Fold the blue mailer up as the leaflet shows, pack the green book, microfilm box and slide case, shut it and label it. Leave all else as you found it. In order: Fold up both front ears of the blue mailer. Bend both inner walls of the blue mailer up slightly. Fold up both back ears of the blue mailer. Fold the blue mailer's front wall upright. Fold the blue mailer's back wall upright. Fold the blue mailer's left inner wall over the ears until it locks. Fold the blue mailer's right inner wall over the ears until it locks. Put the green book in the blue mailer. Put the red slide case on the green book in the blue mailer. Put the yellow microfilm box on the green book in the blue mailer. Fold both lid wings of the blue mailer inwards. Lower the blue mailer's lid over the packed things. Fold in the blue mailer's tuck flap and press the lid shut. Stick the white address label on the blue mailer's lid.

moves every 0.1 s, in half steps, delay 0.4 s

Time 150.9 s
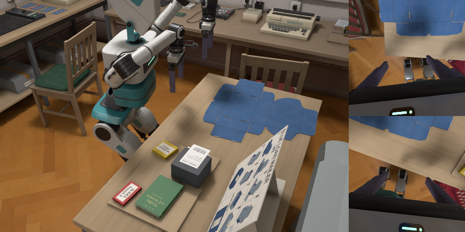C537 R501704583500600500472500404128e453648526 L541690639500600500472500404128e512636707

hold
B503500494
B511500479
B520499462
R502502497 L502502497 B526499449
B528499446
R498500499 L499500497 B525499452
L500500500 B518499466
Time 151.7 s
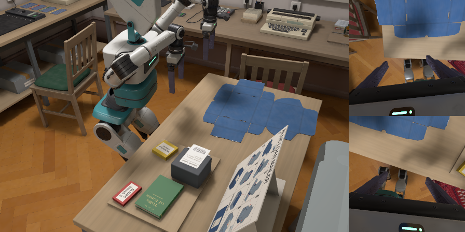C537 R501703581500600499469500405128e451648525 L543689636500600500469500405128e515636704

B508500484
R500498504 L500498504
hold
hold
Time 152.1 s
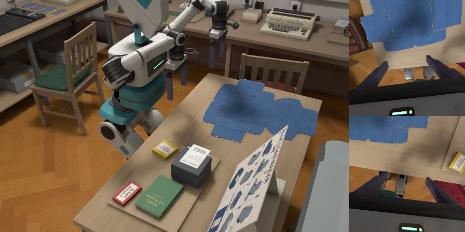C537 R501704565500600500454500411128e443648519 L552690612500600500454500411128e534636686

hold
hold
R500500500
hold
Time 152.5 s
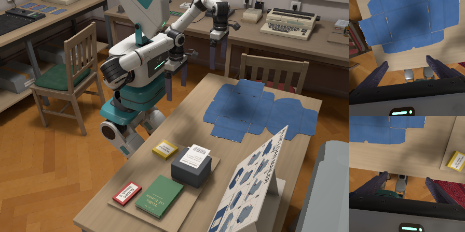C537 R501704564500600499453500412128e442648519 L552690611500600500453500412128e538636683

hold
R513512494500500500460 L508514510500500500460
R532526487499498502460 L518530523501498498460
R557544477496496502460 L531552541503496499460
R576560469496494502460e553518505 L540568553503496499500
R585570466497494501460e561522508 L546578562503496499460
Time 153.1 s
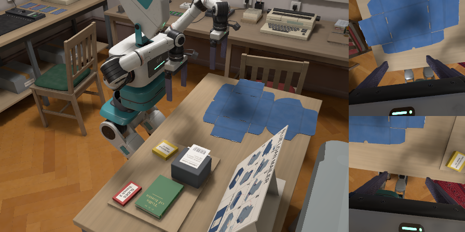C537 R501704564500600499453500412128e442648519 L552690611500600500452500412128e537636683

R589572463496494500460e565528510 L549584566504494498460
R589570463496494500460e567532513 L550586567506494499460
R582566466496494500460e563532516 L550586567506496499460
R564550474496496500469 L546580562504496498464
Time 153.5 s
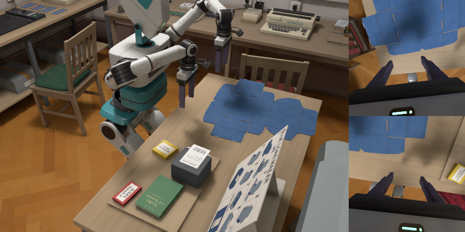C537 R514715558498600498456497410082e451651519 L560703620501600501455502411083e542640691

R541532483 L541572556504496498500e520546540
R520516491498498499500 L532554543e516542531
L523536528501498498500
L510518514
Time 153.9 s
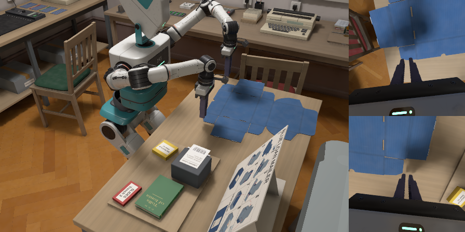C537 R532730551496600495460494409000e465658522 L571722635502600505458505409006e547648702

L502504504
hold
hold
hold
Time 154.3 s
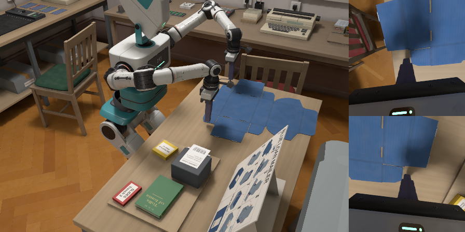C537 R536733549497600494461493408000e470661524 L577733643503600506460507409000e550657709

R498518499 L498520499
R498536499 L497538498
R498538499 L497538498502498501500e514524497
R499526502 L498526499e513526501
R499514502 L500514500
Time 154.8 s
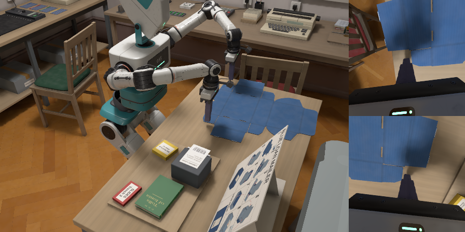C537 R536733549497600494461493408000e469661523 L577733644503600506460507409000e550657710

hold
hold
R501506506500502500500 L499508497
R502504508 L499506494
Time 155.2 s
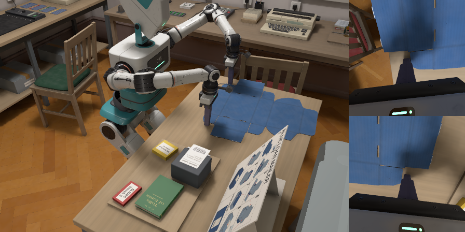C537 R536739549497600493461493408000e470663522 L576739643503600507461507408000e552661709

R504502512 L497504489500502500500
R503500514 L496502488
R493500507 L490500489
R481500504503502499500 L482500491497502501500
R465500504503504499500 L471500489497504501500
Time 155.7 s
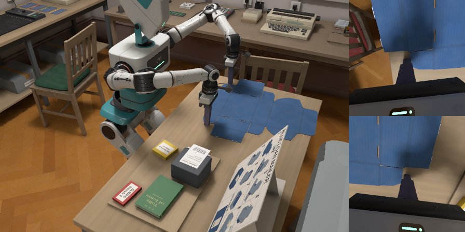C537 R536739549498600493460492409000e470663522 L576739643503600507461508408000e552661709

R455500505502504501500 L464500489499506502500
R452500505502504501500e466492483 L460500489
R452500505502504501500e463490484 L460502489497504501500
R449500506502504501500 L460502489496506502500
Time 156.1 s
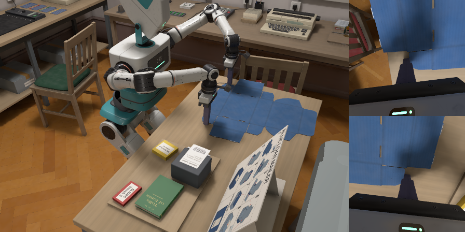C537 R534739551497600493459493409000e469663522 L575739642503600507460508409000e552661708

R449500506503504499500 L458502488498506503500
R452500505503504499500 L458502488499504502500
R453500504502504501500 L459502486499504502500
R462500504502504501500 L467502489498504503500
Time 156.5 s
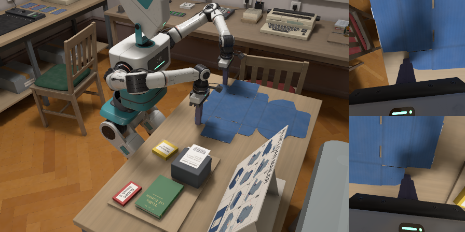C537 R524739551497600493456492410000e461661518 L568739641504600507457509410000e552660709

R474500505 L475502491498504503500e497492498
R485500505 L483502494
hold
hold
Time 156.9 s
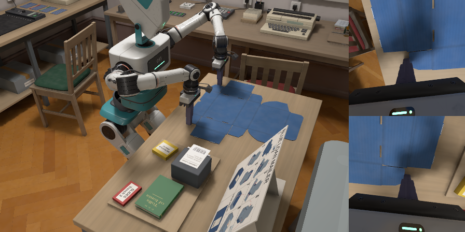C537 R513739551497600493453493412000e453661514 L560739639505600508454509412000e552659708

hold
R502500504 L495502492
R504500505 L495500490
R506492506 L495494490
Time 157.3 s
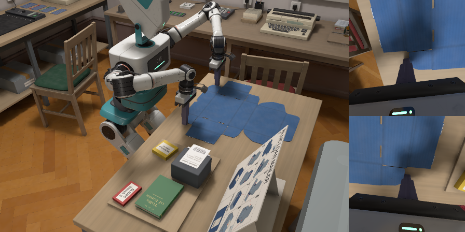C537 R509739551497600493452493412000e450662513 L557739639504600507453509412000e551658707

R506482509 L493482489
R508466514504500498500e497482508 L493466484493500503500
R511456521506500494500 L489456479
R516452531509500494500 L484452469490500505500
R519458533513500494500 L482456465489500507500
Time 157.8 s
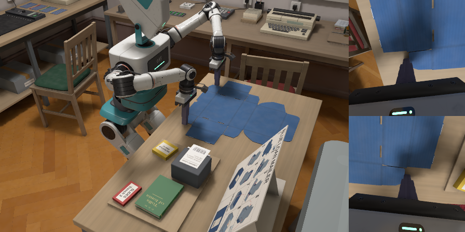C537 R510738551496600493452492412000e451661513 L557738639504600508453509412000e551657707

R508484514517500492500 L492486486485502509500
R492520483518500490500 L509520515482502510500
R480552464520500491500 L520552536479500511500e495554580
R478568463520500491500 L519568538479500511500e492560577
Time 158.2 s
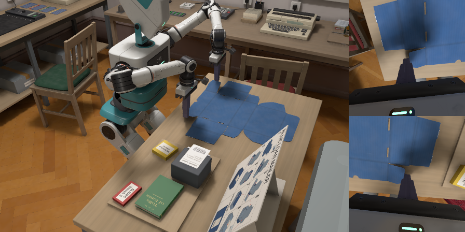C537 R511728554498600495452495412000e450658515 L555728635502600505453505412000e550655707

R497546493515500491500 L501548506485500509500
R516510527511500493500 L485512472490500505500
R521476534509500494500e511488505 L482476465490500505500
R516456531510500495500e503482507 L483456471490500505500
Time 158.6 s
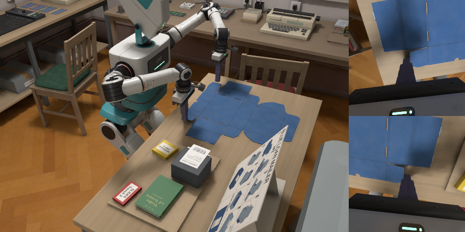C537 R509735550504599509452510413000e441664510 L558735639495600491453490412000e549661717

R523448543511500493500 L479448458488500504500
R528454553510500495500 L472454447489500507500
R534470559517500492500 L469470440482498510500
R536490563523500486500 L466490437477498514500e508504491
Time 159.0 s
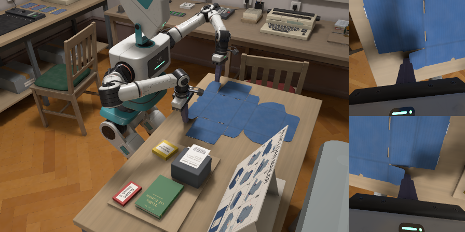C537 R511735554510598517453520414000e438669507 L556735636490598483453480414000e549666721

R533510561522500488500 L467510439479500511500e510506487
R528524553514500492500 L470524446486500508500e513508480
R525532544 L475534456496500502500
R520536536496500502500 L482538465504500498500
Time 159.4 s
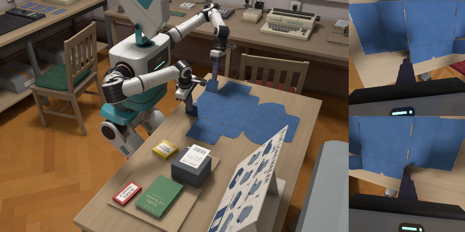C537 R518727565515595528455532417000e442666509 L549727624485595471456468417000e550664718

R511532524491500504500 L487532475508500495500
R507524511490502505500e532484517 L494524487509500494500
R504514505e519488512
R502498501497500501500 L498498499
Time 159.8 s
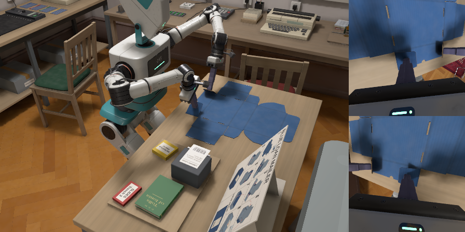C537 R524732577519591536456540420000e447668510 L543733613481592465457460419000e553664712

R500462500 L500464500500500500500
R502430501 L501430498
R505428496 L507428497e486472496
R512444489499500502500 L517444496503500499500
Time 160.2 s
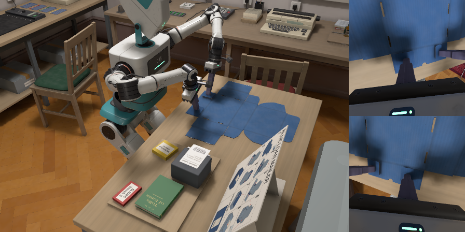C537 R525736579516594530455534418000e455665513 L542736610484594470456466417000e554662705

R521454466492500505500 L542454500509500496500
R528460440485500509500e518476521 L566460511517502492500
R527480411478498512500e522478521 L587480526522500488500
R520502392474500515500e521488515 L602502540526500485500
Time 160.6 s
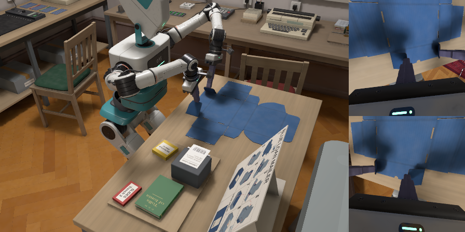C537 R525725579517594529455534417000e453662514 L542725610484594470456466417000e552658705

R504520392476500511500e506502501 L595520555524500489500
R489532397480500509500e489512488 L579532566518500490500
R477540396484500507500e477518481 L573538576514500490500
R472542393486500508500e473520479 L574540582515500491500
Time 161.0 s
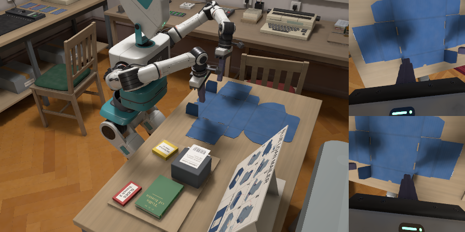C537 R531717563509598517453520414000e457657518 L559717614491598483454481414000e551654700

R472540398486500508500e475520480 L572540580514500492500
R474538406487500506500e480518483 L565538573512500491500
R479532423490500505500e484514488 L552530561511500493500
R484522446491500504500 L537522542508500495500
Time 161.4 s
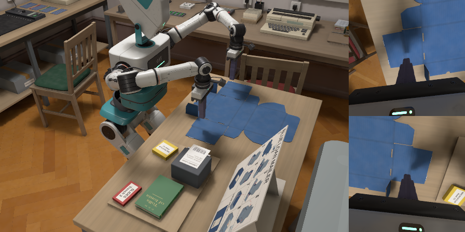C537 R528724539502600504452504412000e456659516 L577724629498600496452496412000e552657701

R492510471 L520512522
hold
hold
hold
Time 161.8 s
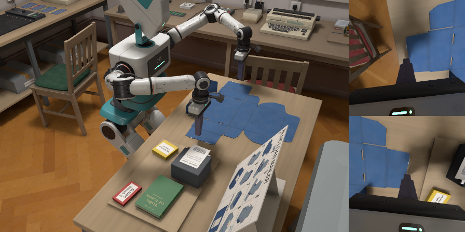C537 R523731520497600496452495412000e451664512 L590731644502600505452506412000e553661706

hold
hold
R502500501
hold
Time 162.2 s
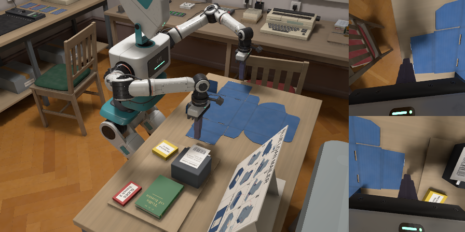C537 R523732518497600494452493412000e450664512 L592732645503600506452507412000e553662707

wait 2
R499522497 L500520496
R500540493 L503540492
R500536493 L501536494
R501520498500502500500 L499518497501500498500
R504508509 L495508492
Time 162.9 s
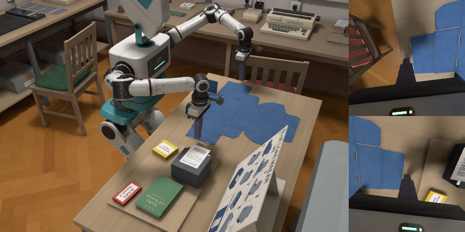C537 R523732518497600494453493412000e450664512 L592733645503600506452507412000e553662707

R508502514 L491504485
R509502512 L492500486
R506500509 L496500491
R505494508 L496494491499500502500
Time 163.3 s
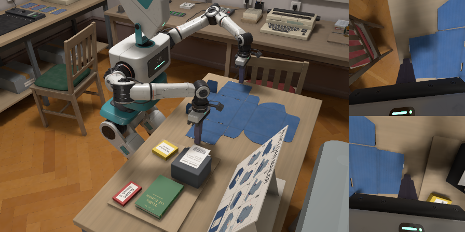C537 R523739517497600494452493413000e450667511 L592739644504600506453507412000e555664706

R506484509 L495484490
R509470512 L492470486
R510460518 L490460482e494480491
R514454527507498497500 L486454473492500505500e492478490
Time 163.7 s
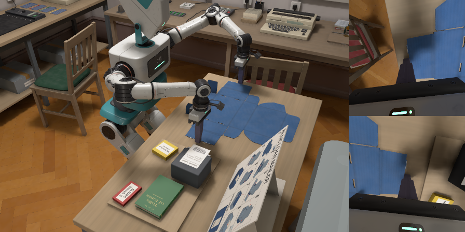C537 R524739519496600493452492413000e452667512 L591739643504600508453509412000e555664704

R517454534510498495500 L482454468490500505500
R518466535510498495500 L482466468490502505500
R515484526 L487484475
R501512503 L500512500496500502500
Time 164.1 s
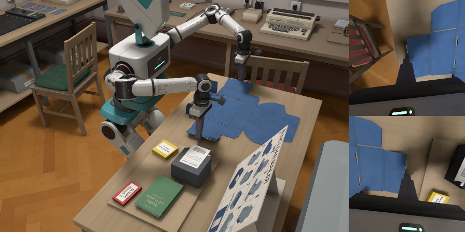C537 R524732520496600493451492413000e453665513 L590732641504600508453509412000e554661703

R488536478e481512488 L512536522499500502500
R483546471502500501500 L516544531
R488534474 L517532525
R508498476500500500500 L525500506500500500500
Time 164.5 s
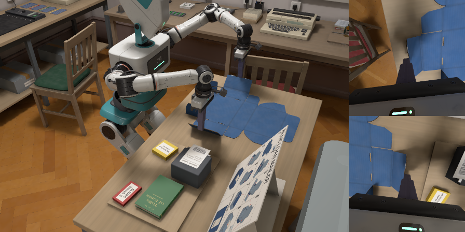C537 R527725524498600496452496412000e454662514 L588726637502600504452504412000e553658701

R534470483 L533470481501500498500
R566470496497500501500 L537470448504500498500
R590484507496500502500 L541484422
R602500514 L544500407503500499500e509506380
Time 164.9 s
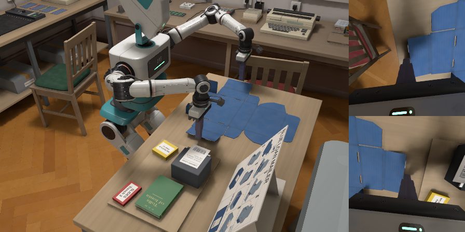C537 R524733518498600497452496412000e451665512 L592733643501600503452504412000e554662706

R601510520496500500500 L539510404502500497500
R584520524 L526522417
R562526522 L516528437
R533518511 L508518465
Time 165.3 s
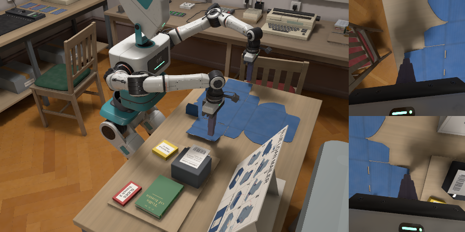C537 R540728518496600496452495413000e464664518 L601728629502600505452506412000e556662691

R511506502
hold
R500500500500500500500 L502500501500500500500
hold
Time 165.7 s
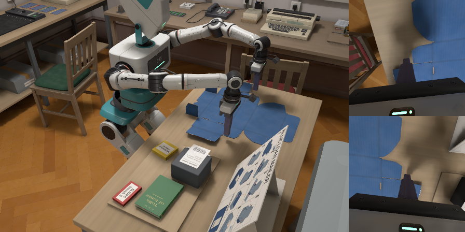C537 R556732523496600494452493413000e483669531 L605732613503600507452507412000e556667668

hold
hold
hold
hold
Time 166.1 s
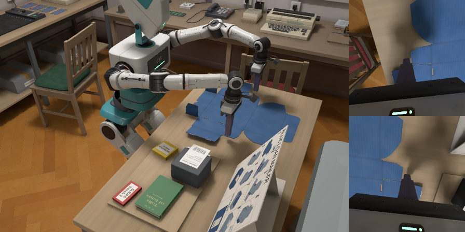C537 R557732523497600494452493413000e484670532 L606732613503600506453507412000e556668667

R499500497
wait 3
R501522498 L501520498
R504540498 L501538498
R503536499 L501536498
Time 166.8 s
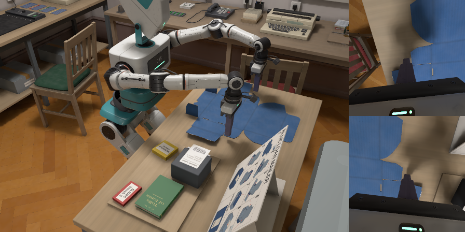C537 R557732522497600494452493413000e484670532 L606732613503600506452507412000e556668666

R502518501 L501520498
R503508507 L495508492
R507504511 L493502489
R506504513500498500500 L493502489
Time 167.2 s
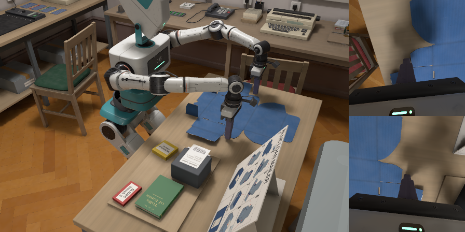C537 R557738522496600494452493413000e484672531 L606738612503600507452507412000e556669667

R505502510 L497500493
R505494510 L497492493
R505484510 L496482491
R508468514504498498500 L492468486496500502500
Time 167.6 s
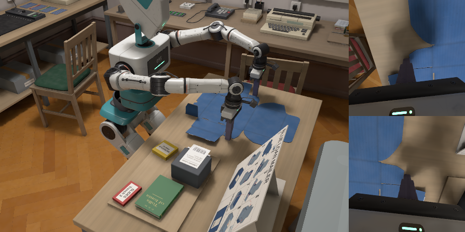C537 R557739523497600493452493413000e485673532 L605739611503600507453508412000e557670666

R511456521507498497500 L488458481493500503500
R516452531509500496500 L485452472491502504500
R518456535510500495500 L482456468490502505500
R507484516514498492500 L492484486486502508500
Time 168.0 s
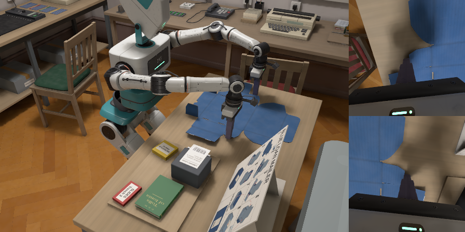C537 R558737523496600493452492413000e485672532 L605737611504600507453508412000e556670665

R491518488518498490500 L508518517485500509500
R482552465521500489500e455524439 L520552536481500512500
R479568461521500489500e455530444 L522568537479500511500
R495546492515500491500e476522466 L505548508484500507500
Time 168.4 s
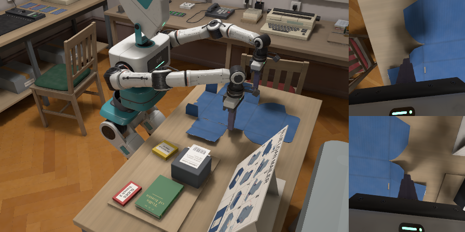C537 R560727527499600498452498412000e487669536 L603727607501600502453502412000e554667663

R515510528510500495500 L485510472490500505500
R520476536509500494500 L480474464490500505500
R517458529510500495500 L483456471490500505500
R523446543511500493500 L477448457490500505500
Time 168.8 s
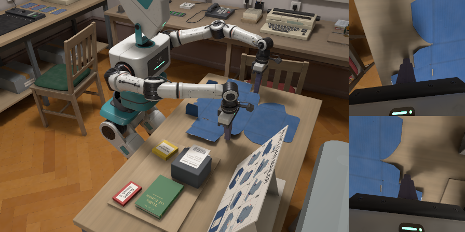C537 R556738521506599512452514413000e478673525 L606738614493599488453486413000e559672675

R529452556511500493500 L472454447489500507500e490482475
R533472561517500492500 L467472439484500511500
R535490562522500488500 L466490437478500512500
R535510562521500489500 L468510438479500511500
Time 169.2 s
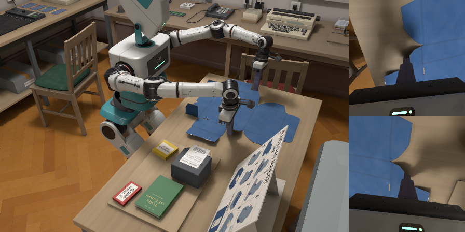C537 R560732528511597520453522415000e478673525 L603732607490598480454478414000e559672676

R530524554514500492500 L471526444484500507500
R525534544504500498500 L476534455494500501500
R518538535496500502500 L481536467504500498500
R513532525492500505500 L488532478509500496500
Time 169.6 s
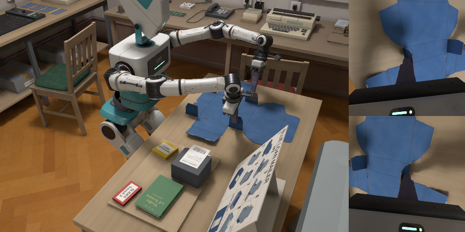C537 R567727541518593532456537418000e481673527 L595727593482593468456463418000e558671671

R508524514490500505500 L494524487510500495500
R504514505 L497514493
R502498501 L498500499
R500464500 L500464500
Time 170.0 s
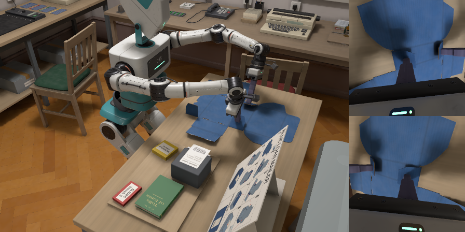C537 R572734551518592534456538419000e484677529 L591734584482592466456462419000e559675668

R500430500 L500430500
R496424502 L491426504
R493442503501506503500 L480444509503496499540
R490458505505522508500 L461456518506478501540e492450547
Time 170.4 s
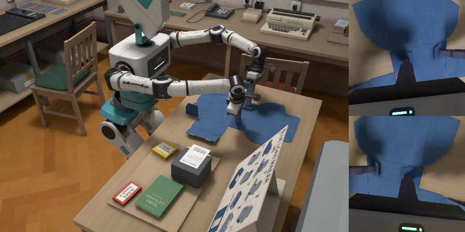C537 R573735552516594530455534418000e487677532 L590736583484594470455466417000e558675665

R485466509509536512500 L435464525508460503540
R482478510513552517500e485478490 L415478534510444504540
R481494512517564522500 L404494537511432505500
R479504511517572525500 L398502538513426506500
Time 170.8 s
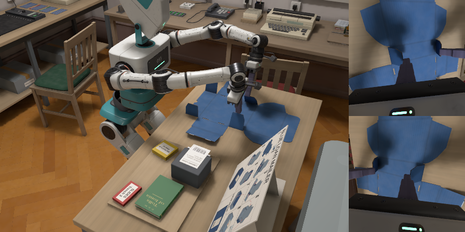C537 R572721552516594530451534420000e487671535 L587721584485594470458467415000e556669665

R480506513517574525500 L396504539515424507500e457432527
R485514531519572526500 L401514537515424507500e451434507
R495528553519572526500 L407528532515424507500e452442489
R505540576517572525500 L414544529515420507500e452450470
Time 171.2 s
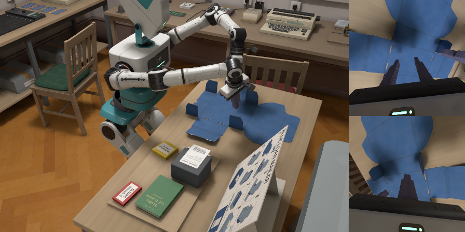C537 R568718555516593533418531452000e483667533 L568717592496596473501473404050e553655681

R508548592517572525500 L418556526516418505500e450456452
R509544584515560521500 L433552520514430504500e457468452
R509534562510544514500 L454536514510450504500e471482463
R507518535506526509500 L476520509505472503500e486492482
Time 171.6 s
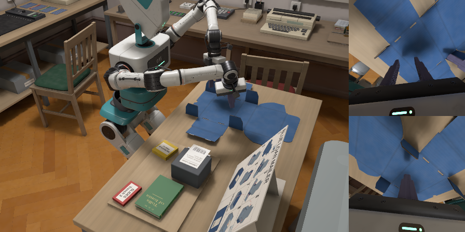C537 R566722564518592536402516507000e479665529 L546722599505599484556484419050e542641684

R501506513 L491506504e496496495
hold
hold
R503524499501498498500 L499522497499500502500
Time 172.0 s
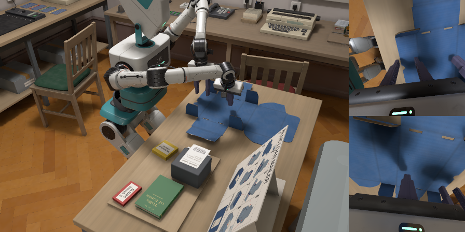C537 R567731580520591537411501546000e482664533 L533731603508600497587492451050e533633675

R503546499 L500542496
R501554498 L502538497
R500544500 L501520498
R496538502 L508506495
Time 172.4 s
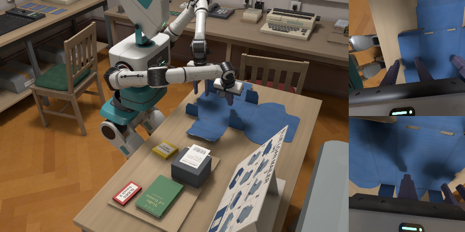C537 R568731580520591537412500548000e482664533 L533732603507600497588492453050e532633674

R493538503 L517504492
R491538504 L521504489
R490538505 L522502490
L520496491
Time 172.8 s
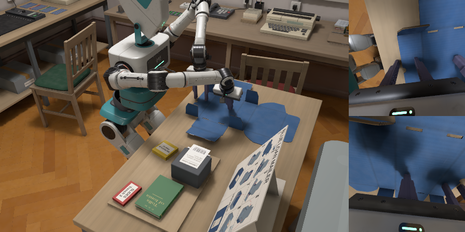C537 R568737580522590538412501548000e483668532 L533739603507600496588492453051e534635671

L520488491
R489540507 L521474489
L524462489495498492500e484484511
L531454484494498491500e480480513
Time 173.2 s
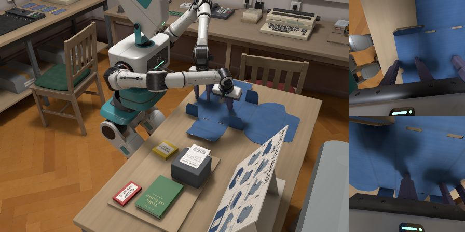C537 R568737580523590538412503548000e482668531 L535739602505600497588494453053e536637670

L535454482493500489500
L515474491491500485500
L490504505490498482500
L475538513491498485500
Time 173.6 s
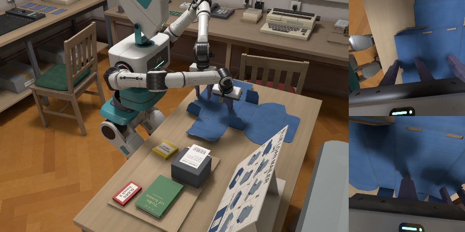C537 R568737580524590538412503548000e482668531 L535734602505600498588494453053e535636671

L474560515493500489500e489494491
L502540501495500492500e509510489
L528508485
L532480482
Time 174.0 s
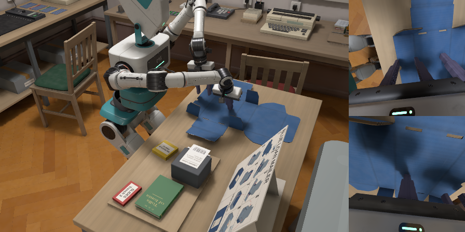C537 R568737580524590538412503548000e482667531 L535730602515599492587483454050e530631674

L526462488497502501500
L531458484483504504500
L534462483471506508500
L537470483468508513500
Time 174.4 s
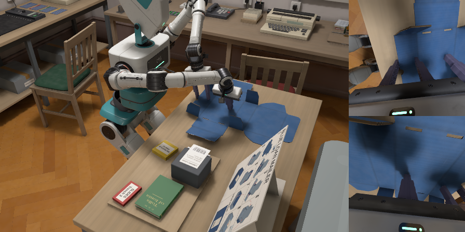C537 R568737580524590538412503548000e482667531 L535737602519598490586479454053e530632672

L539482482471508520500
L543498480474506526500
L543512480480504528460
R490536505e509504508 L527520491491502525460
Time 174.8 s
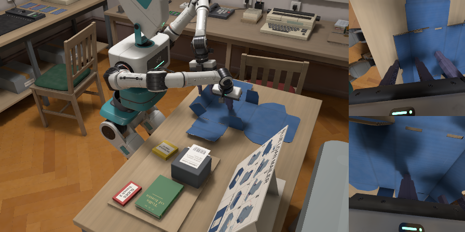C537 R568737580524590538412503548000e482668531 L539728599512596476586477454052e535634682

R491534506e511504509 L506522499501500522460
R492530505 L495520504504500519500
R493528503 L492520505506500518500
L498514503503500511466
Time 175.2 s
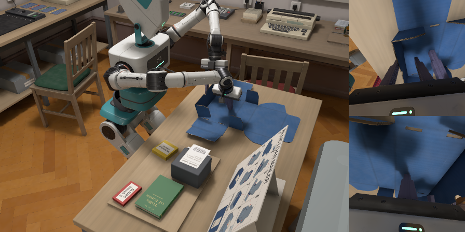C537 R568737580524590538412503548000e482667531 L546728596492592461588488453051e547647695

L503506499
hold
hold
hold
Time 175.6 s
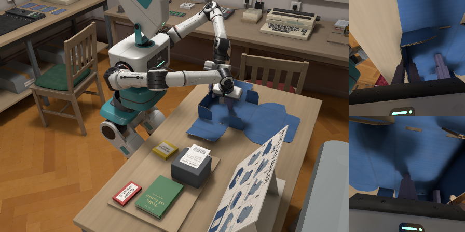C537 R568737580523590538412502548000e482667532 L545732597480591463588501453004e552654694

hold
R493506503499498506540
R494486501497498505540
R505468489491498506540 L502504501501498503500
R514458466486500508540
R515464439478500512540
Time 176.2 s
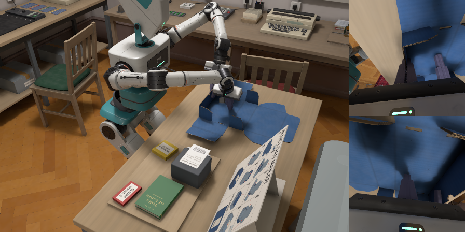C537 R568737580522590538412502548000e482667532 L545732597480591463588500452003e552654694

R514472410472500515540 L500504500
R506488393472500515538
R497506387474500515500
R495512405479500511500
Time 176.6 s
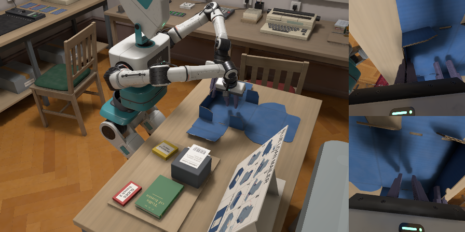C537 R569732577518593532412500547032e484664536 L545732597479591463588501453003e552654694

R496510434484500507500
R498506466
hold
hold
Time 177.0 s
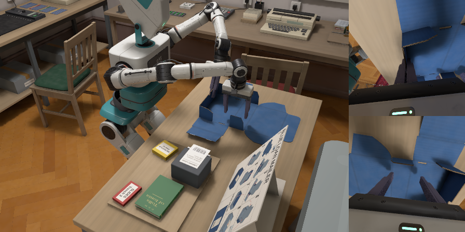C537 R570729552506599511412499547088e491665544 L545732597479591463588501453003e552654694

hold
hold
hold
R503502499
hold
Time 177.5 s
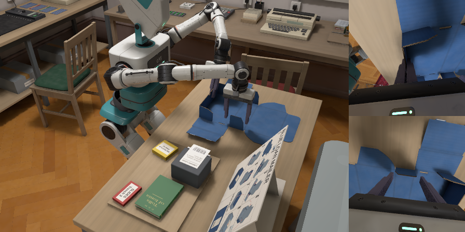C537 R569730546504600506412500547088e492667545 L545732597479591463588501453003e552654694

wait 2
R491500480
R481500462
R480500476
R485500502
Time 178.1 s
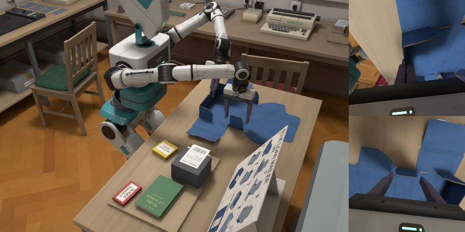C537 R570730546504600506412500547088e492667545 L545732597479591463588501453003e552654694

R482500514
R474498515e479474485
R474496515501498503500
R476492516
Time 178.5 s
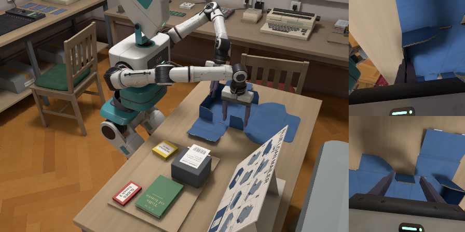C537 R567730541504600506412500547088e489666541 L545732596479591463588501453003e552654694

R476488516
R473484516
R469482519
R467482519
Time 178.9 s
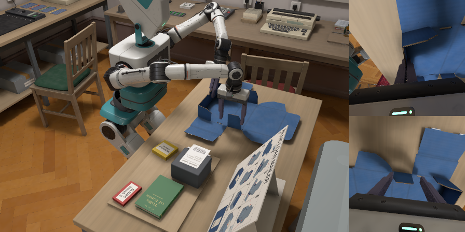C537 R563729543505600505412502547089e484661538 L545732597478591464587502451003e552655694

R463486522
R460490522
R458500521
R458506521
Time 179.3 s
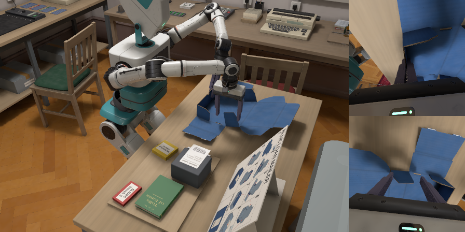C537 R558724545505600505412502547089e480657535 L544732597477591465587503450003e552655694

R458512521
R458518521
R466526517
R476534511505500508486e496502495
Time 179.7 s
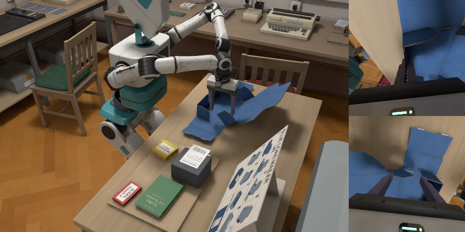C537 R551720549506600505412503547089e473652532 L544732597477591465587503450003e552655694

R486540508504500509500
R495546504
R499544502
R499538497
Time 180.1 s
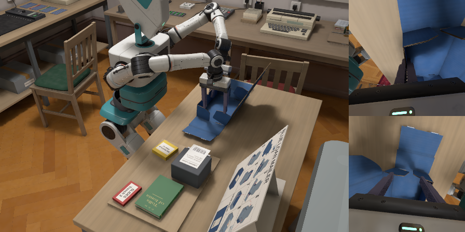C537 R544720553507600505412504546088e468650530 L544732597477591465587502450003e552655694

hold
hold
hold
L508504495499494502517
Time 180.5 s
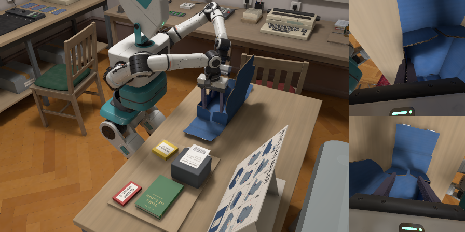C537 R543722555507600505412504547073e467649530 L544732597478591464587501451003e552655694

hold
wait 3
R502538497503500507500
L504500498
hold
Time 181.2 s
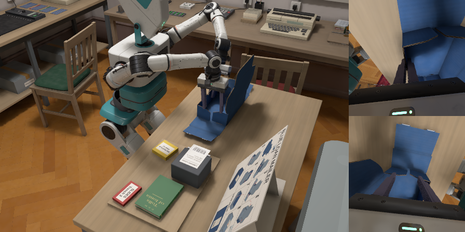C537 R543722555506600505412503547073e467649530 L545732597478591464587501452017e552655694

hold
hold
hold
hold
L505506496
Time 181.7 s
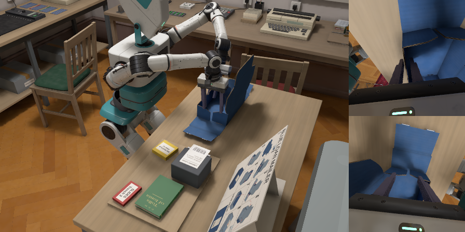C537 R543722555506600505412503547073e467649530 L545732597479590463588501453020e552655694

L508506495
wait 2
L514460516e487482518
L523420531
L523422531
L526446526501500498540
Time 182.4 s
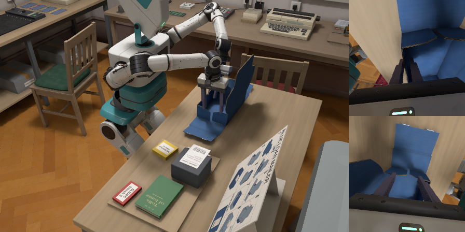C537 R543722555506600505412503547073e467649530 L545732597479590463588501453020e552655694

L553456536499494487540
L584462550494488475540
L602476556491486469540e475502570
L606488557490484468540e474508569
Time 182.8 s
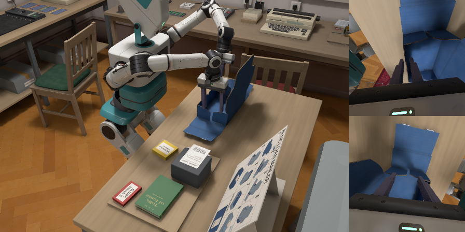C537 R543722555506600505412503547073e467649530 L549717603479590462588501453020e549652700

L606496557490484468540e483528569
L603504562491486469540e491548567
L597516572493488474540e494566570
L588528578495488478540e491572567
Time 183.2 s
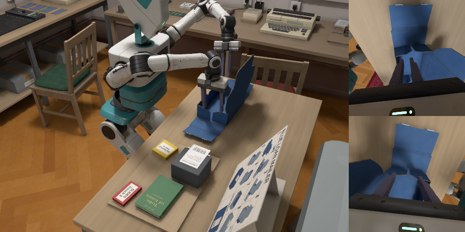C537 R543722555506600505412503547073e467649530 L567710614500590456590481462020e545651713

L578548575496490483540
L565564562497492486520
L539566539e490552531
L518556516
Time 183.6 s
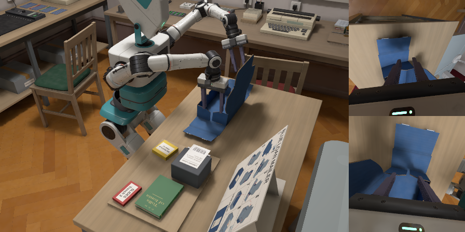C537 R543722555506600505412503547073e467649530 L588711630524584451587459473048e542661729

L508534503501500498500
hold
hold
hold
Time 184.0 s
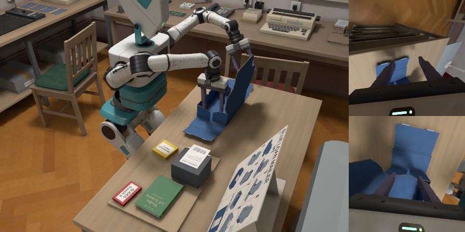C537 R543722555506600505412503547073e467649530 L599722641533580450585451478078e539675739

L505528492501500503500
L505548484501502503500
L498538477
L490512475
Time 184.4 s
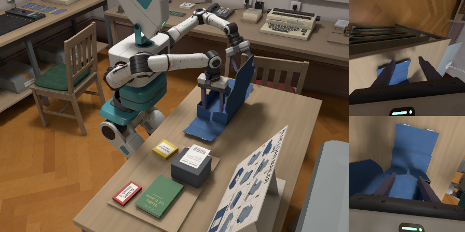C537 R543722555506600505412503547073e467649530 L599726642534580450584450478078e539677740

L490484475504500498500
L483464466507500497500
L478460456507500497500
L477470453509500496500e514454462
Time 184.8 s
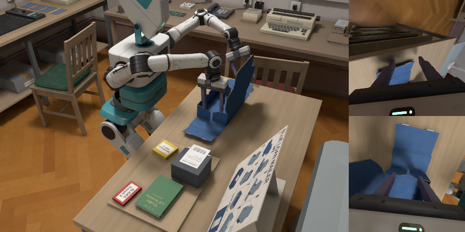C537 R543722555506600505412503547073e467649530 L599732639533580451584451477078e541678738

L476490452511500493500
L476512452512498491500
R498538499 L478544460513498494500
L481572467512500496500
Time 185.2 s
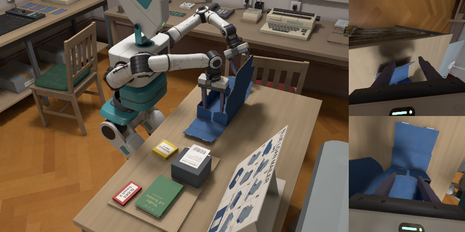C537 R543722555506600505412503547073e467649530 L596724634536582455582450474078e543672734

L486562477507500497500
L491568485
L501502487498496496500
L501474491494494501500
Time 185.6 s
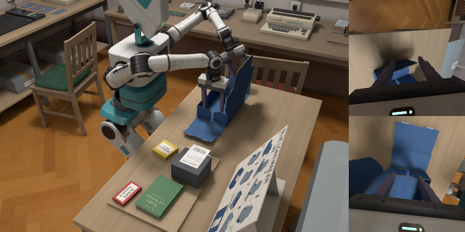C537 R543722555506600505412503547073e468649530 L591724625541583463579447469076e547664724

L499454487489492507500e489486507
L493440481483488513500e488484509
L483434466483484513500e492476490
L476438452488482511500
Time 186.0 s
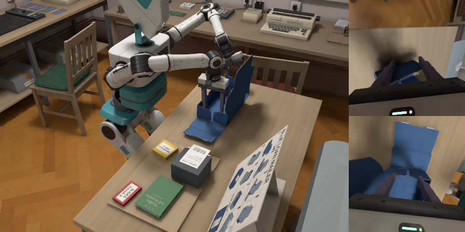C537 R543722555506600505412502547073e467650530 L589731623542584466579448469078e549663719

L467452435497484505500
L463468427506488499500
L460486424511494493500
L461500426515498491500e489450397
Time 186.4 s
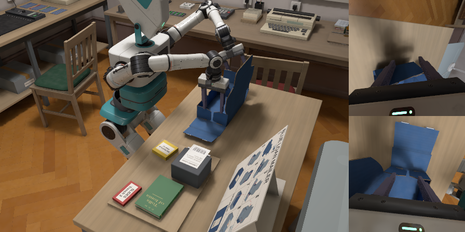C537 R543722555506600505412502547073e467649530 L587720620539584461585451479078e547660719

L467510439519500488500
L476520455523500486500
L479534461519500488500
L488540474517496492500
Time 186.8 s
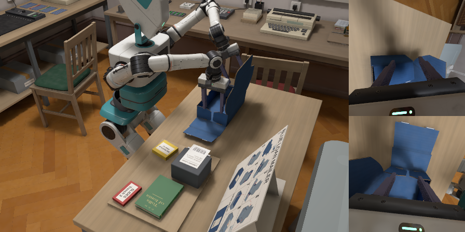C537 R543722555505600505412502547073e467650530 L578712604543585470586451484078e547649702

L502538497517488492500
L512532515512482491500
L514528523493472503500
L513528525476466516500
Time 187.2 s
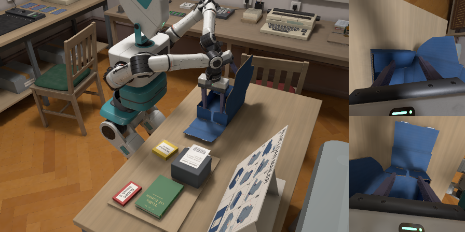C537 R543722555506600506412502547073e468649530 L572716595552584484581446476078e543642681

L510534518480478513500
L508540510494492506500
L504542498
L501552494e505512480
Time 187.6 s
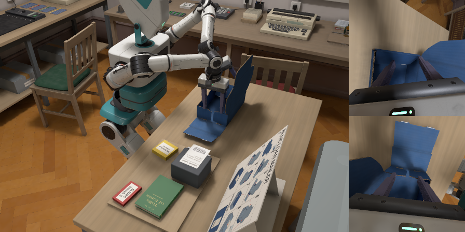C537 R543722555506600506412502547073e468649530 L573721598554584493583445489078e542642672

L498554492503500507500
L496550488
L496542491
L497536493505504515503
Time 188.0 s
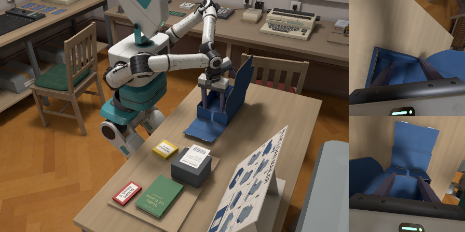C537 R543722555506600506412503547073e468650530 L573725598554583491584445500080e544644675

R498544499 L502512501511506512500
R498548499 L508488510519510507513
R497550498 L513490513528516501500
L516504512533518492500
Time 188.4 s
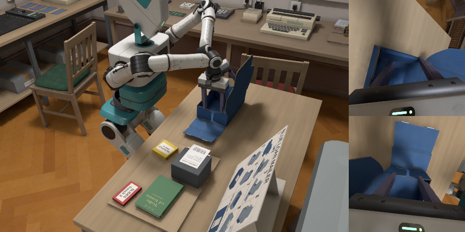C537 R543722555506600505412503547073e468650530 L573726598557581493582442501081e543643671

R497550498 L516514512530512490500
R498550499 L515508514522506490500
L517506518516502493500
R498550499 L515508514
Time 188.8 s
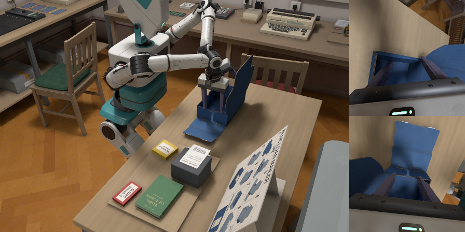C537 R543722555506600506412503547072e467650530 L574725600558581501581443485094e542643669

L511510512
L513514510
R497550498 L513516510
hold
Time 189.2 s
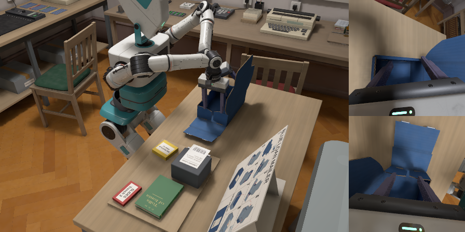C537 R543722555507600506412503547072e468650530 L575726601563578508577441474094e540643663

hold
L515504510506498499503
L518504509
L518514509504498500500
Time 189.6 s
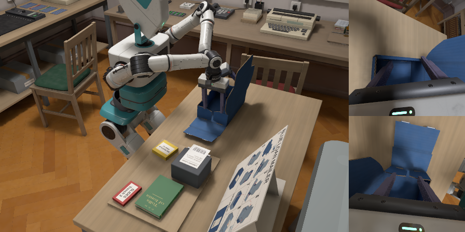C537 R543722555507600506412503547072e468650530 L575727601563578508577441474094e540644663

L516528508504496505500
L514544508505496508500e509516489
L514556508507496511500
L514556508
hold
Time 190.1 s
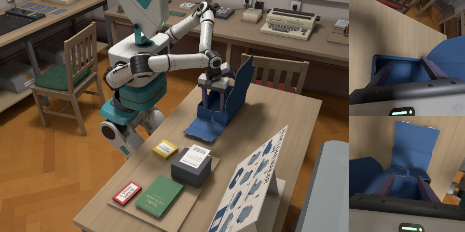C537 R543722555507600506412503547072e468650530 L575727601562578509577441475097e540644663

hold
L514554508
R497544498500498507505 L512548507505498515505
R497514498 L505514496505500510500
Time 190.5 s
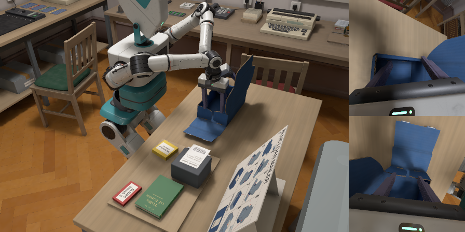C537 R543722555507600506412503547072e468650530 L575728601563577510576440475097e540644661

R497482498 L497480482504502505483
R495462492501502498500 L483470463499502506500
R488450481499506487500 L467472458495504511464
R472458454496512469500 L466490467490512527500
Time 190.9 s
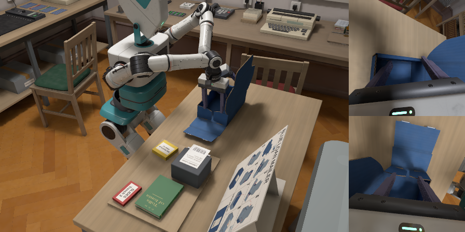C537 R543722555507600506412503547072e468650530 L576728600564576510576440476097e540644661

R458466427495518452500e350490435 L472506478482520543500
R449478412497520448500e330518432 L476512490477528556500
R450494403497518451500e340558436 L478518498474532564500
R457516395497514463500e372600437 L480530502471532565500
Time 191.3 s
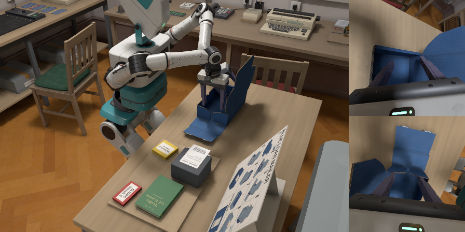C537 R542715553508599506413505549077e464648529 L572723594561579508578442474077e538644659

R461530393498510473500e401616450 L480536502475528560500
R467546406499508483500e425602470 L485534502479524548500
R473558429499506487500e446582485 L489526503484520537500
R486560458499504494500e468556492 L493516503492510521500
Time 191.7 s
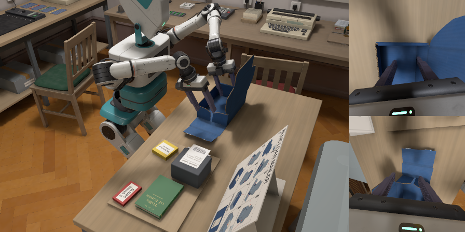C537 R533709537541591500426533558077e429652515 L567724591531594489588467466066e550651675

R493554481
R496532495 L498502499500500500500
R498512499
R500502500
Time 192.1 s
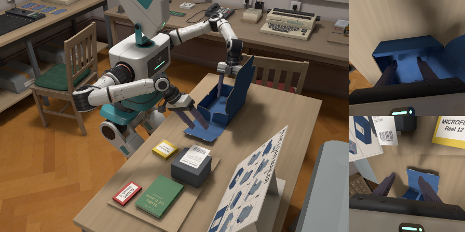C537 R525716516558581495439548563077e411675507 L563731592487594470587497451066e559668686

hold
hold
hold
L499500502
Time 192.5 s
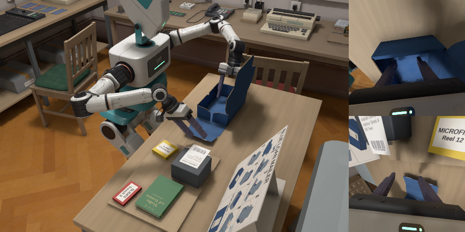C537 R524726512559580494440549563077e409679506 L562732592480593468586501449066e559669687

L498500503
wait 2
R501526503500502500500 L505520508500502500500
R500548504 L509538515
R500536504500502500500 L507548511
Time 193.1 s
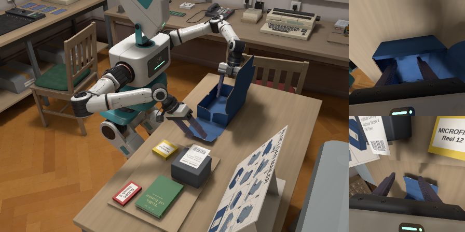C537 R524725512559580494440549563077e409679506 L562732592480593468586501449066e559669687

R501512503 L502546504
R507502511 L499538502
R516500519500500500500e518496497 L499540502
R517482522496500502500
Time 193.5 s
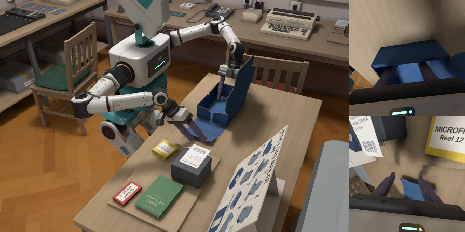C537 R524732513559580494441549564077e409680506 L563737594480593468586501448066e560671688

R518464528495500504500
R526460537492500505500
R529470544492500505500
R531494548491500506500
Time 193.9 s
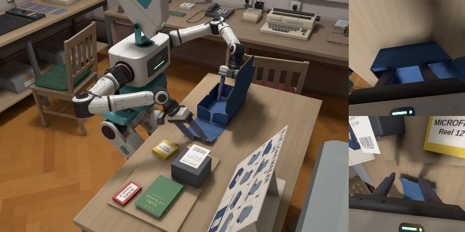C537 R524731515559580492441550564076e411680506 L563738594480592467586500448066e560673689

R533520549489500510500
R530552542489500510500
R521580534490502508500
R520552517493502500500
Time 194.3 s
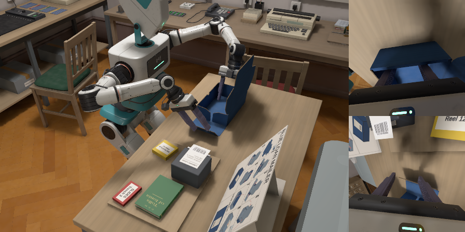C537 R528721521556582486439552559075e419672506 L563738594480592467586500448066e560673689

R512520515e518492504
R509496508501502498500
R507476507507506497500
R510456511514510492500
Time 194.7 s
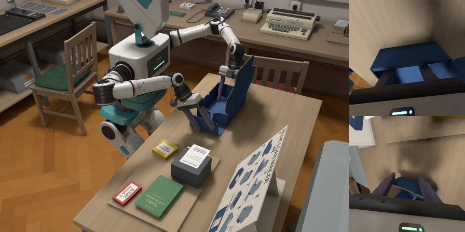C537 R533729529550584479435552555077e433666508 L563738594480592467586500448066e560673689

R515442517521512489500
R524434534521514492500
R534438547518518494500e531458522
R544452562508516498500
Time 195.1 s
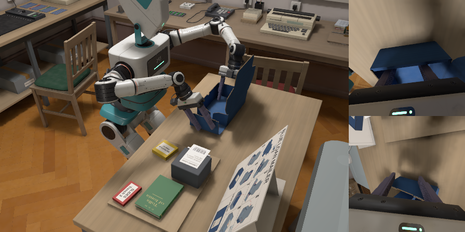C537 R533729530550584478436553556077e435665509 L563738594480592467586500448066e560673689

R548470567498512503500
R548486570489506507500
R547500569482502510500
R540508560481500512500
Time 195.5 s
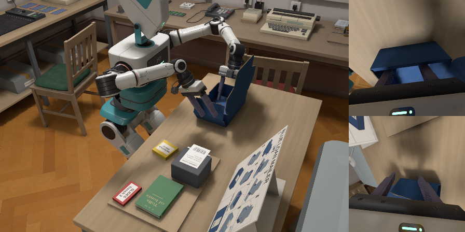C537 R538715538552584483446547570077e436660511 L563738594480592467586500448066e560673689

R532518543480500513500e573472572
R523532531480502513500
R516538519482504510500
R504538500483510508500
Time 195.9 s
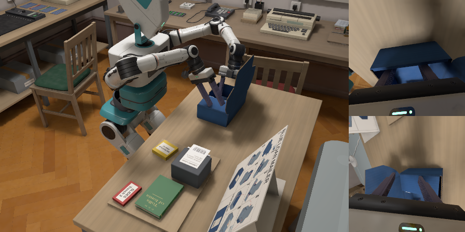C537 R547712552545585471445551566076e456649523 L563738594480592467586500448066e560673689

R493532484486518508500
R486528477507528497500
R484526476526534485500
R490532482522524488500
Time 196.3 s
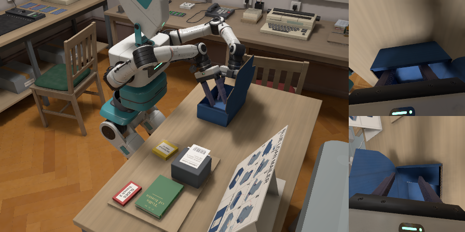C537 R551718559536583458442556559077e470645537 L563738594480592467586500448066e560673689

R498540492
R504542498
R506550501
R509552508
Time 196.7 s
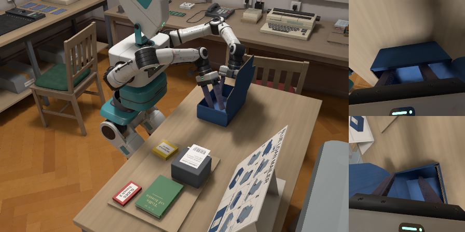C537 R548723555531585457458553574077e472646538 L563738594480592467586500448066e560673689

R510550511
hold
R506536506513494510504
R501512498507492516500
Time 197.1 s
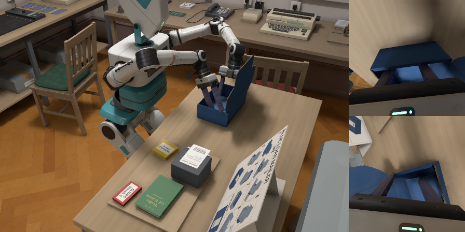C537 R548725556534582454462557573080e473647537 L563738594480592467586500448066e560673689

R496488491497490520514
R495490485487486525500
R496504481479482527500
R496512481477486521500e520496529 L501540506
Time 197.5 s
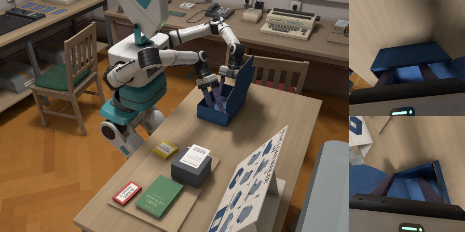C537 R549726556533581452463558573080e475647539 L563738594480592467586500448066e560673689

R494508482482494514500 L502540508
R493504481488500509500 L504540512
R494506482 L507540516
R497510486
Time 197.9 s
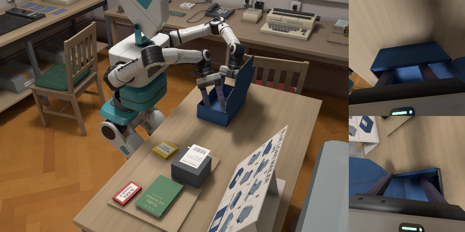C537 R547725554525580446447558562094e478647543 L563738594480592467586500448066e560673689

R497514486
R497514486
R497508486495500504500
hold
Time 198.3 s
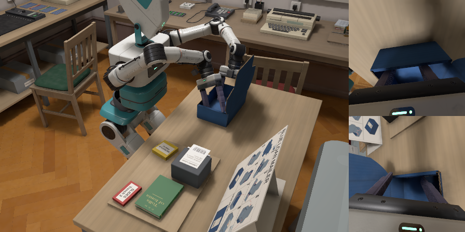C537 R547725553522577441443560557094e480646546 L563737594479591465586500448066e560673690

hold
R495504485495500504503
R493504484
R493514484499500506500
R493528484500502507500
R494544487501502510500
R495554485504504512500
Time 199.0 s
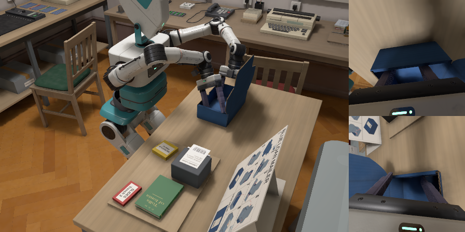C537 R547726553522577441443559557094e480647546 L563737594479591465586500448066e560674691

R495554485509504512500
hold
hold
R501514498504502512504
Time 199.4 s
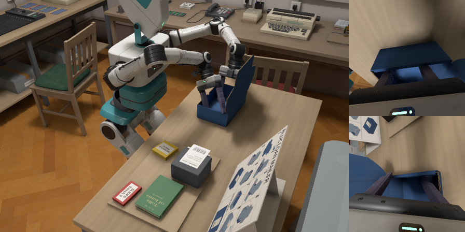C537 R547727553522577440443560556099e481648546 L563737594479591464586499449066e560674691

R509476512499500509500 L504536512
R516440527500498504500 L499514502507504497500
R512420533502500501491 L493486493507504497500
R491414530 L493448503e491466492
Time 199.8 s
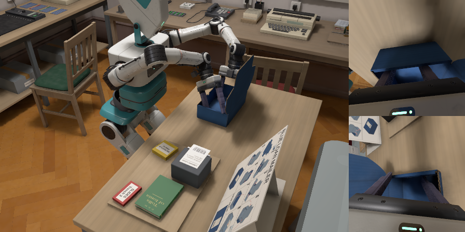C537 R547728553523577440444561556098e481648546 L563737594480591464586499449065e560674691

R467414519503500502500 L502412520e486456515
R453446504510502504504 L498398534e483458527
R446486488517504506500 L491406537500502500534e483462527
R422502470528508508500e433496425 L491440544504502498500
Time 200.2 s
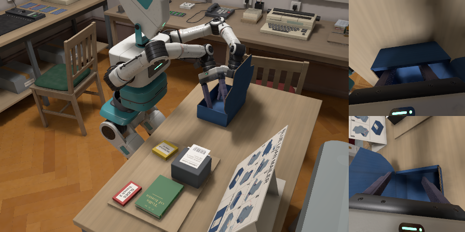C537 R549717558521576439442560555102e480644551 L563737594480592468586501448066e560673689

R397502462539510510500e408506402 L489474555510504495500
R383504458545510511500e392526390 L485488580515506491500
R378504454548510514500e382544394 L484486605520506487500
R378504457546510512500e382556410 L481484618521508485500
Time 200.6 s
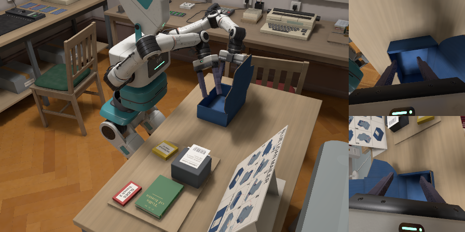C537 R540705559518581445442554560088e472639547 L562716600480593468585500448066e557663694

R388504461542510512500 L480484619523508486500
R413504469533508511500 L481484620523508486500
R440504479522506509500 L482484616522508488500
R469502490511504505500 L487486593518506490500
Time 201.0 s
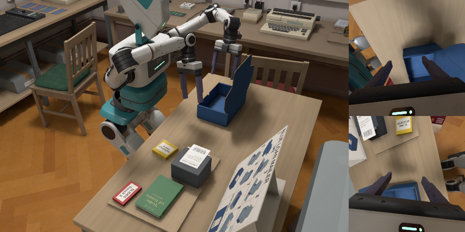C537 R515705549509596473443527578100e448644524 L559711618486597478583499445100e553659705

R490502496503502502500 L491490563514504492500
L496496533
hold
hold
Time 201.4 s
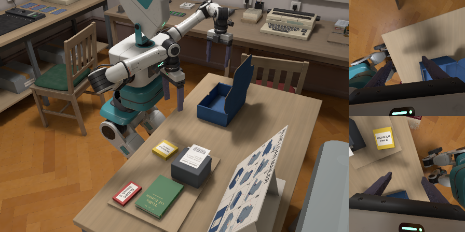C537 R496705543501600498447502585100e429656512 L555707643497600493580499439100e547659720

hold
hold
R500500500
R500494500 L500496500e497490501
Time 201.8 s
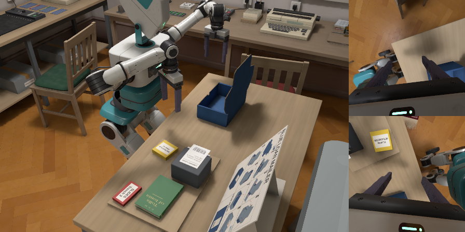C537 R494706542501600500448500585100e428657512 L554705652500600499578499438100e545660724

R500484500e499480502 L500484500e497478501
R500474500e499470502 L500472500e498470499
R500464500e500464500 L500464500e500464500
R500454500e502458501 L500454500e501458498
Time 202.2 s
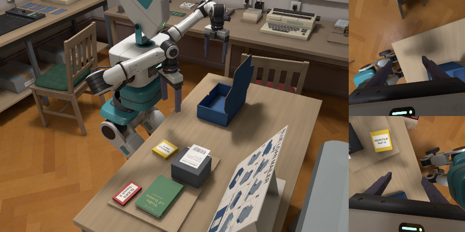C537 R494706542500600500448500585100e428657512 L554705652500600500578500438100e545660724

R500448500e502454501 L500448500e499454497
R500452500e502456501 L500452500e499456497
R499458502e500458500 L500458500e500458500
R499460502e500458500 L498460499e500458500
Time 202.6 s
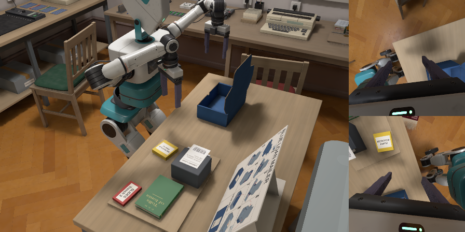C537 R494698542500600500448500585100e428651512 L554698652500600500578500438100e544654724

R500460500e500458500 L498460499e500458500
R500460500e500458500 L500460500e500458500
R500458500e500458500 L500460500e500458500
R500458500e500458500 L500460500e500460500
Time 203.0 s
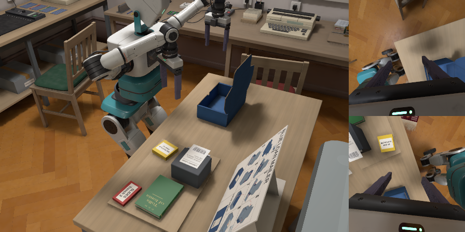C537 R494688542500600500448500585100e428641512 L554687652500600500578500438100e544644723

R500460500e500460500 L500460500e500460500
R500462500e500460500 L500462500e500460500
R500462500e500460500 L500460500e500460500
R500460500e500460500 L500460500e500460500
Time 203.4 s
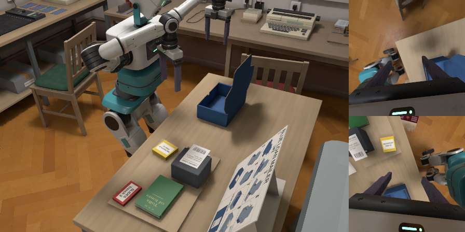C537 R494678542500600500448500585100e428631512 L554678652500600500578500438100e544634723

R500460500e500460500 L500460500e500460500
R500462500e500460500 L500462500e500460500
R500466500e500462500 L500464500e500462500
R500472500e499466497 L500472500e501466503
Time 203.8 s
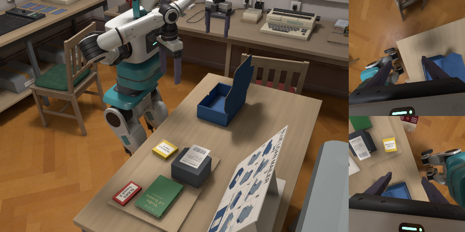C537 R494669542500600500448500585100e428622512 L554669652500600500578500438100e544625723

R500482500e499476497 L500484500e501476503
hold
hold
hold
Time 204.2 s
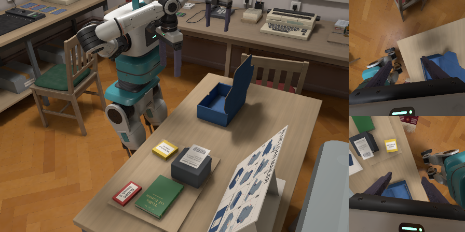C537 R494661542500600500448500585100e428614512 L554661652500600500578500438100e544616723

hold
hold
R498514480499498502528
R496532457499494502500
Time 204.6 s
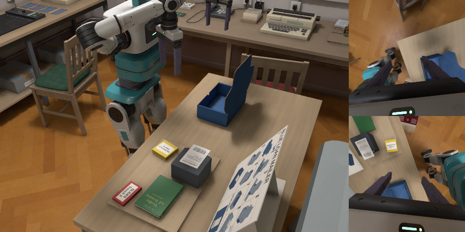C537 R494660542500600500448500585100e428611512 L554660652500600500578500438100e544613724

R493554428498492503500
R492572403495488504500
R490584388495486504500e471550482
R489590378494486506500e473546486
R489592378494486506500e481544488
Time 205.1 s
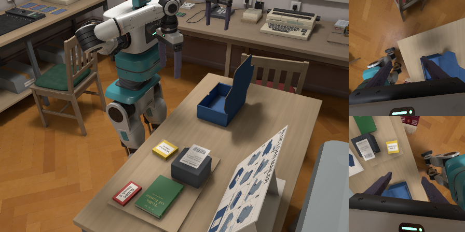C537 R494663538500600499446500584100e426614511 L554660652500600500578500438100e544613724

R490590383492486505500e489538491
R490586383492486505500e497528493
R490582383493484503500
R490574380493484503500
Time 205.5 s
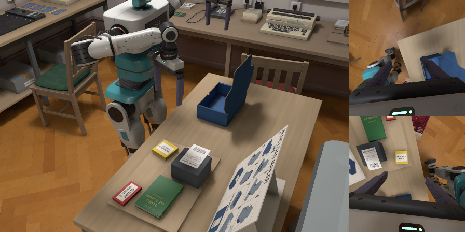C537 R492681514496600496438500578128e421625507 L554660652500600500578500438100e544613724

R490562376492484505500
R490542364491482506500
R491526360490482505500
R493534378491484504500
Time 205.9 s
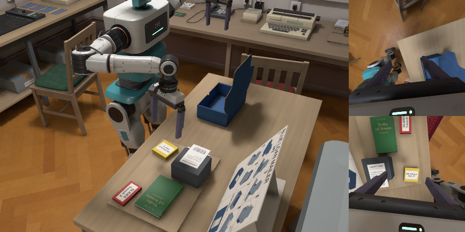C537 R489700488492599492429500571128e420632505 L554660652500600500578500438100e544613724

R495550405493488503500
R498550440494492501500
R503540469
R504520486
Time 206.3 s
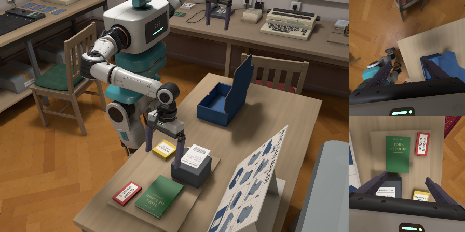C537 R486711460489598487421499561128e428635504 L554660652500600500578500438100e544613724

hold
hold
R502500501
R503504499500498500500
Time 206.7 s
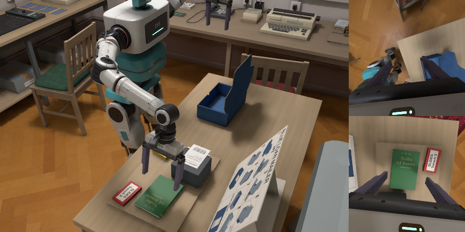C537 R485721445488598484417499556128e437640504 L554660652500600500578500438100e544613724

R505528496500496500500e512502503
R507552493500494500500e520518503
R503554495e516526501
R501544498500498500500e508518503
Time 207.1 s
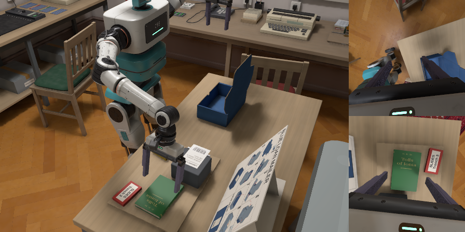C537 R486722445488598483417500556128e437641504 L554660652500600500578500438100e544613724

R502530501
R500520500
R500510500
hold
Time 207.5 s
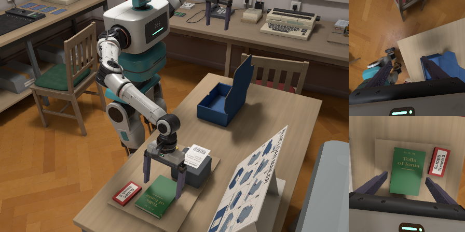C537 R486731444488598483415499553128e440644504 L554660652500600500578500438100e544613724

hold
R500498500498500499494
hold
R500500500500500500500
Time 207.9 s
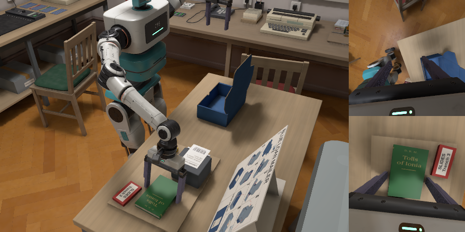C537 R486736444489598483415499553128e442646504 L554660652500600500578500438100e544613724

hold
hold
R500500500500500500494
hold
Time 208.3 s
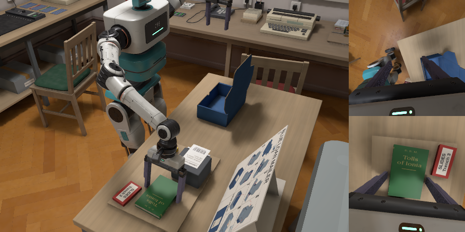C537 R487736444489598482415500553128e441646504 L554660652500600500578500438100e544613724

R500500500500500500494
hold
R500500500500500500494
hold
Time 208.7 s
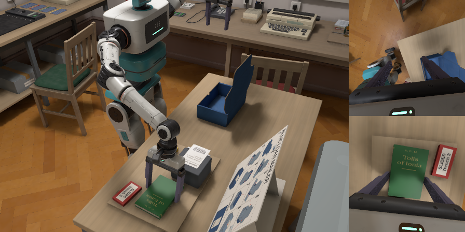C537 R487736444489598482415500553116e441646504 L554660652500600500578500438100e544613724

R500500500500500500494
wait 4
R498500499
hold
hold
R498484499
R500464500
R502436501
R502416504 L501500503
R504414509
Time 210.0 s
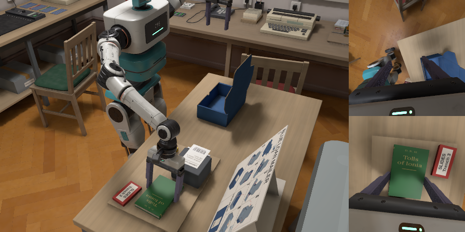C537 R486736444489598482415500553110e441646504 L554660652500600500578500438100e544613724

R508424521
R526446554
R539468588
R550484613502498501500e495474504
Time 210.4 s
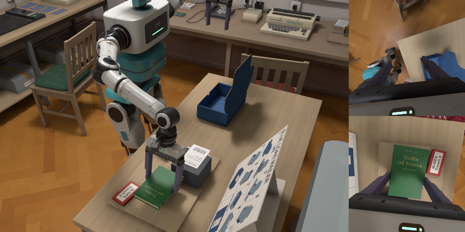C537 R487721444489598482415500553110e438641504 L554660652500600500578500438100e544613724

R554492628
R557496635
R558498633
R556498629502498501500
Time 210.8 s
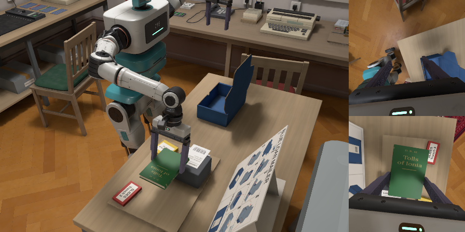C537 R493711458489598481415501553110e434635504 L554660652500600500578500438100e544613724

R554498625e554478515
R555498626
R558498633
R557500635
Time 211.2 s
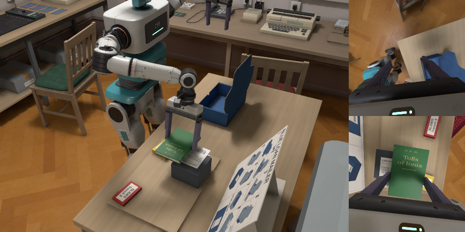C537 R505710487489598482415500552110e438630505 L554660652500600500578500438100e544613724

R558500633500498500500
R564502627e590488552
R568506622501498498500e594494561
R571508617e591504569
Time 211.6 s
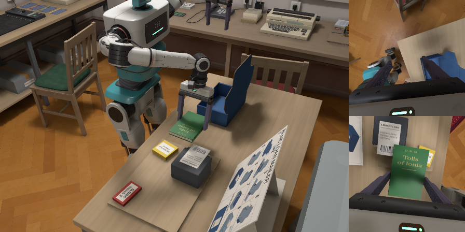C537 R518710516489598482414500551110e452626510 L554660652500600500578500438100e544613724

R574508612e587510576
R573508607e581516581
R571508601501498498500e572520585
R570510600e565522592
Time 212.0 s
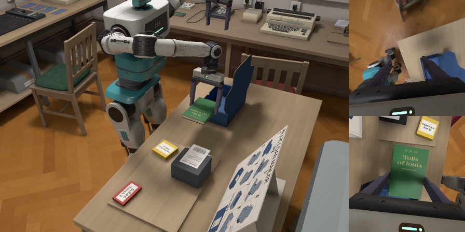C537 R532711544489598481414500550110e472625521 L554660652500600500578500438100e544613724

R567508596
R552504575
R534504547
R517502518
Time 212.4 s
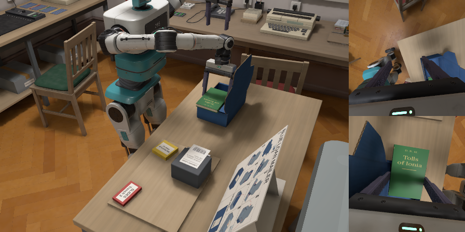C537 R548713568489598482413499550110e491628539 L554660652500600500578500438100e544613724

R506498501
hold
hold
R500498500
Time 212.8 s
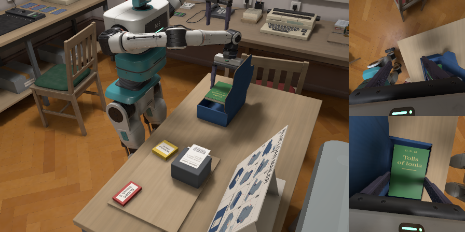C537 R558715583489598482413500550110e501633557 L554660652500600500578500438100e544613724

hold
R503518499
R506552499499502502500
R506578499
R503584499500502500500
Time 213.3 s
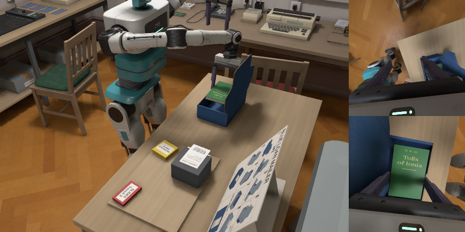C537 R558714582490598482413500550110e501634558 L554660652500600500578500438100e544613724

R500570500
R498548499
R500528500
R501514498
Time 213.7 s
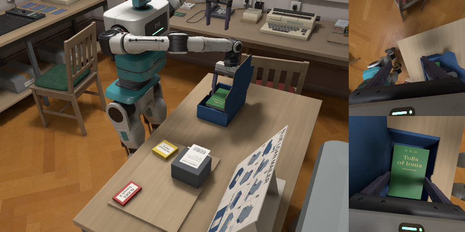C537 R559727582489598482414499551110e502640560 L554660652500600500578500438100e544613724

R500508500500500500510
R500502500500500500509
R499502502
hold
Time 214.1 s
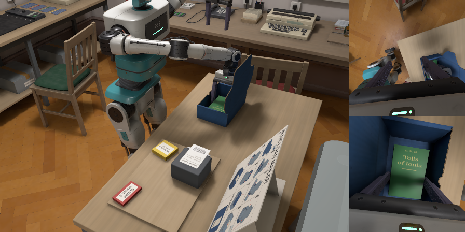C537 R559737582489598482414500551110e503647561 L554660652500600500578500438100e544613724

hold
hold
hold
hold
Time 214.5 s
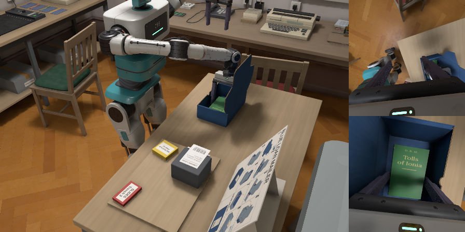C537 R559737582489598482414500551118e503648561 L554660652500600500578500438100e544613724

R500482500
R497456501
R496422502
R488402500500500500494
R475404491
R457422478
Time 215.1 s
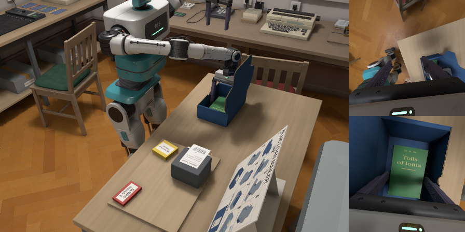C537 R559735582489598482414500551118e503647561 L554660652500600500578500438100e544613724

R439450443e454448422
R428474411502500501494e436458401
R426490388503502499500e425474394
R426498376502502501494e415486398
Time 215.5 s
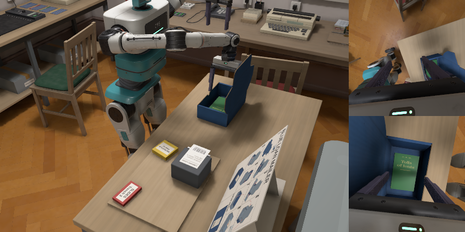C537 R555715581490598482414500551112e500635555 L554660652500600500578500438100e544613724

R427502372502502501500e407494407
R427502372502502501494e401498417
R422502376502502501500e394506424
R419500381503502499494e389508436
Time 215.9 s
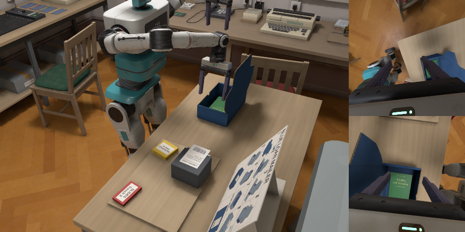C537 R539709561491598483414501551101e487625535 L554660652500600500578500438100e544613724

R419500388503502499500e388508449
R420500394504502498494
R418500393504502498500
R414500388506502499494
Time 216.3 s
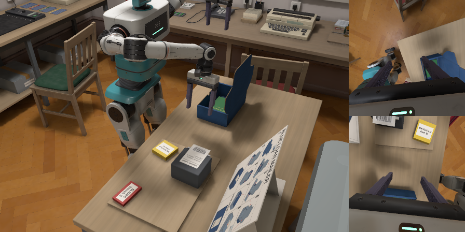C537 R523710533491599485415500552089e464625516 L554660652500600500578500438100e544613724

R413500387506504499500
R413500387504504498497e403530496
R413500387504504498500e415526504
R413500387505504496500e430528506
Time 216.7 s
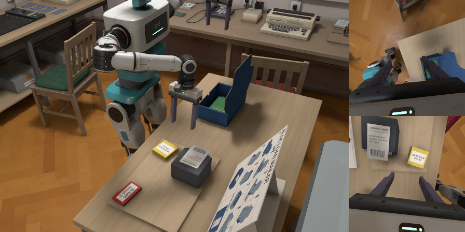C537 R507709512494599488415501553082e438629506 L554660652500600500578500438100e544613724

R414500385505502496500e446528507
R415502386504502498500e465518507
R421510396504504498500e481510504
R427520405503504499500
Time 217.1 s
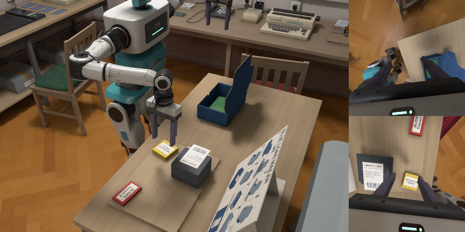C537 R485709483496600494417500556073e416636505 L554660652500600500578500438100e544613724

R436540413501502498500
R444554423
R460548442
R477532462 L500500500
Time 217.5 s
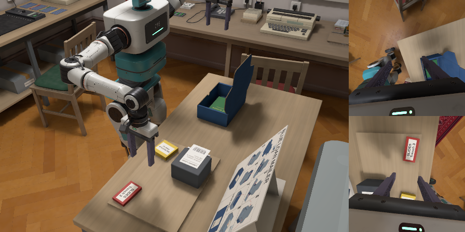C537 R466711460499600499418500558073e407641506 L554660652500600500578500438100e544613724

R490516482
R499504494500500500500
hold
hold
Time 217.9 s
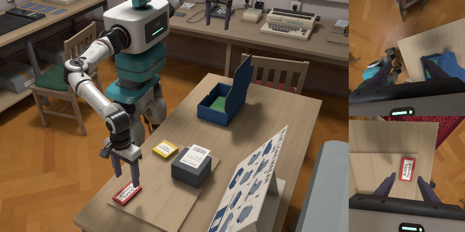C537 R456720446500600500419500558073e410642505 L554660652500600500578500438100e544613724

hold
hold
R499530502500502500500
R499558502500504500500
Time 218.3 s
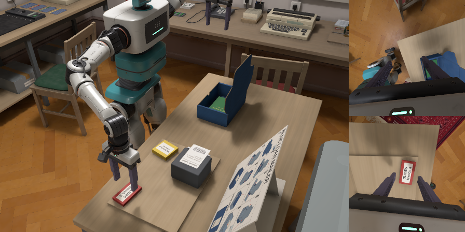C537 R454722444500600500419500558073e412643505 L554660652500600500578500438100e544613724

R498560499
R499544497
R500530500
R500520500
hold
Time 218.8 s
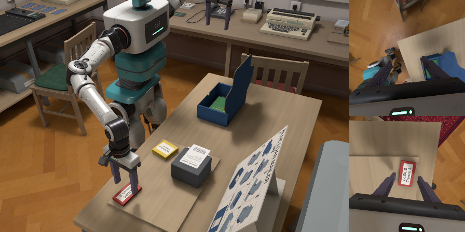C537 R454729444500600500419500559073e413644504 L554660652500600500578500438100e544613724

R500502500
R500500500498500499497
hold
R500500500500500500500
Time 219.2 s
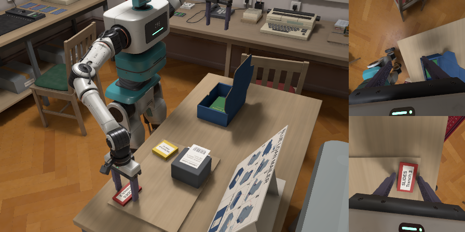C537 R454736444500600500420500559073e415646504 L554660652500600500578500438100e544613724

hold
R500500500500500500497
hold
R500500500500500500497
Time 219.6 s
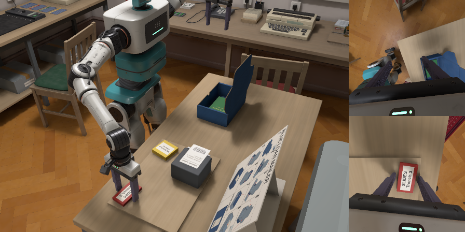C537 R454737444500600499420501559073e414646504 L554660652500600500578500438100e544613724

hold
R500500500500500500497
hold
R500500500500500500497
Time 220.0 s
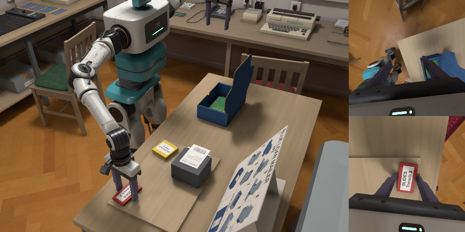C537 R454737444500600500420500559067e414646504 L554660652500600500578500438100e544613724

hold
R500500500500500500497
hold
R500500500500500500497
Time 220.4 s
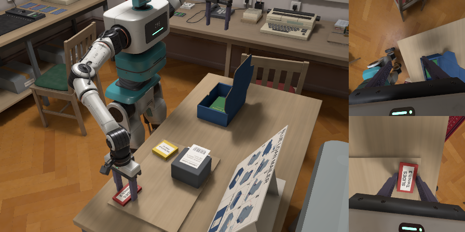C537 R454737444500600500420500559061e414646504 L554660652500600500578500438100e544613724

hold
R500500500500500500497
R500500500500500500497
hold
R500500500500500500497
hold
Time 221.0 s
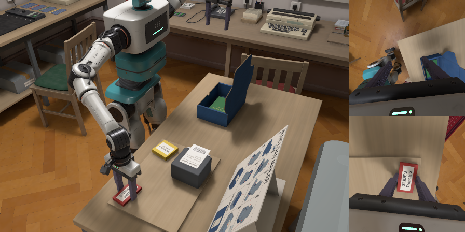C537 R454737444500600500420500559055e415646504 L554660652500600500578500438100e544613724

R500496500
R500484500
R503466502
R510440514500494500500
R521420527500488500500
R538414549502480501500
R554420569502470501500
R568440585500462500500
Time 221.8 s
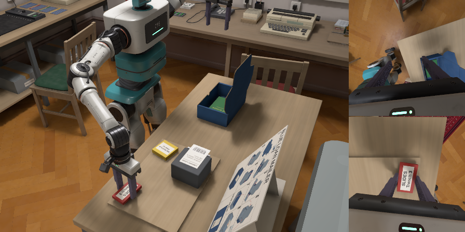C537 R454733444500600500420500559055e413645504 L554660652500600500578500438100e544613724

R577462595500458500500
R584482604502454501500
R588496612502452501500
R592502614502450501500e547478492
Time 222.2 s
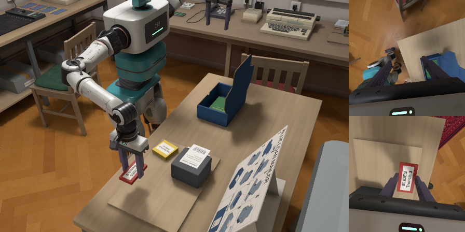C537 R461717452500600500413500549055e407643506 L554660652500600500578500438100e544613724

R590502613503450499500e559472492
R586502608503454499500
R583502606503456499500
R586502608503452499500
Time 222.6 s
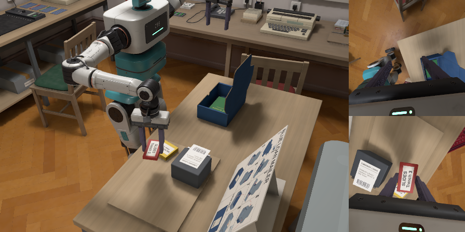C537 R478710473500600499402500518055e410641505 L554660652500600500578500438100e544613724

R589500610503450499500e596476508
R592500614503450499500e605476516
R590500613500452500500e607482524
R588504612501456498500e609492533
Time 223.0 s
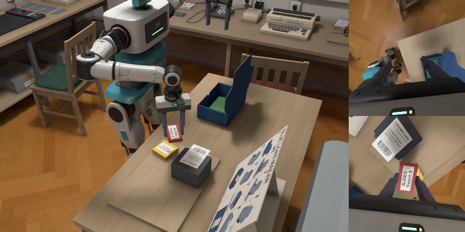C537 R499710501500600499403499477055e425635504 L554660652500600500578500438100e544613724

R587506611501460498500e604494541
R584510611501464498500e603498550
R579514608501470498500e599506557
R576514604501472498500e593512563
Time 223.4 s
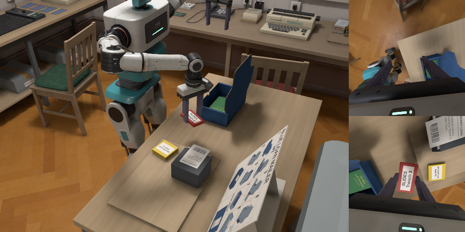C537 R519710526499600499418499442055e448631507 L554660652500600500578500438100e544613724

R571512598501474498500e584516566
R555510574501482498500e559508556
R534506547501488498500e536508537
R516502519
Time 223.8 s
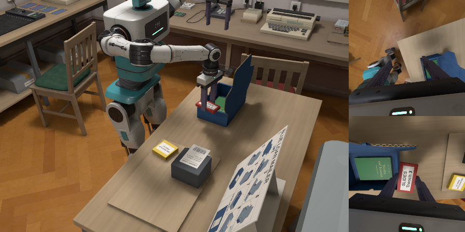C537 R536712547499600499436499424055e472630519 L554660652500600500578500438100e544613724

hold
hold
R500498500
hold
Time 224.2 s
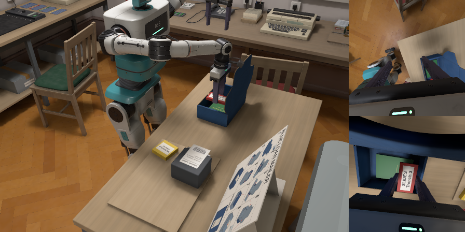C537 R549715566499600500449499414055e486633531 L554660652500600500578500438100e544613724

hold
R499528502500502500500
R500558504
R501568503500502500500
R500560500
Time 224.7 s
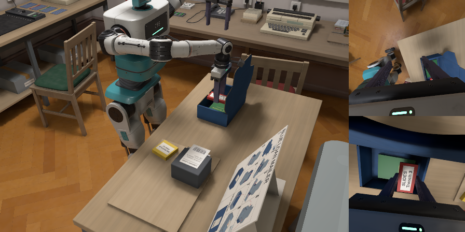C537 R551715568500600500451500413055e486633531 L554660652500600500578500438100e544613724

R500546500
R500534500
R500522500
R500514500500500500509
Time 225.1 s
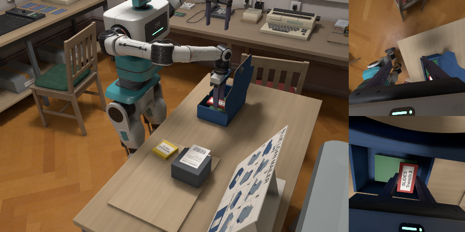C537 R551725568500600500449500414055e488638532 L554660652500600500578500438100e544613724

hold
hold
hold
hold
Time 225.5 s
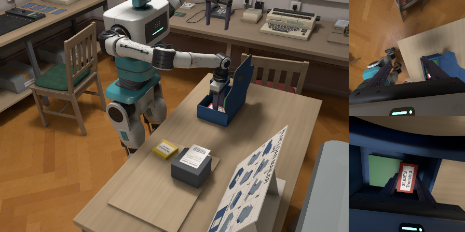C537 R551733569500600500449500414055e489643532 L554660652500600500578500438100e544613724

hold
R500480500
R497456501
R492430502
R481416500500500500533e481446488
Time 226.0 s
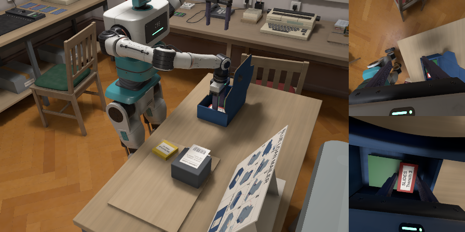C537 R551734569500600500449500414064e489643532 L554660652500600500578500438100e544613724

R466418486
R448436466
R437462430500502500500
R430482400
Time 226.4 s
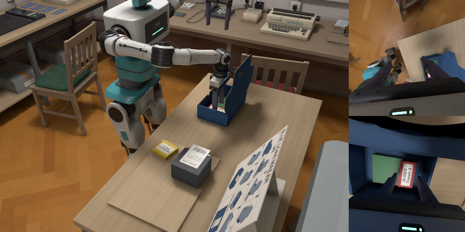C537 R550727569500600500449500414064e487639531 L554660652500600500578500438100e544613724

R427494383501502503500
R426500381501504503500e400504445
R422502390499506502500e396504454
R416500400499508502500e394508462
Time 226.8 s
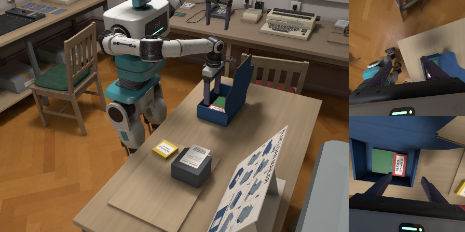C537 R539710560501600500449500414097e476629522 L554660652500600500578500438100e544613724

R410500406499510502500
R407500407499512502500
R404506407499514502500
R407516411499514502500
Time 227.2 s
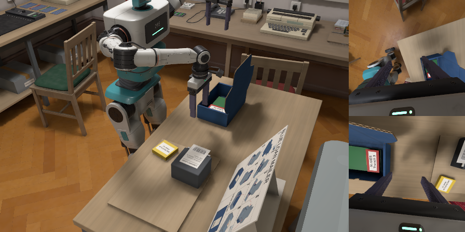C537 R523710535501600500446501416097e453630509 L554660652500600500578500438100e544613724

R422540425499510502500
R441558444499508502500
R463554465
R481536481
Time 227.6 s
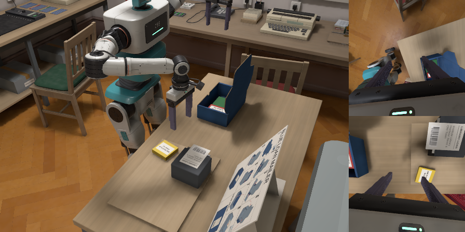C537 R502710514501600500439501421097e427635504 L554660652500600500578500438100e544613724

R493518493
hold
R500500500
hold
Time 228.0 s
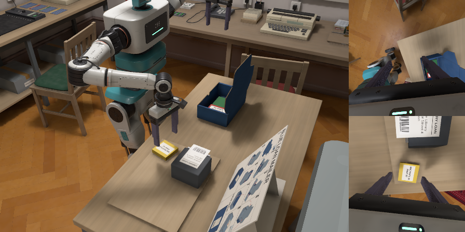C537 R488720501500600500434500425097e414642504 L554660652500600500578500438100e544613724

R500504500
R502528501e506500499
R501554503500502500500e508500498
R500554500
R500542500
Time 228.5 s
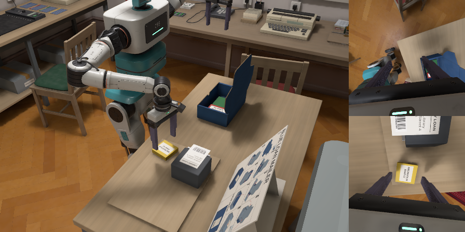C537 R487723500500600500434500425097e413643504 L554660652500600500578500438100e544613724

R500530500
R500520500
R500510500
hold
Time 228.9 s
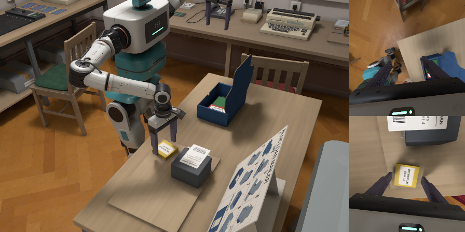C537 R487732501500600500434500425097e415643504 L554660652500600500578500438100e544613724

R500500500
R500500500500500500497
hold
hold
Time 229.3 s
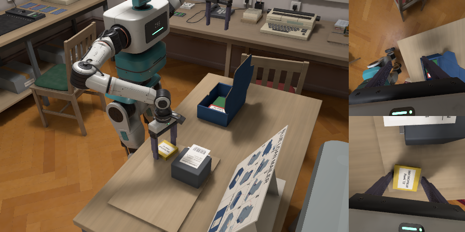C537 R487736501500600500434500425097e416644504 L554660652500600500578500438100e544613724

R500500500500500500497
hold
R500500500500500500497
hold
R500500500500500500497
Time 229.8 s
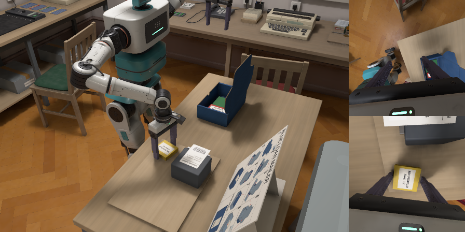C537 R487737501500600500434500425094e416644504 L554660652500600500578500438100e544613724

hold
R500500500500500500497
hold
R500500500500500500497
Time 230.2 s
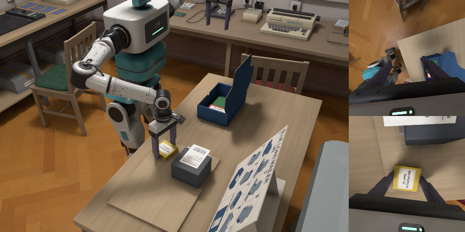C537 R487737501500600500434500425085e416644504 L554660652500600500578500438100e544613724

hold
R500500500500500500497
hold
R500500500500500500497
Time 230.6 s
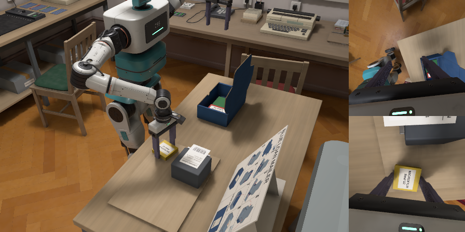C537 R487737501500600500434500425080e417644504 L554660652500600500578500438100e544613724

hold
R500500500500500500497
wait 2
R500484500
R502464501
R506438506
R513420513500498500500
R531410526
R549412542500496500500e542466498
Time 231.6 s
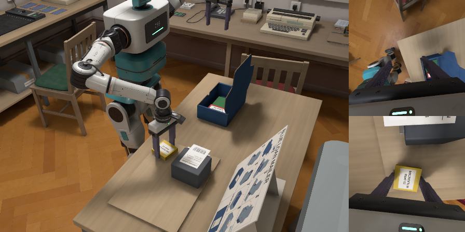C537 R487736501500600500434500425079e416644504 L554660652500600500578500438100e544613724

R571438561500494500500e574458499
R587466576500492500500
R600486586502492501500
R604498591502492501500
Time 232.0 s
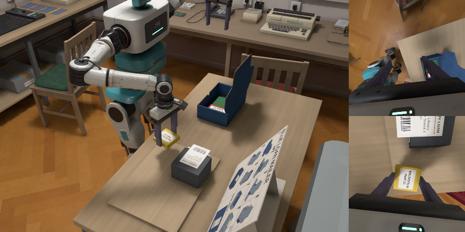C537 R491719504500600500434500425079e416641504 L553660652500600500578500438100e544613724

R598502592500492500500
R593502593501492498500e609486537
R587504599501494498500e604486546
R581508605499494497500
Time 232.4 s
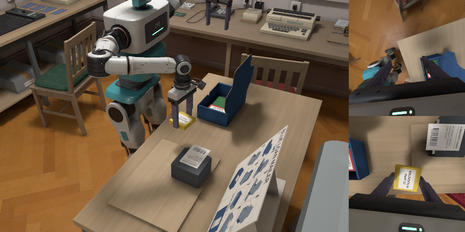C537 R509709520500600500438500421079e436633505 L554660652500600500578500438100e544613724

R578508610499494497500
R572508611501494498500
R572508611501494498500
R571510610501494498500e584506588
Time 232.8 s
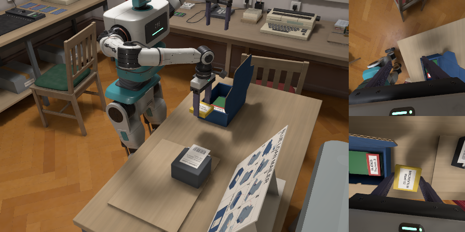C537 R530710541499600500443499418079e462630513 L554660652500600500578500438100e544613724

R568508603501494498500e575508591
R561508592499494497500
R545506571501496498500
R532504546501498498500
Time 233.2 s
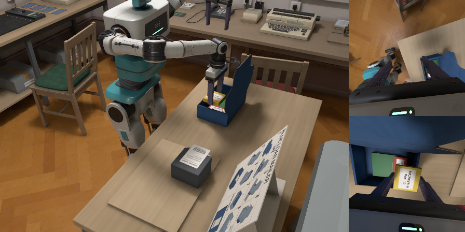C537 R547712566499600500447499415079e483632528 L554660652500600500578500438100e544613724

R518502521
hold
hold
hold
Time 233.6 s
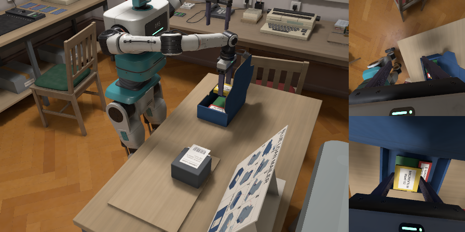C537 R560714586499600500450499413079e497634547 L554660652500600500578500438100e544613724

R504528500
R506558501500504500500
R504568500
R503560499
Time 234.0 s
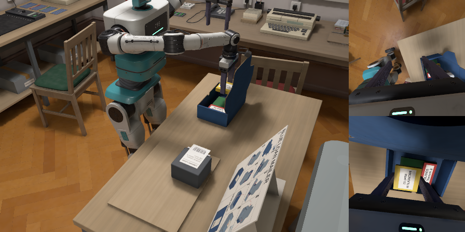C537 R562714589500600500450500413079e498635550 L554660652500600500578500438100e544613724

R500548500
R500534500
R500522500
R500512500500500500509
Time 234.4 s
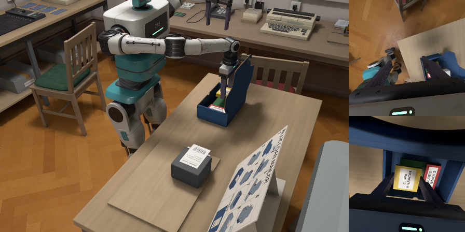C537 R563724589500600500449500414079e500641551 L554660652500600500578500438100e544613724

hold
hold
R500500500
hold
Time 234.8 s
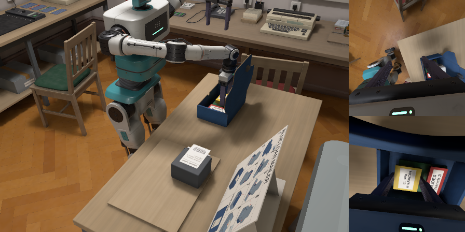C537 R563732589500600500449500414079e500646552 L554660652500600500578500438100e544613724

hold
R499480502 L512512491494492501460
R497456501 L529524480487484501460
R490426501 L551542468475470503460
R478406501500502500497 L568558455465460504460
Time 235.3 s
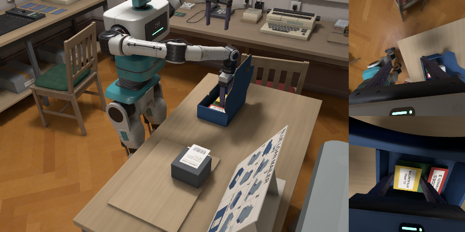C537 R563733589500600500449500414088e500646552 L554660652500600500578500438100e544613724

R455410489506512499500 L578568447460454503480
R431430471513526499500e441446414 L582570445460450503500e500546526
R413454443521546497500e409460382 L581568442460450503500e498542522
R402472423529562495497e376484366 L583568443458450502500e498540518
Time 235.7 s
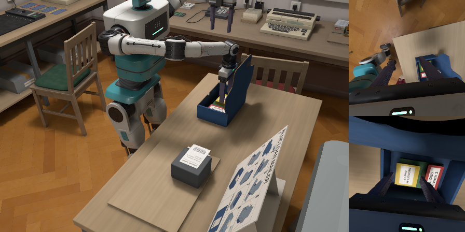C537 R562724589500600500449500414088e499641550 L560665648499599489586495449073e545618726

R404482416532568494500e355502374 L583566443458450502500e501542513
R414484418532568494497e347512398 L584560441458450502500e506534501
R439484420531568496500 L586544438458450502500
R468482419533568497497 L582526436461454502500
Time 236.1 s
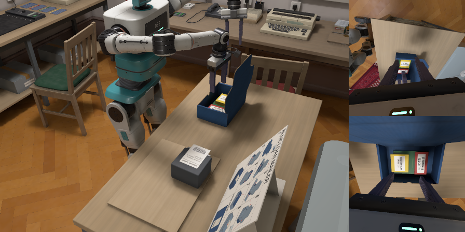C537 R548708583505600508433509427085e486629532 L577680636505592461598489485053e546628731

R494484416534568495500 L563512448471466501500
R510484416532570494497 L541502464481478500500
R516480418530570493500 L521498482488488500500
R517480416530570493497e428512495
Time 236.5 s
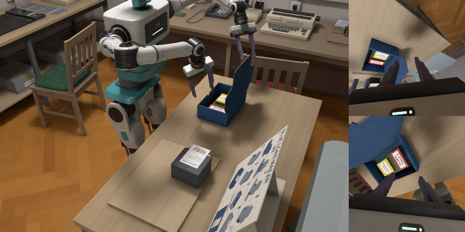C537 R530704565520595526407527473079e453631509 L596693623521577440596494526053e548635731

R518480415531572491500
R521480414533574492497
R529484424533574492500
R540488436531572491497
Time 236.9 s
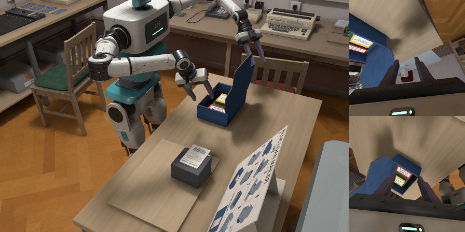C537 R531699546541585533410531531073e431637504 L606694615532568434590500544053e551637726

R552494455529568492500
R558498468528564494497
R550498480523550493500 L501500498
R536500487515534495497e531490500
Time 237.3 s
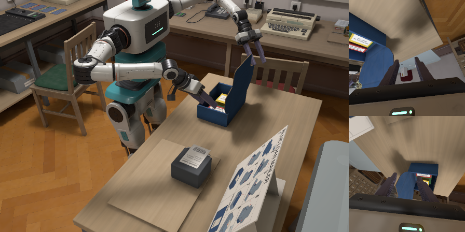C537 R536695528562575524445521581067e420640504 L606694615532567433590500544053e551637726

R518500494508518498500e516488501
R506498499503506499497e504494500
Re498504499
R500500500500500500497
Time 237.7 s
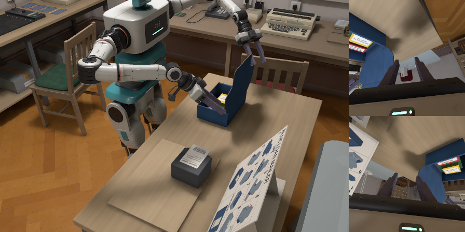C537 R548694520573568507488504599061e424640503 L606695615532567433590500544053e551637726

hold
R502504501 L501504498
R522528509500502500500 L506526471
R543552518500504500500 L513550442
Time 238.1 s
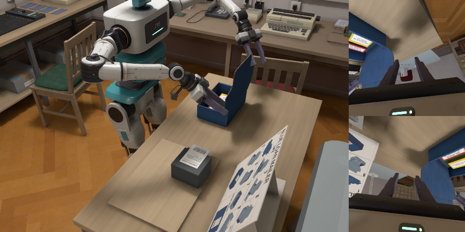C537 R550694519574567503496500600055e426639503 L606694615532567433590500544053e551637726

R532542520 L504542453
R503514518 L486514484
R482496522498500499500 L472496506
R474496526e484496499 L468496510
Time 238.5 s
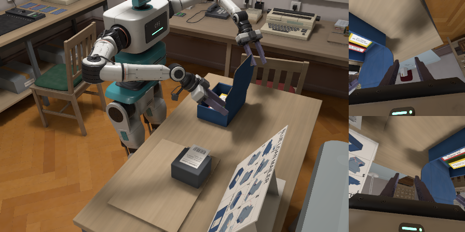C537 R551695520574567503496500600052e429639503 L606695614533567433590500544053e553637724

R477500533 L462498504500502500500
R480498539 L453498499
R485498550 L447496491e496496507
R492498554503496499500 L451496481497504501500e499494502
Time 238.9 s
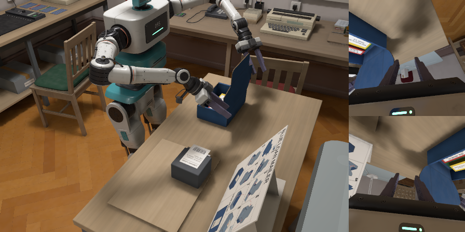C537 R554702524574567501498501600051e433641503 L605702607533567434590500544052e555638719

R502504539502484501500 L469502481499516502500e503494492
R510504522502468501500e510480504 L486504482502530501500
R515500514500462500500e508474503 L497500482500536500500
R516498512500460500500e515490502 L497498479500540500500e511536490
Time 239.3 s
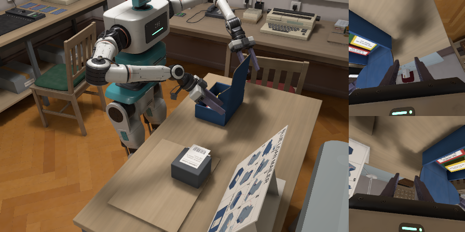C537 R549702531574567501498501600051e431641503 L596702609532567433590499543052e553637723

R517498515500460500500e519518500 L493500477500542500500e515554483
R518500513501460498500e523538498 L491500476499542502500e514546471
R520500517500452500500e538554500 L491500473499546502500e522538453
R526500523500442500500e563556509 L491500466500558500500e513518468
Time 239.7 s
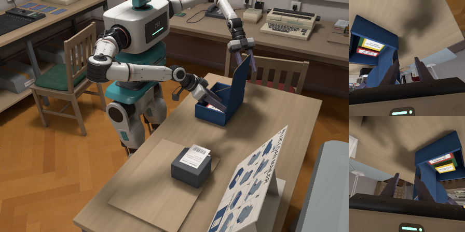C537 R550702537572567516478500598051e432638503 L592702605519567429597500526052e554637721

R524500534503440499500 L483500463498562499500
R515500540503446499500 L475500465499556502500e521524409
R512498538501458498500 L472500469500542500500e514524421
R514498530501470498500 L481500474500528500500e507512436
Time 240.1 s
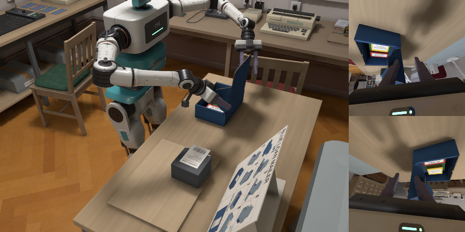C537 R554702539563568538448501585052e438645503 L591702601495568427600500493052e558647715

R518500532500484500500 L481500469500516500500
R520504548500494500500 L468504461
R517502544500498500472 L470502465500500500472
R513500520 L489500479
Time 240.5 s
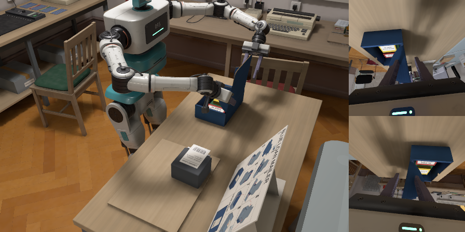C537 R558702546543567560419500558052e453651507 L587702594466567434589500454053e562652697

R510498499500502500460 L505500489500500500460
R505500496500502500460 L507500497500500500464
R501500498500500500460
R500500500500500500479 L499500502500498500497
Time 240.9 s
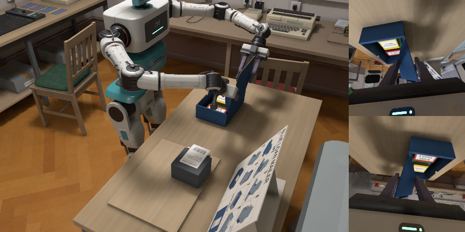C537 R561702554538567564414500552052e461651510 L581702587461567437585500448053e563652690

hold
L503500499500500500497
L503500499
R501500498498502499497
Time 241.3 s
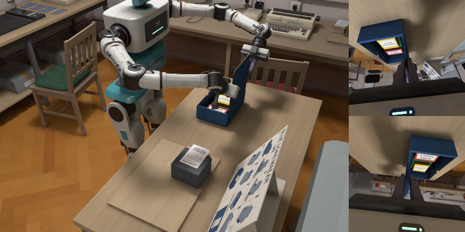C537 R563702554538567563414500552013e462651511 L582702585461567437585500447008e563652688

R496502502494502491500 L496502502495498492500
R489504507486502477500 L488504509486498477500
R478508512477502465500 L479506515479498466500
R474512515474502458500 L475510517474498458500
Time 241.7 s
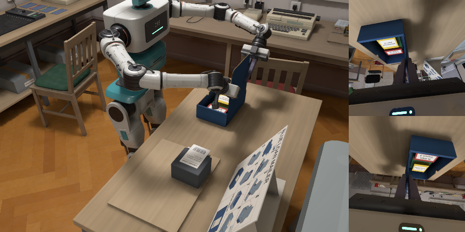C537 R563702555538567564414500551008e462651511 L582702586460567437585500447008e563652688

R473518514472502454500 L472516518472498454500
R473522514470504450500 L472520518470498453500e472510586
R476524511472504454500 L476522516473498457500
R483522508479502466500 L483520513478500467500
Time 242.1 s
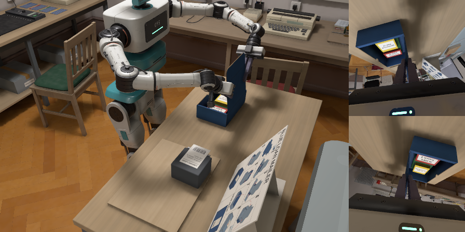C537 R560702556548566557415518550008e453651507 L579702587471566431583482448008e562653699

R487520506484500473500e468528499 L486518510484500473500
R488516504489500479500e473538502 L490512508487500483500
R493508500496502491500e483522501 L494506506494500494500
hold
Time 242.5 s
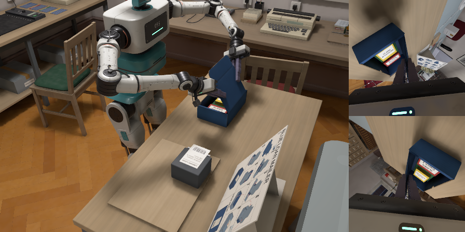C537 R554705560569557545428553544008e438652504 L574705591492557418572446456008e556656718

hold
hold
L500502500499498502510
hold
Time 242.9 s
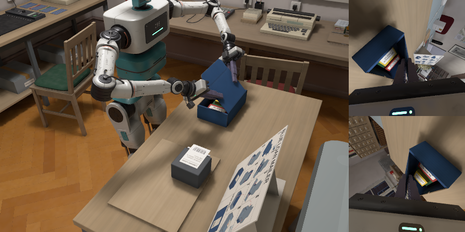C537 R552708562579548539440571536008e433658504 L571708592502547412560429463008e553658723

hold
R501504498
L502490515
L500474545
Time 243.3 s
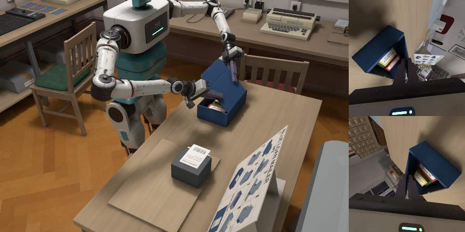C537 R552708562579548539439571536008e433657504 L571708592502547412559429463008e553657723

L499462570
L499454582
L501452578
L504454566
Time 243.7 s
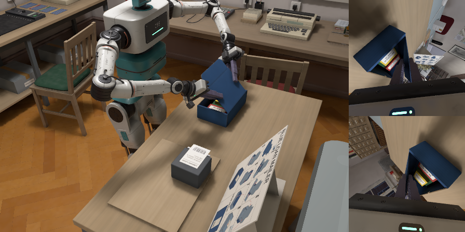C537 R552708561579548538439571536008e433657504 L571708594502547412560429463018e553657724

L516452536507500504482
L534448498516494508500
L519450458522490509500
Re502502501 L473462422525490509500e564466424
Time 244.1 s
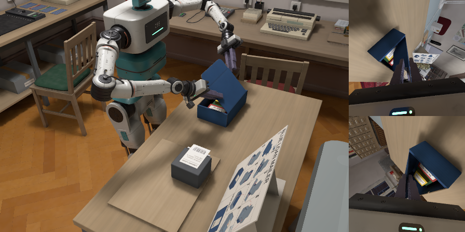C537 R552708562579548538440571536008e433658504 L571698611503547412560429464018e542654739

R499504497 L436474399528488508500e572456396
L418476390528486508500e570446369
L411480390527484510500e557436352
L411486397527484510500e537434342
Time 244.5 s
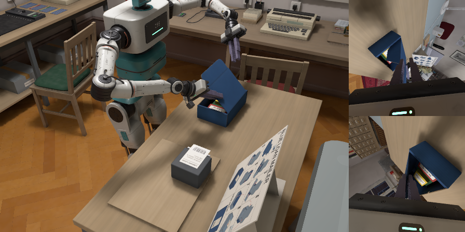C537 R552708562579548538440571536008e432658504 L575687611503556417565436459012e545650737

L416494415522488509500e516446357
L430502438516492508500
L442516468511494505500
L442536499
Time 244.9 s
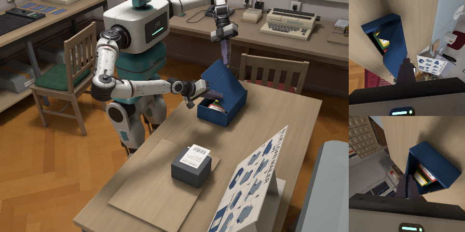C537 R552708562579548538440571536008e433658504 L558682588506573432573450453000e559638709

L449550513
L467554515499502502500
R501502498501500498500 L479558511
L491564504
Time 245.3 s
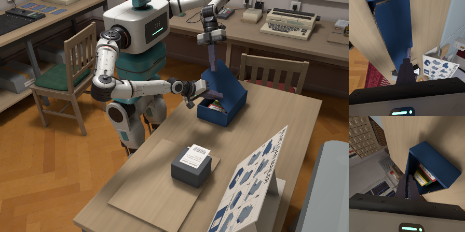C537 R552708562579548538440571536008e433658504 L542682574507582444578460452000e561629684

R502496501503502495500 L502566501
R501498503501502494500 L508560498e503526495
R499500506501500491500 L513554494
R496502507499500487500 L517550492
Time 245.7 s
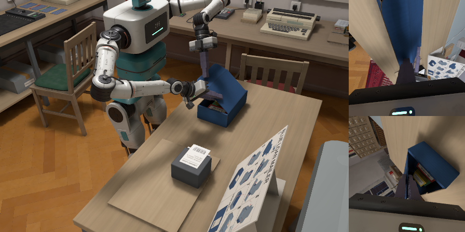C537 R551709561579548538440572534009e432658504 L534692577507582443578460453000e562633683

R494504510496500483500 L517548492
R490506513494498480500 L514546492
R489510514493496477500 L509544496
R488516516490496475500e459572531 L501536503
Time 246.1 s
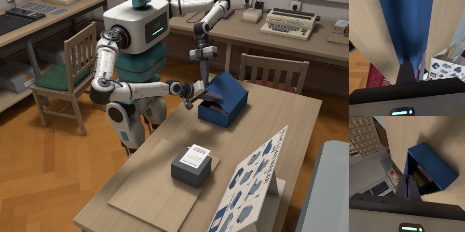C537 R551710561582546536443576532009e430662504 L535703576507582443578460452000e562639682

R488520516489496476500e458578540 L493530507
R490520513489496479500e463570541 L489524507
R492516509492496486500e474546531 L485490509
L478432512
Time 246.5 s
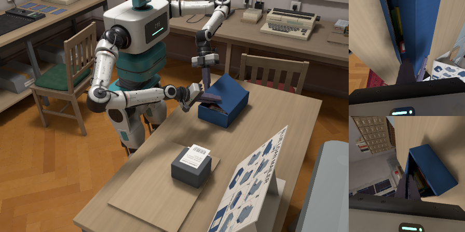C537 R550712561588535532457586526008e424674508 L537712575506582443578461452000e563644681

R495508504 L516418512
L585458511
L603494512
L554516519e498504537
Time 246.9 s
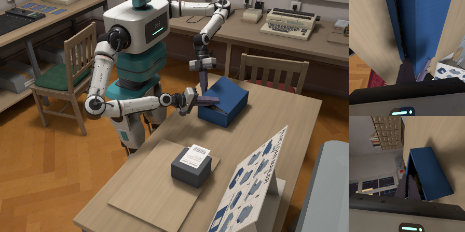C537 R549714563593523530471594517008e416689516 L534715577506583444579462452000e563646681

L510520518
hold
L501504503
hold
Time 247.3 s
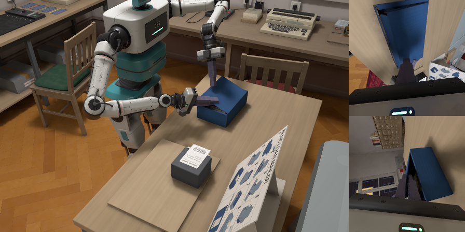C537 R548714563593523530471594517008e416689516 L546705580506582444579461452000e563641690

hold
hold
R499506502502500501510
hold
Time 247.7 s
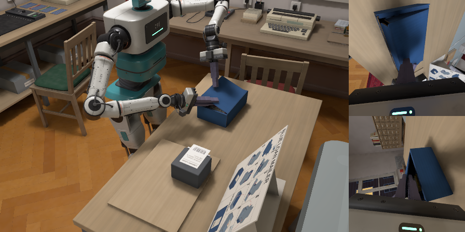C537 R548715563593522530472594517007e416690516 L548707582506582443578461452000e563641692

hold
hold
hold
hold
R490498489
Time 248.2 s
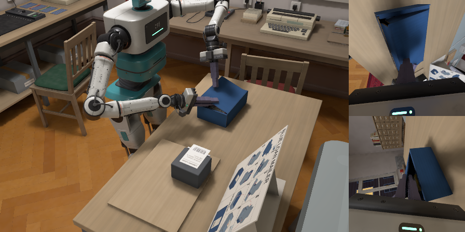C537 R548715563593522530472594517007e416690516 L548708582506582443579461452000e563641692

R469496471
R454494450 L501502503
R453496440 L505504508500504500500
R463490446 L503514511500506500500
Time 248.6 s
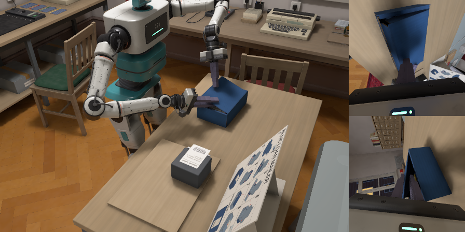C537 R548715563592523531471594518018e416690516 L548708582506582443579461452000e563641692

R474472470 L498524511
R486470489 L495530508
R495484497 L494532506
L493532503
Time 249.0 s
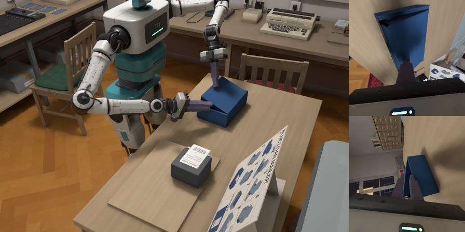C537 R538714552592523531471594517017e407680513 L548708583505582443578461451000e562641693

L493530503
L496526502
L497522501
L497514501
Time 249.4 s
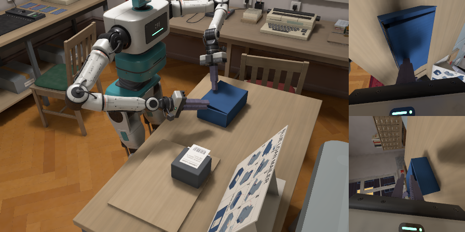C537 R535710549592523531471594517017e403673511 L547713584505582443577461450000e563645695

hold
hold
R495496490513502499506 L502488501502500501500
R489488479527506498500 L509472501506500501500
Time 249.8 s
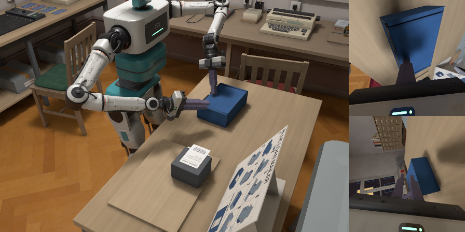C537 R536710549592523531471594517017e403673511 L547719585505582443577461450000e563648694

R481480467543510496500e478488505 L537458497518498504500
R477474457556514493500e476482504 L563456497533494511500
R477476453557514491500e481488504 L578464497539494513500
R479480458554512493500 L579474498541496514500
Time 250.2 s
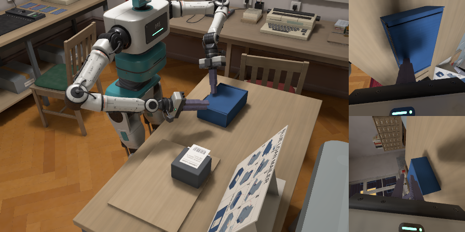C537 R535709548593520531472593524017e402673512 L547718585505583444577461450000e563648694

R480484464555512494500 L577480498541494514500
R480490464564516493500 L563482497533494511500
R478496463569518491500e486522515 L546490498524496508500
R476498466570516490500e485526517 L525496501512498503500
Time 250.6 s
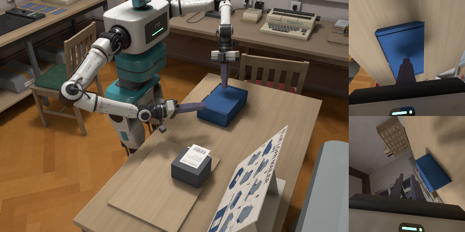C537 R530704539596504527480576561023e397670512 L561710585500594466581481445000e562639685

R477500469569516491500
R478500467571518492500
R478498467574518492500
R476500466575518490500
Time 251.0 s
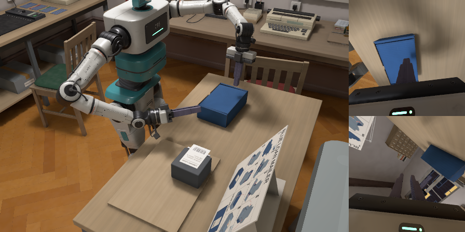C537 R525702531598488513492538592023e395671514 L573706584492599488584500445000e559637666

R476500466575518490500
R478500467571516492500
R479500470568516493500
R478500467571516492500
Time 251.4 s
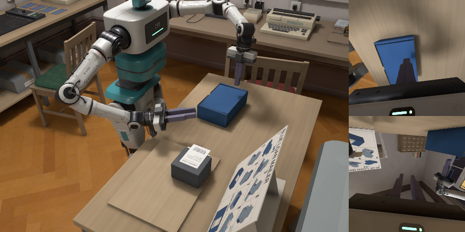C537 R520702523598480491505483598023e392674517 L573706584492599488584500445000e559637665

R477500465574518492500
R477504462575518490500
R476510455572518491500
R479520442566516492500
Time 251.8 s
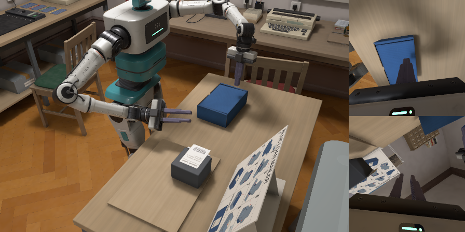C537 R515702516594486469514433573023e389674518 L573706584492599488584500445000e559637665

R483528437558514494500
R487528445543510496500
R491520461528508496500
R496510481515504498500
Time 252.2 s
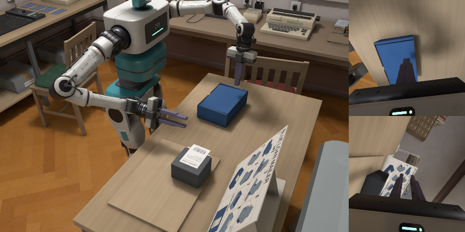C537 R509703507588502453514404524023e389665516 L573706584492599488584500445000e559637665

R499502494
hold
hold
R512528491
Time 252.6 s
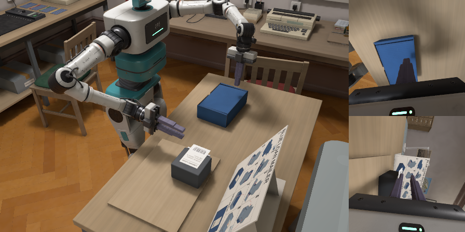C537 R507709496585513450511401494023e393654511 L573706584492599488584500445000e559637665

R529554483499502502500
R541546476
R547524473
R544512475
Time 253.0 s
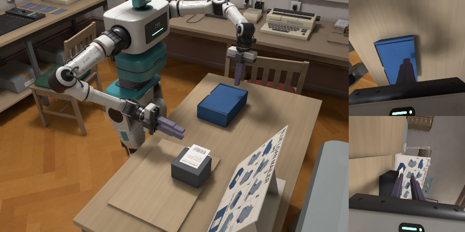C537 R507709496586514450512401493023e394652511 L573706584492599488584500445000e559637665

R535508482
R521502489
R507500497
hold
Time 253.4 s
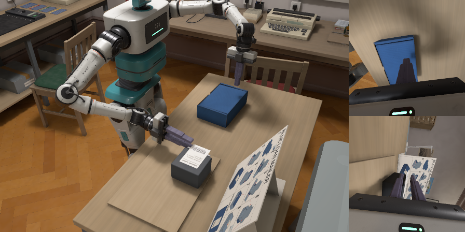C537 R517718490585514449512401493023e390676519 L573706584492599488584500445000e559637665

R498500499500500500476
hold
hold
hold
hold
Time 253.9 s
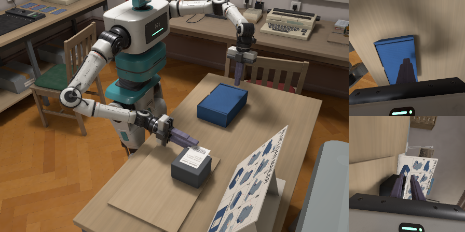C537 R520718488585514449512401493023e393681519 L573706584492599488584500445000e559637665

hold
hold
hold
R500494500
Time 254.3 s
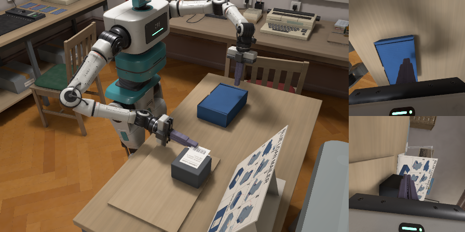C537 R520718488585514449512401494000e393681519 L573706584492599488584500445000e559637665

R500482500
R500462500e500462481
R502452504500498500500
R505448515502494501500
R509450531503488499500
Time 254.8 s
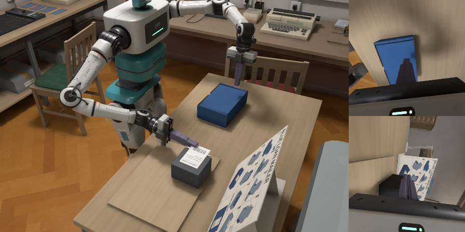C537 R520717488585514449512401493000e393680519 L573706584492599488584500445000e559637665

R518458565507472500500
R527466597511454502500
R529480608511446502500
R530492611513442501500
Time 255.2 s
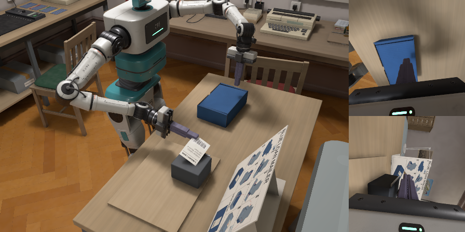C537 R521707490587515452513401493000e393670515 L573706584492599488584500445000e559637665

R526496599512446503500e478568524
R515504566508460505500e467644557
R509508543507472504500e484668575 L500500500
R510504544506474501500e510630560
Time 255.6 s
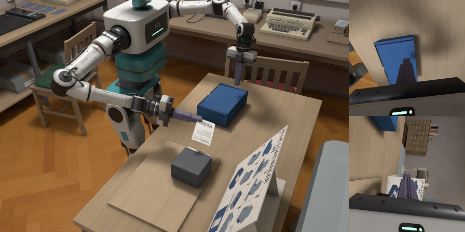C537 R526700512597518486516402491000e394656511 L573706584492599488584500445000e559637665

R513500551507470500500
R519500571509458501500
R526500601512444503500
R531502621516434505500
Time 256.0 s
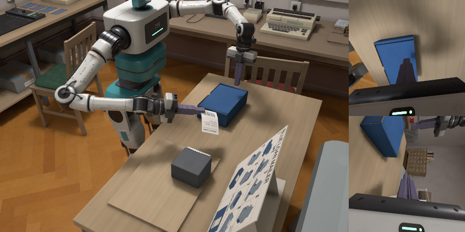C537 R529701525597521513522403490000e389680521 L573706584492599488584500445000e559637665

R532504626516430505500
R530508622514438504500e628540509
R525516615511450502500
R518518589506466501500
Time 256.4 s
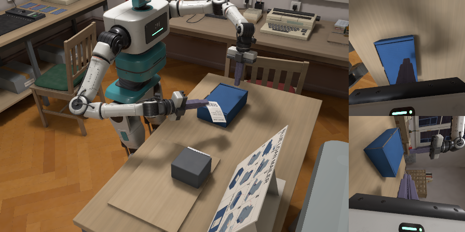C537 R534701541588520544526404490000e401694524 L573706584492599488584500445000e559637665

R513514555503482502500
R507510526
hold
R500500500500500500500
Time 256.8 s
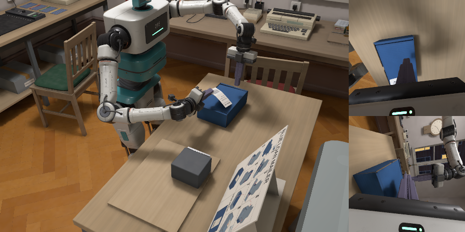C537 R541704570555514582532406494000e428703526 L574706584492599488584500445000e559636665

hold
R500500500
R500512504 L491506488
R501530510 L478512467
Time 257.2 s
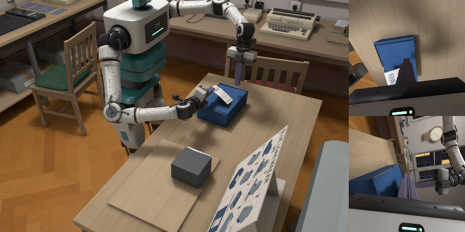C537 R543705576551514585533406495000e434704528 L573706584492599488584500445000e559637665

R499538509 L470516458
R497536505 L468518457
R495528504 L468518457
R496522502 L470518458
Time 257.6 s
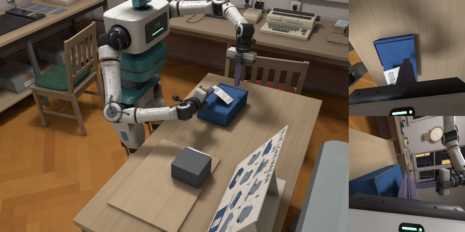C537 R543707576551514585533406495000e434705528 L572707582492599488584500446000e559637664

R497514501 L479528470
L493540489
L501542498500500500500
L500536500
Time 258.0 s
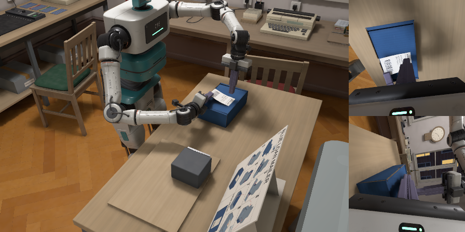C537 R542714578551513585533406495000e433707530 L565711573492599488584500445000e556639655

L500524500
R500500500500500500510
R500502500500500500509
hold
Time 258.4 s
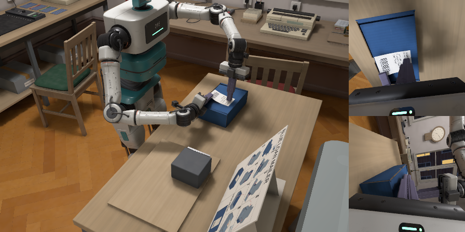C537 R542715578551514585533406495000e433707531 L563719570492599489584500446000e554643651

hold
hold
hold
R501500498
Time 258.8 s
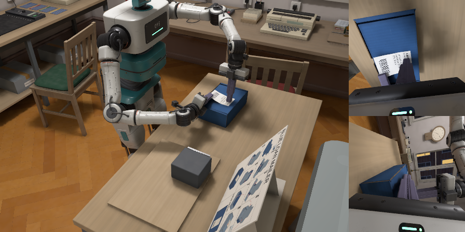C537 R542716578551514585533406495002e433707531 L563720570492599488584500446000e554644651

hold
hold
hold
hold
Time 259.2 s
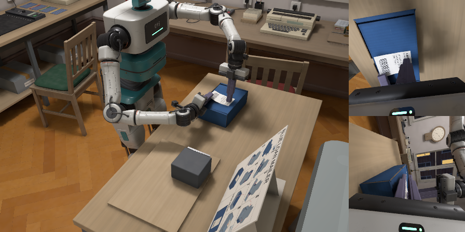C537 R542715578551514585533406495008e433707531 L563720570492599488584500446000e554644651

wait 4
R488496474
R473488448
R467466439
R468448445 L500508500
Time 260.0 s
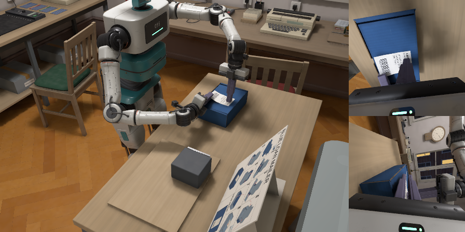C537 R542715578551514585533406495008e433707531 L563720570492599488584500446000e554644651

R481462467 L500500500
L496490502
L471490520
L450496535
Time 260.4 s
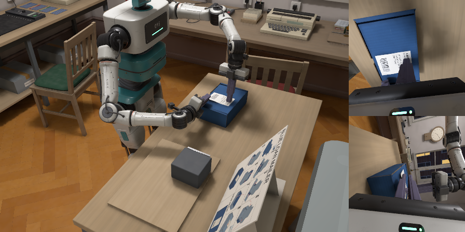C537 R538713570551514585533406495008e429704527 L563720570492599488584500446000e554644651

L463512526
L488520509
L498516499
hold
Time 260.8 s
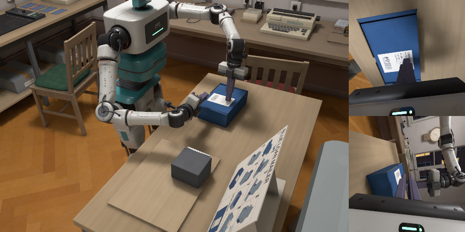C537 R534707564551514585533406495008e427702525 L560719572492599489584500445000e555643653

L501500498
L494488501
L469488519
L448496534
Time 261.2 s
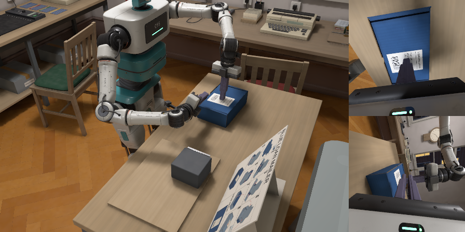C537 R534707565551514585533406495008e427702525 L556720575493599488584500446000e557642657

L461514525
L488524509
L499518502
L500514500
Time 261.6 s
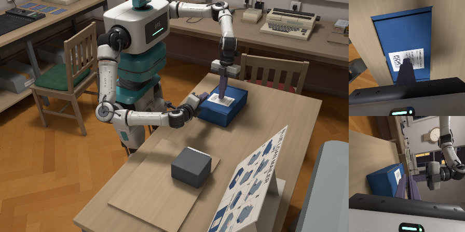C537 R534707564551514585533406495008e427702525 L554719576492599489584500446000e558641659

hold
hold
R497478498 L501492503e499488502
R486454496500498500540 L497468508502500501540
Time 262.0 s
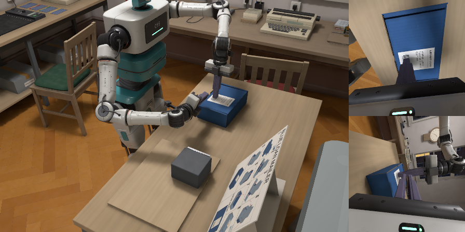C537 R534707565551514585533406495008e427702525 L548721580493599488584499446000e559641662

R459450491500500500540 L494436525500500500540
R431460485500500500540 L491420544500500500540
R426472487500500500540e432478493 L488420556500500500540
R439482488501498498540 L487428558500500500540
R466490493503498499526 L490442550502500501531
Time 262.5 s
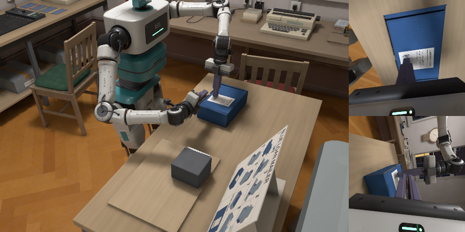C537 R533702564550514585533406495008e426700523 L548718581492599489584500446000e559638662

R489496498 L493456538502500501500
L495476520
hold
hold
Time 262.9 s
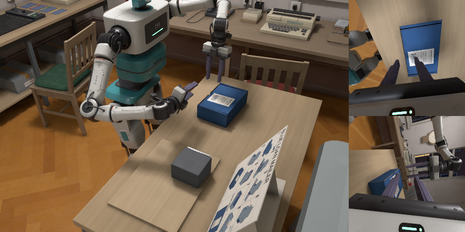C537 R519695561551514585533406495048e412695521 L545701592493599488584499446059e560629675

hold
hold
hold
hold
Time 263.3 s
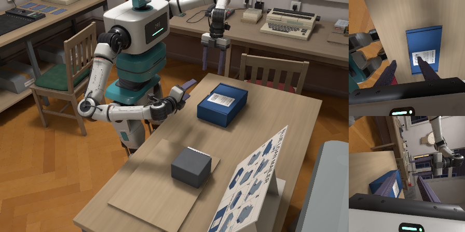C537 R517695561550513585533406495070e410695521 L544695597493599488584500446071e560627680

hold
R499500502
R497500501
hold
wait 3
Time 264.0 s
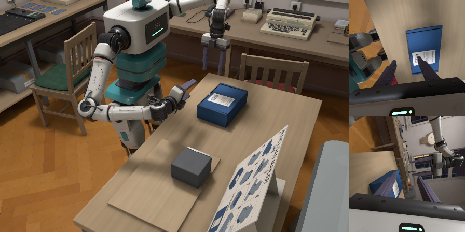C537 R517695561550513585533406495070e410695521 L544695597493599489584500446071e560627679

hold
hold
hold
hold
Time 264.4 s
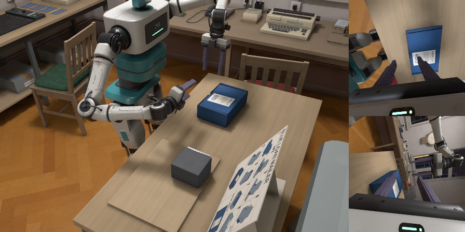C537 R517695561550513585533406495070e410695521 L544695597493599489584500446071e560627679

hold
hold
hold
hold
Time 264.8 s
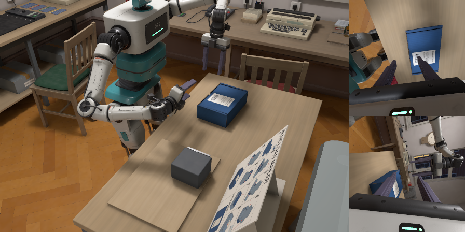C537 R517695561550513585533406495070e410695521 L544695597493599489584500446071e560627679

done
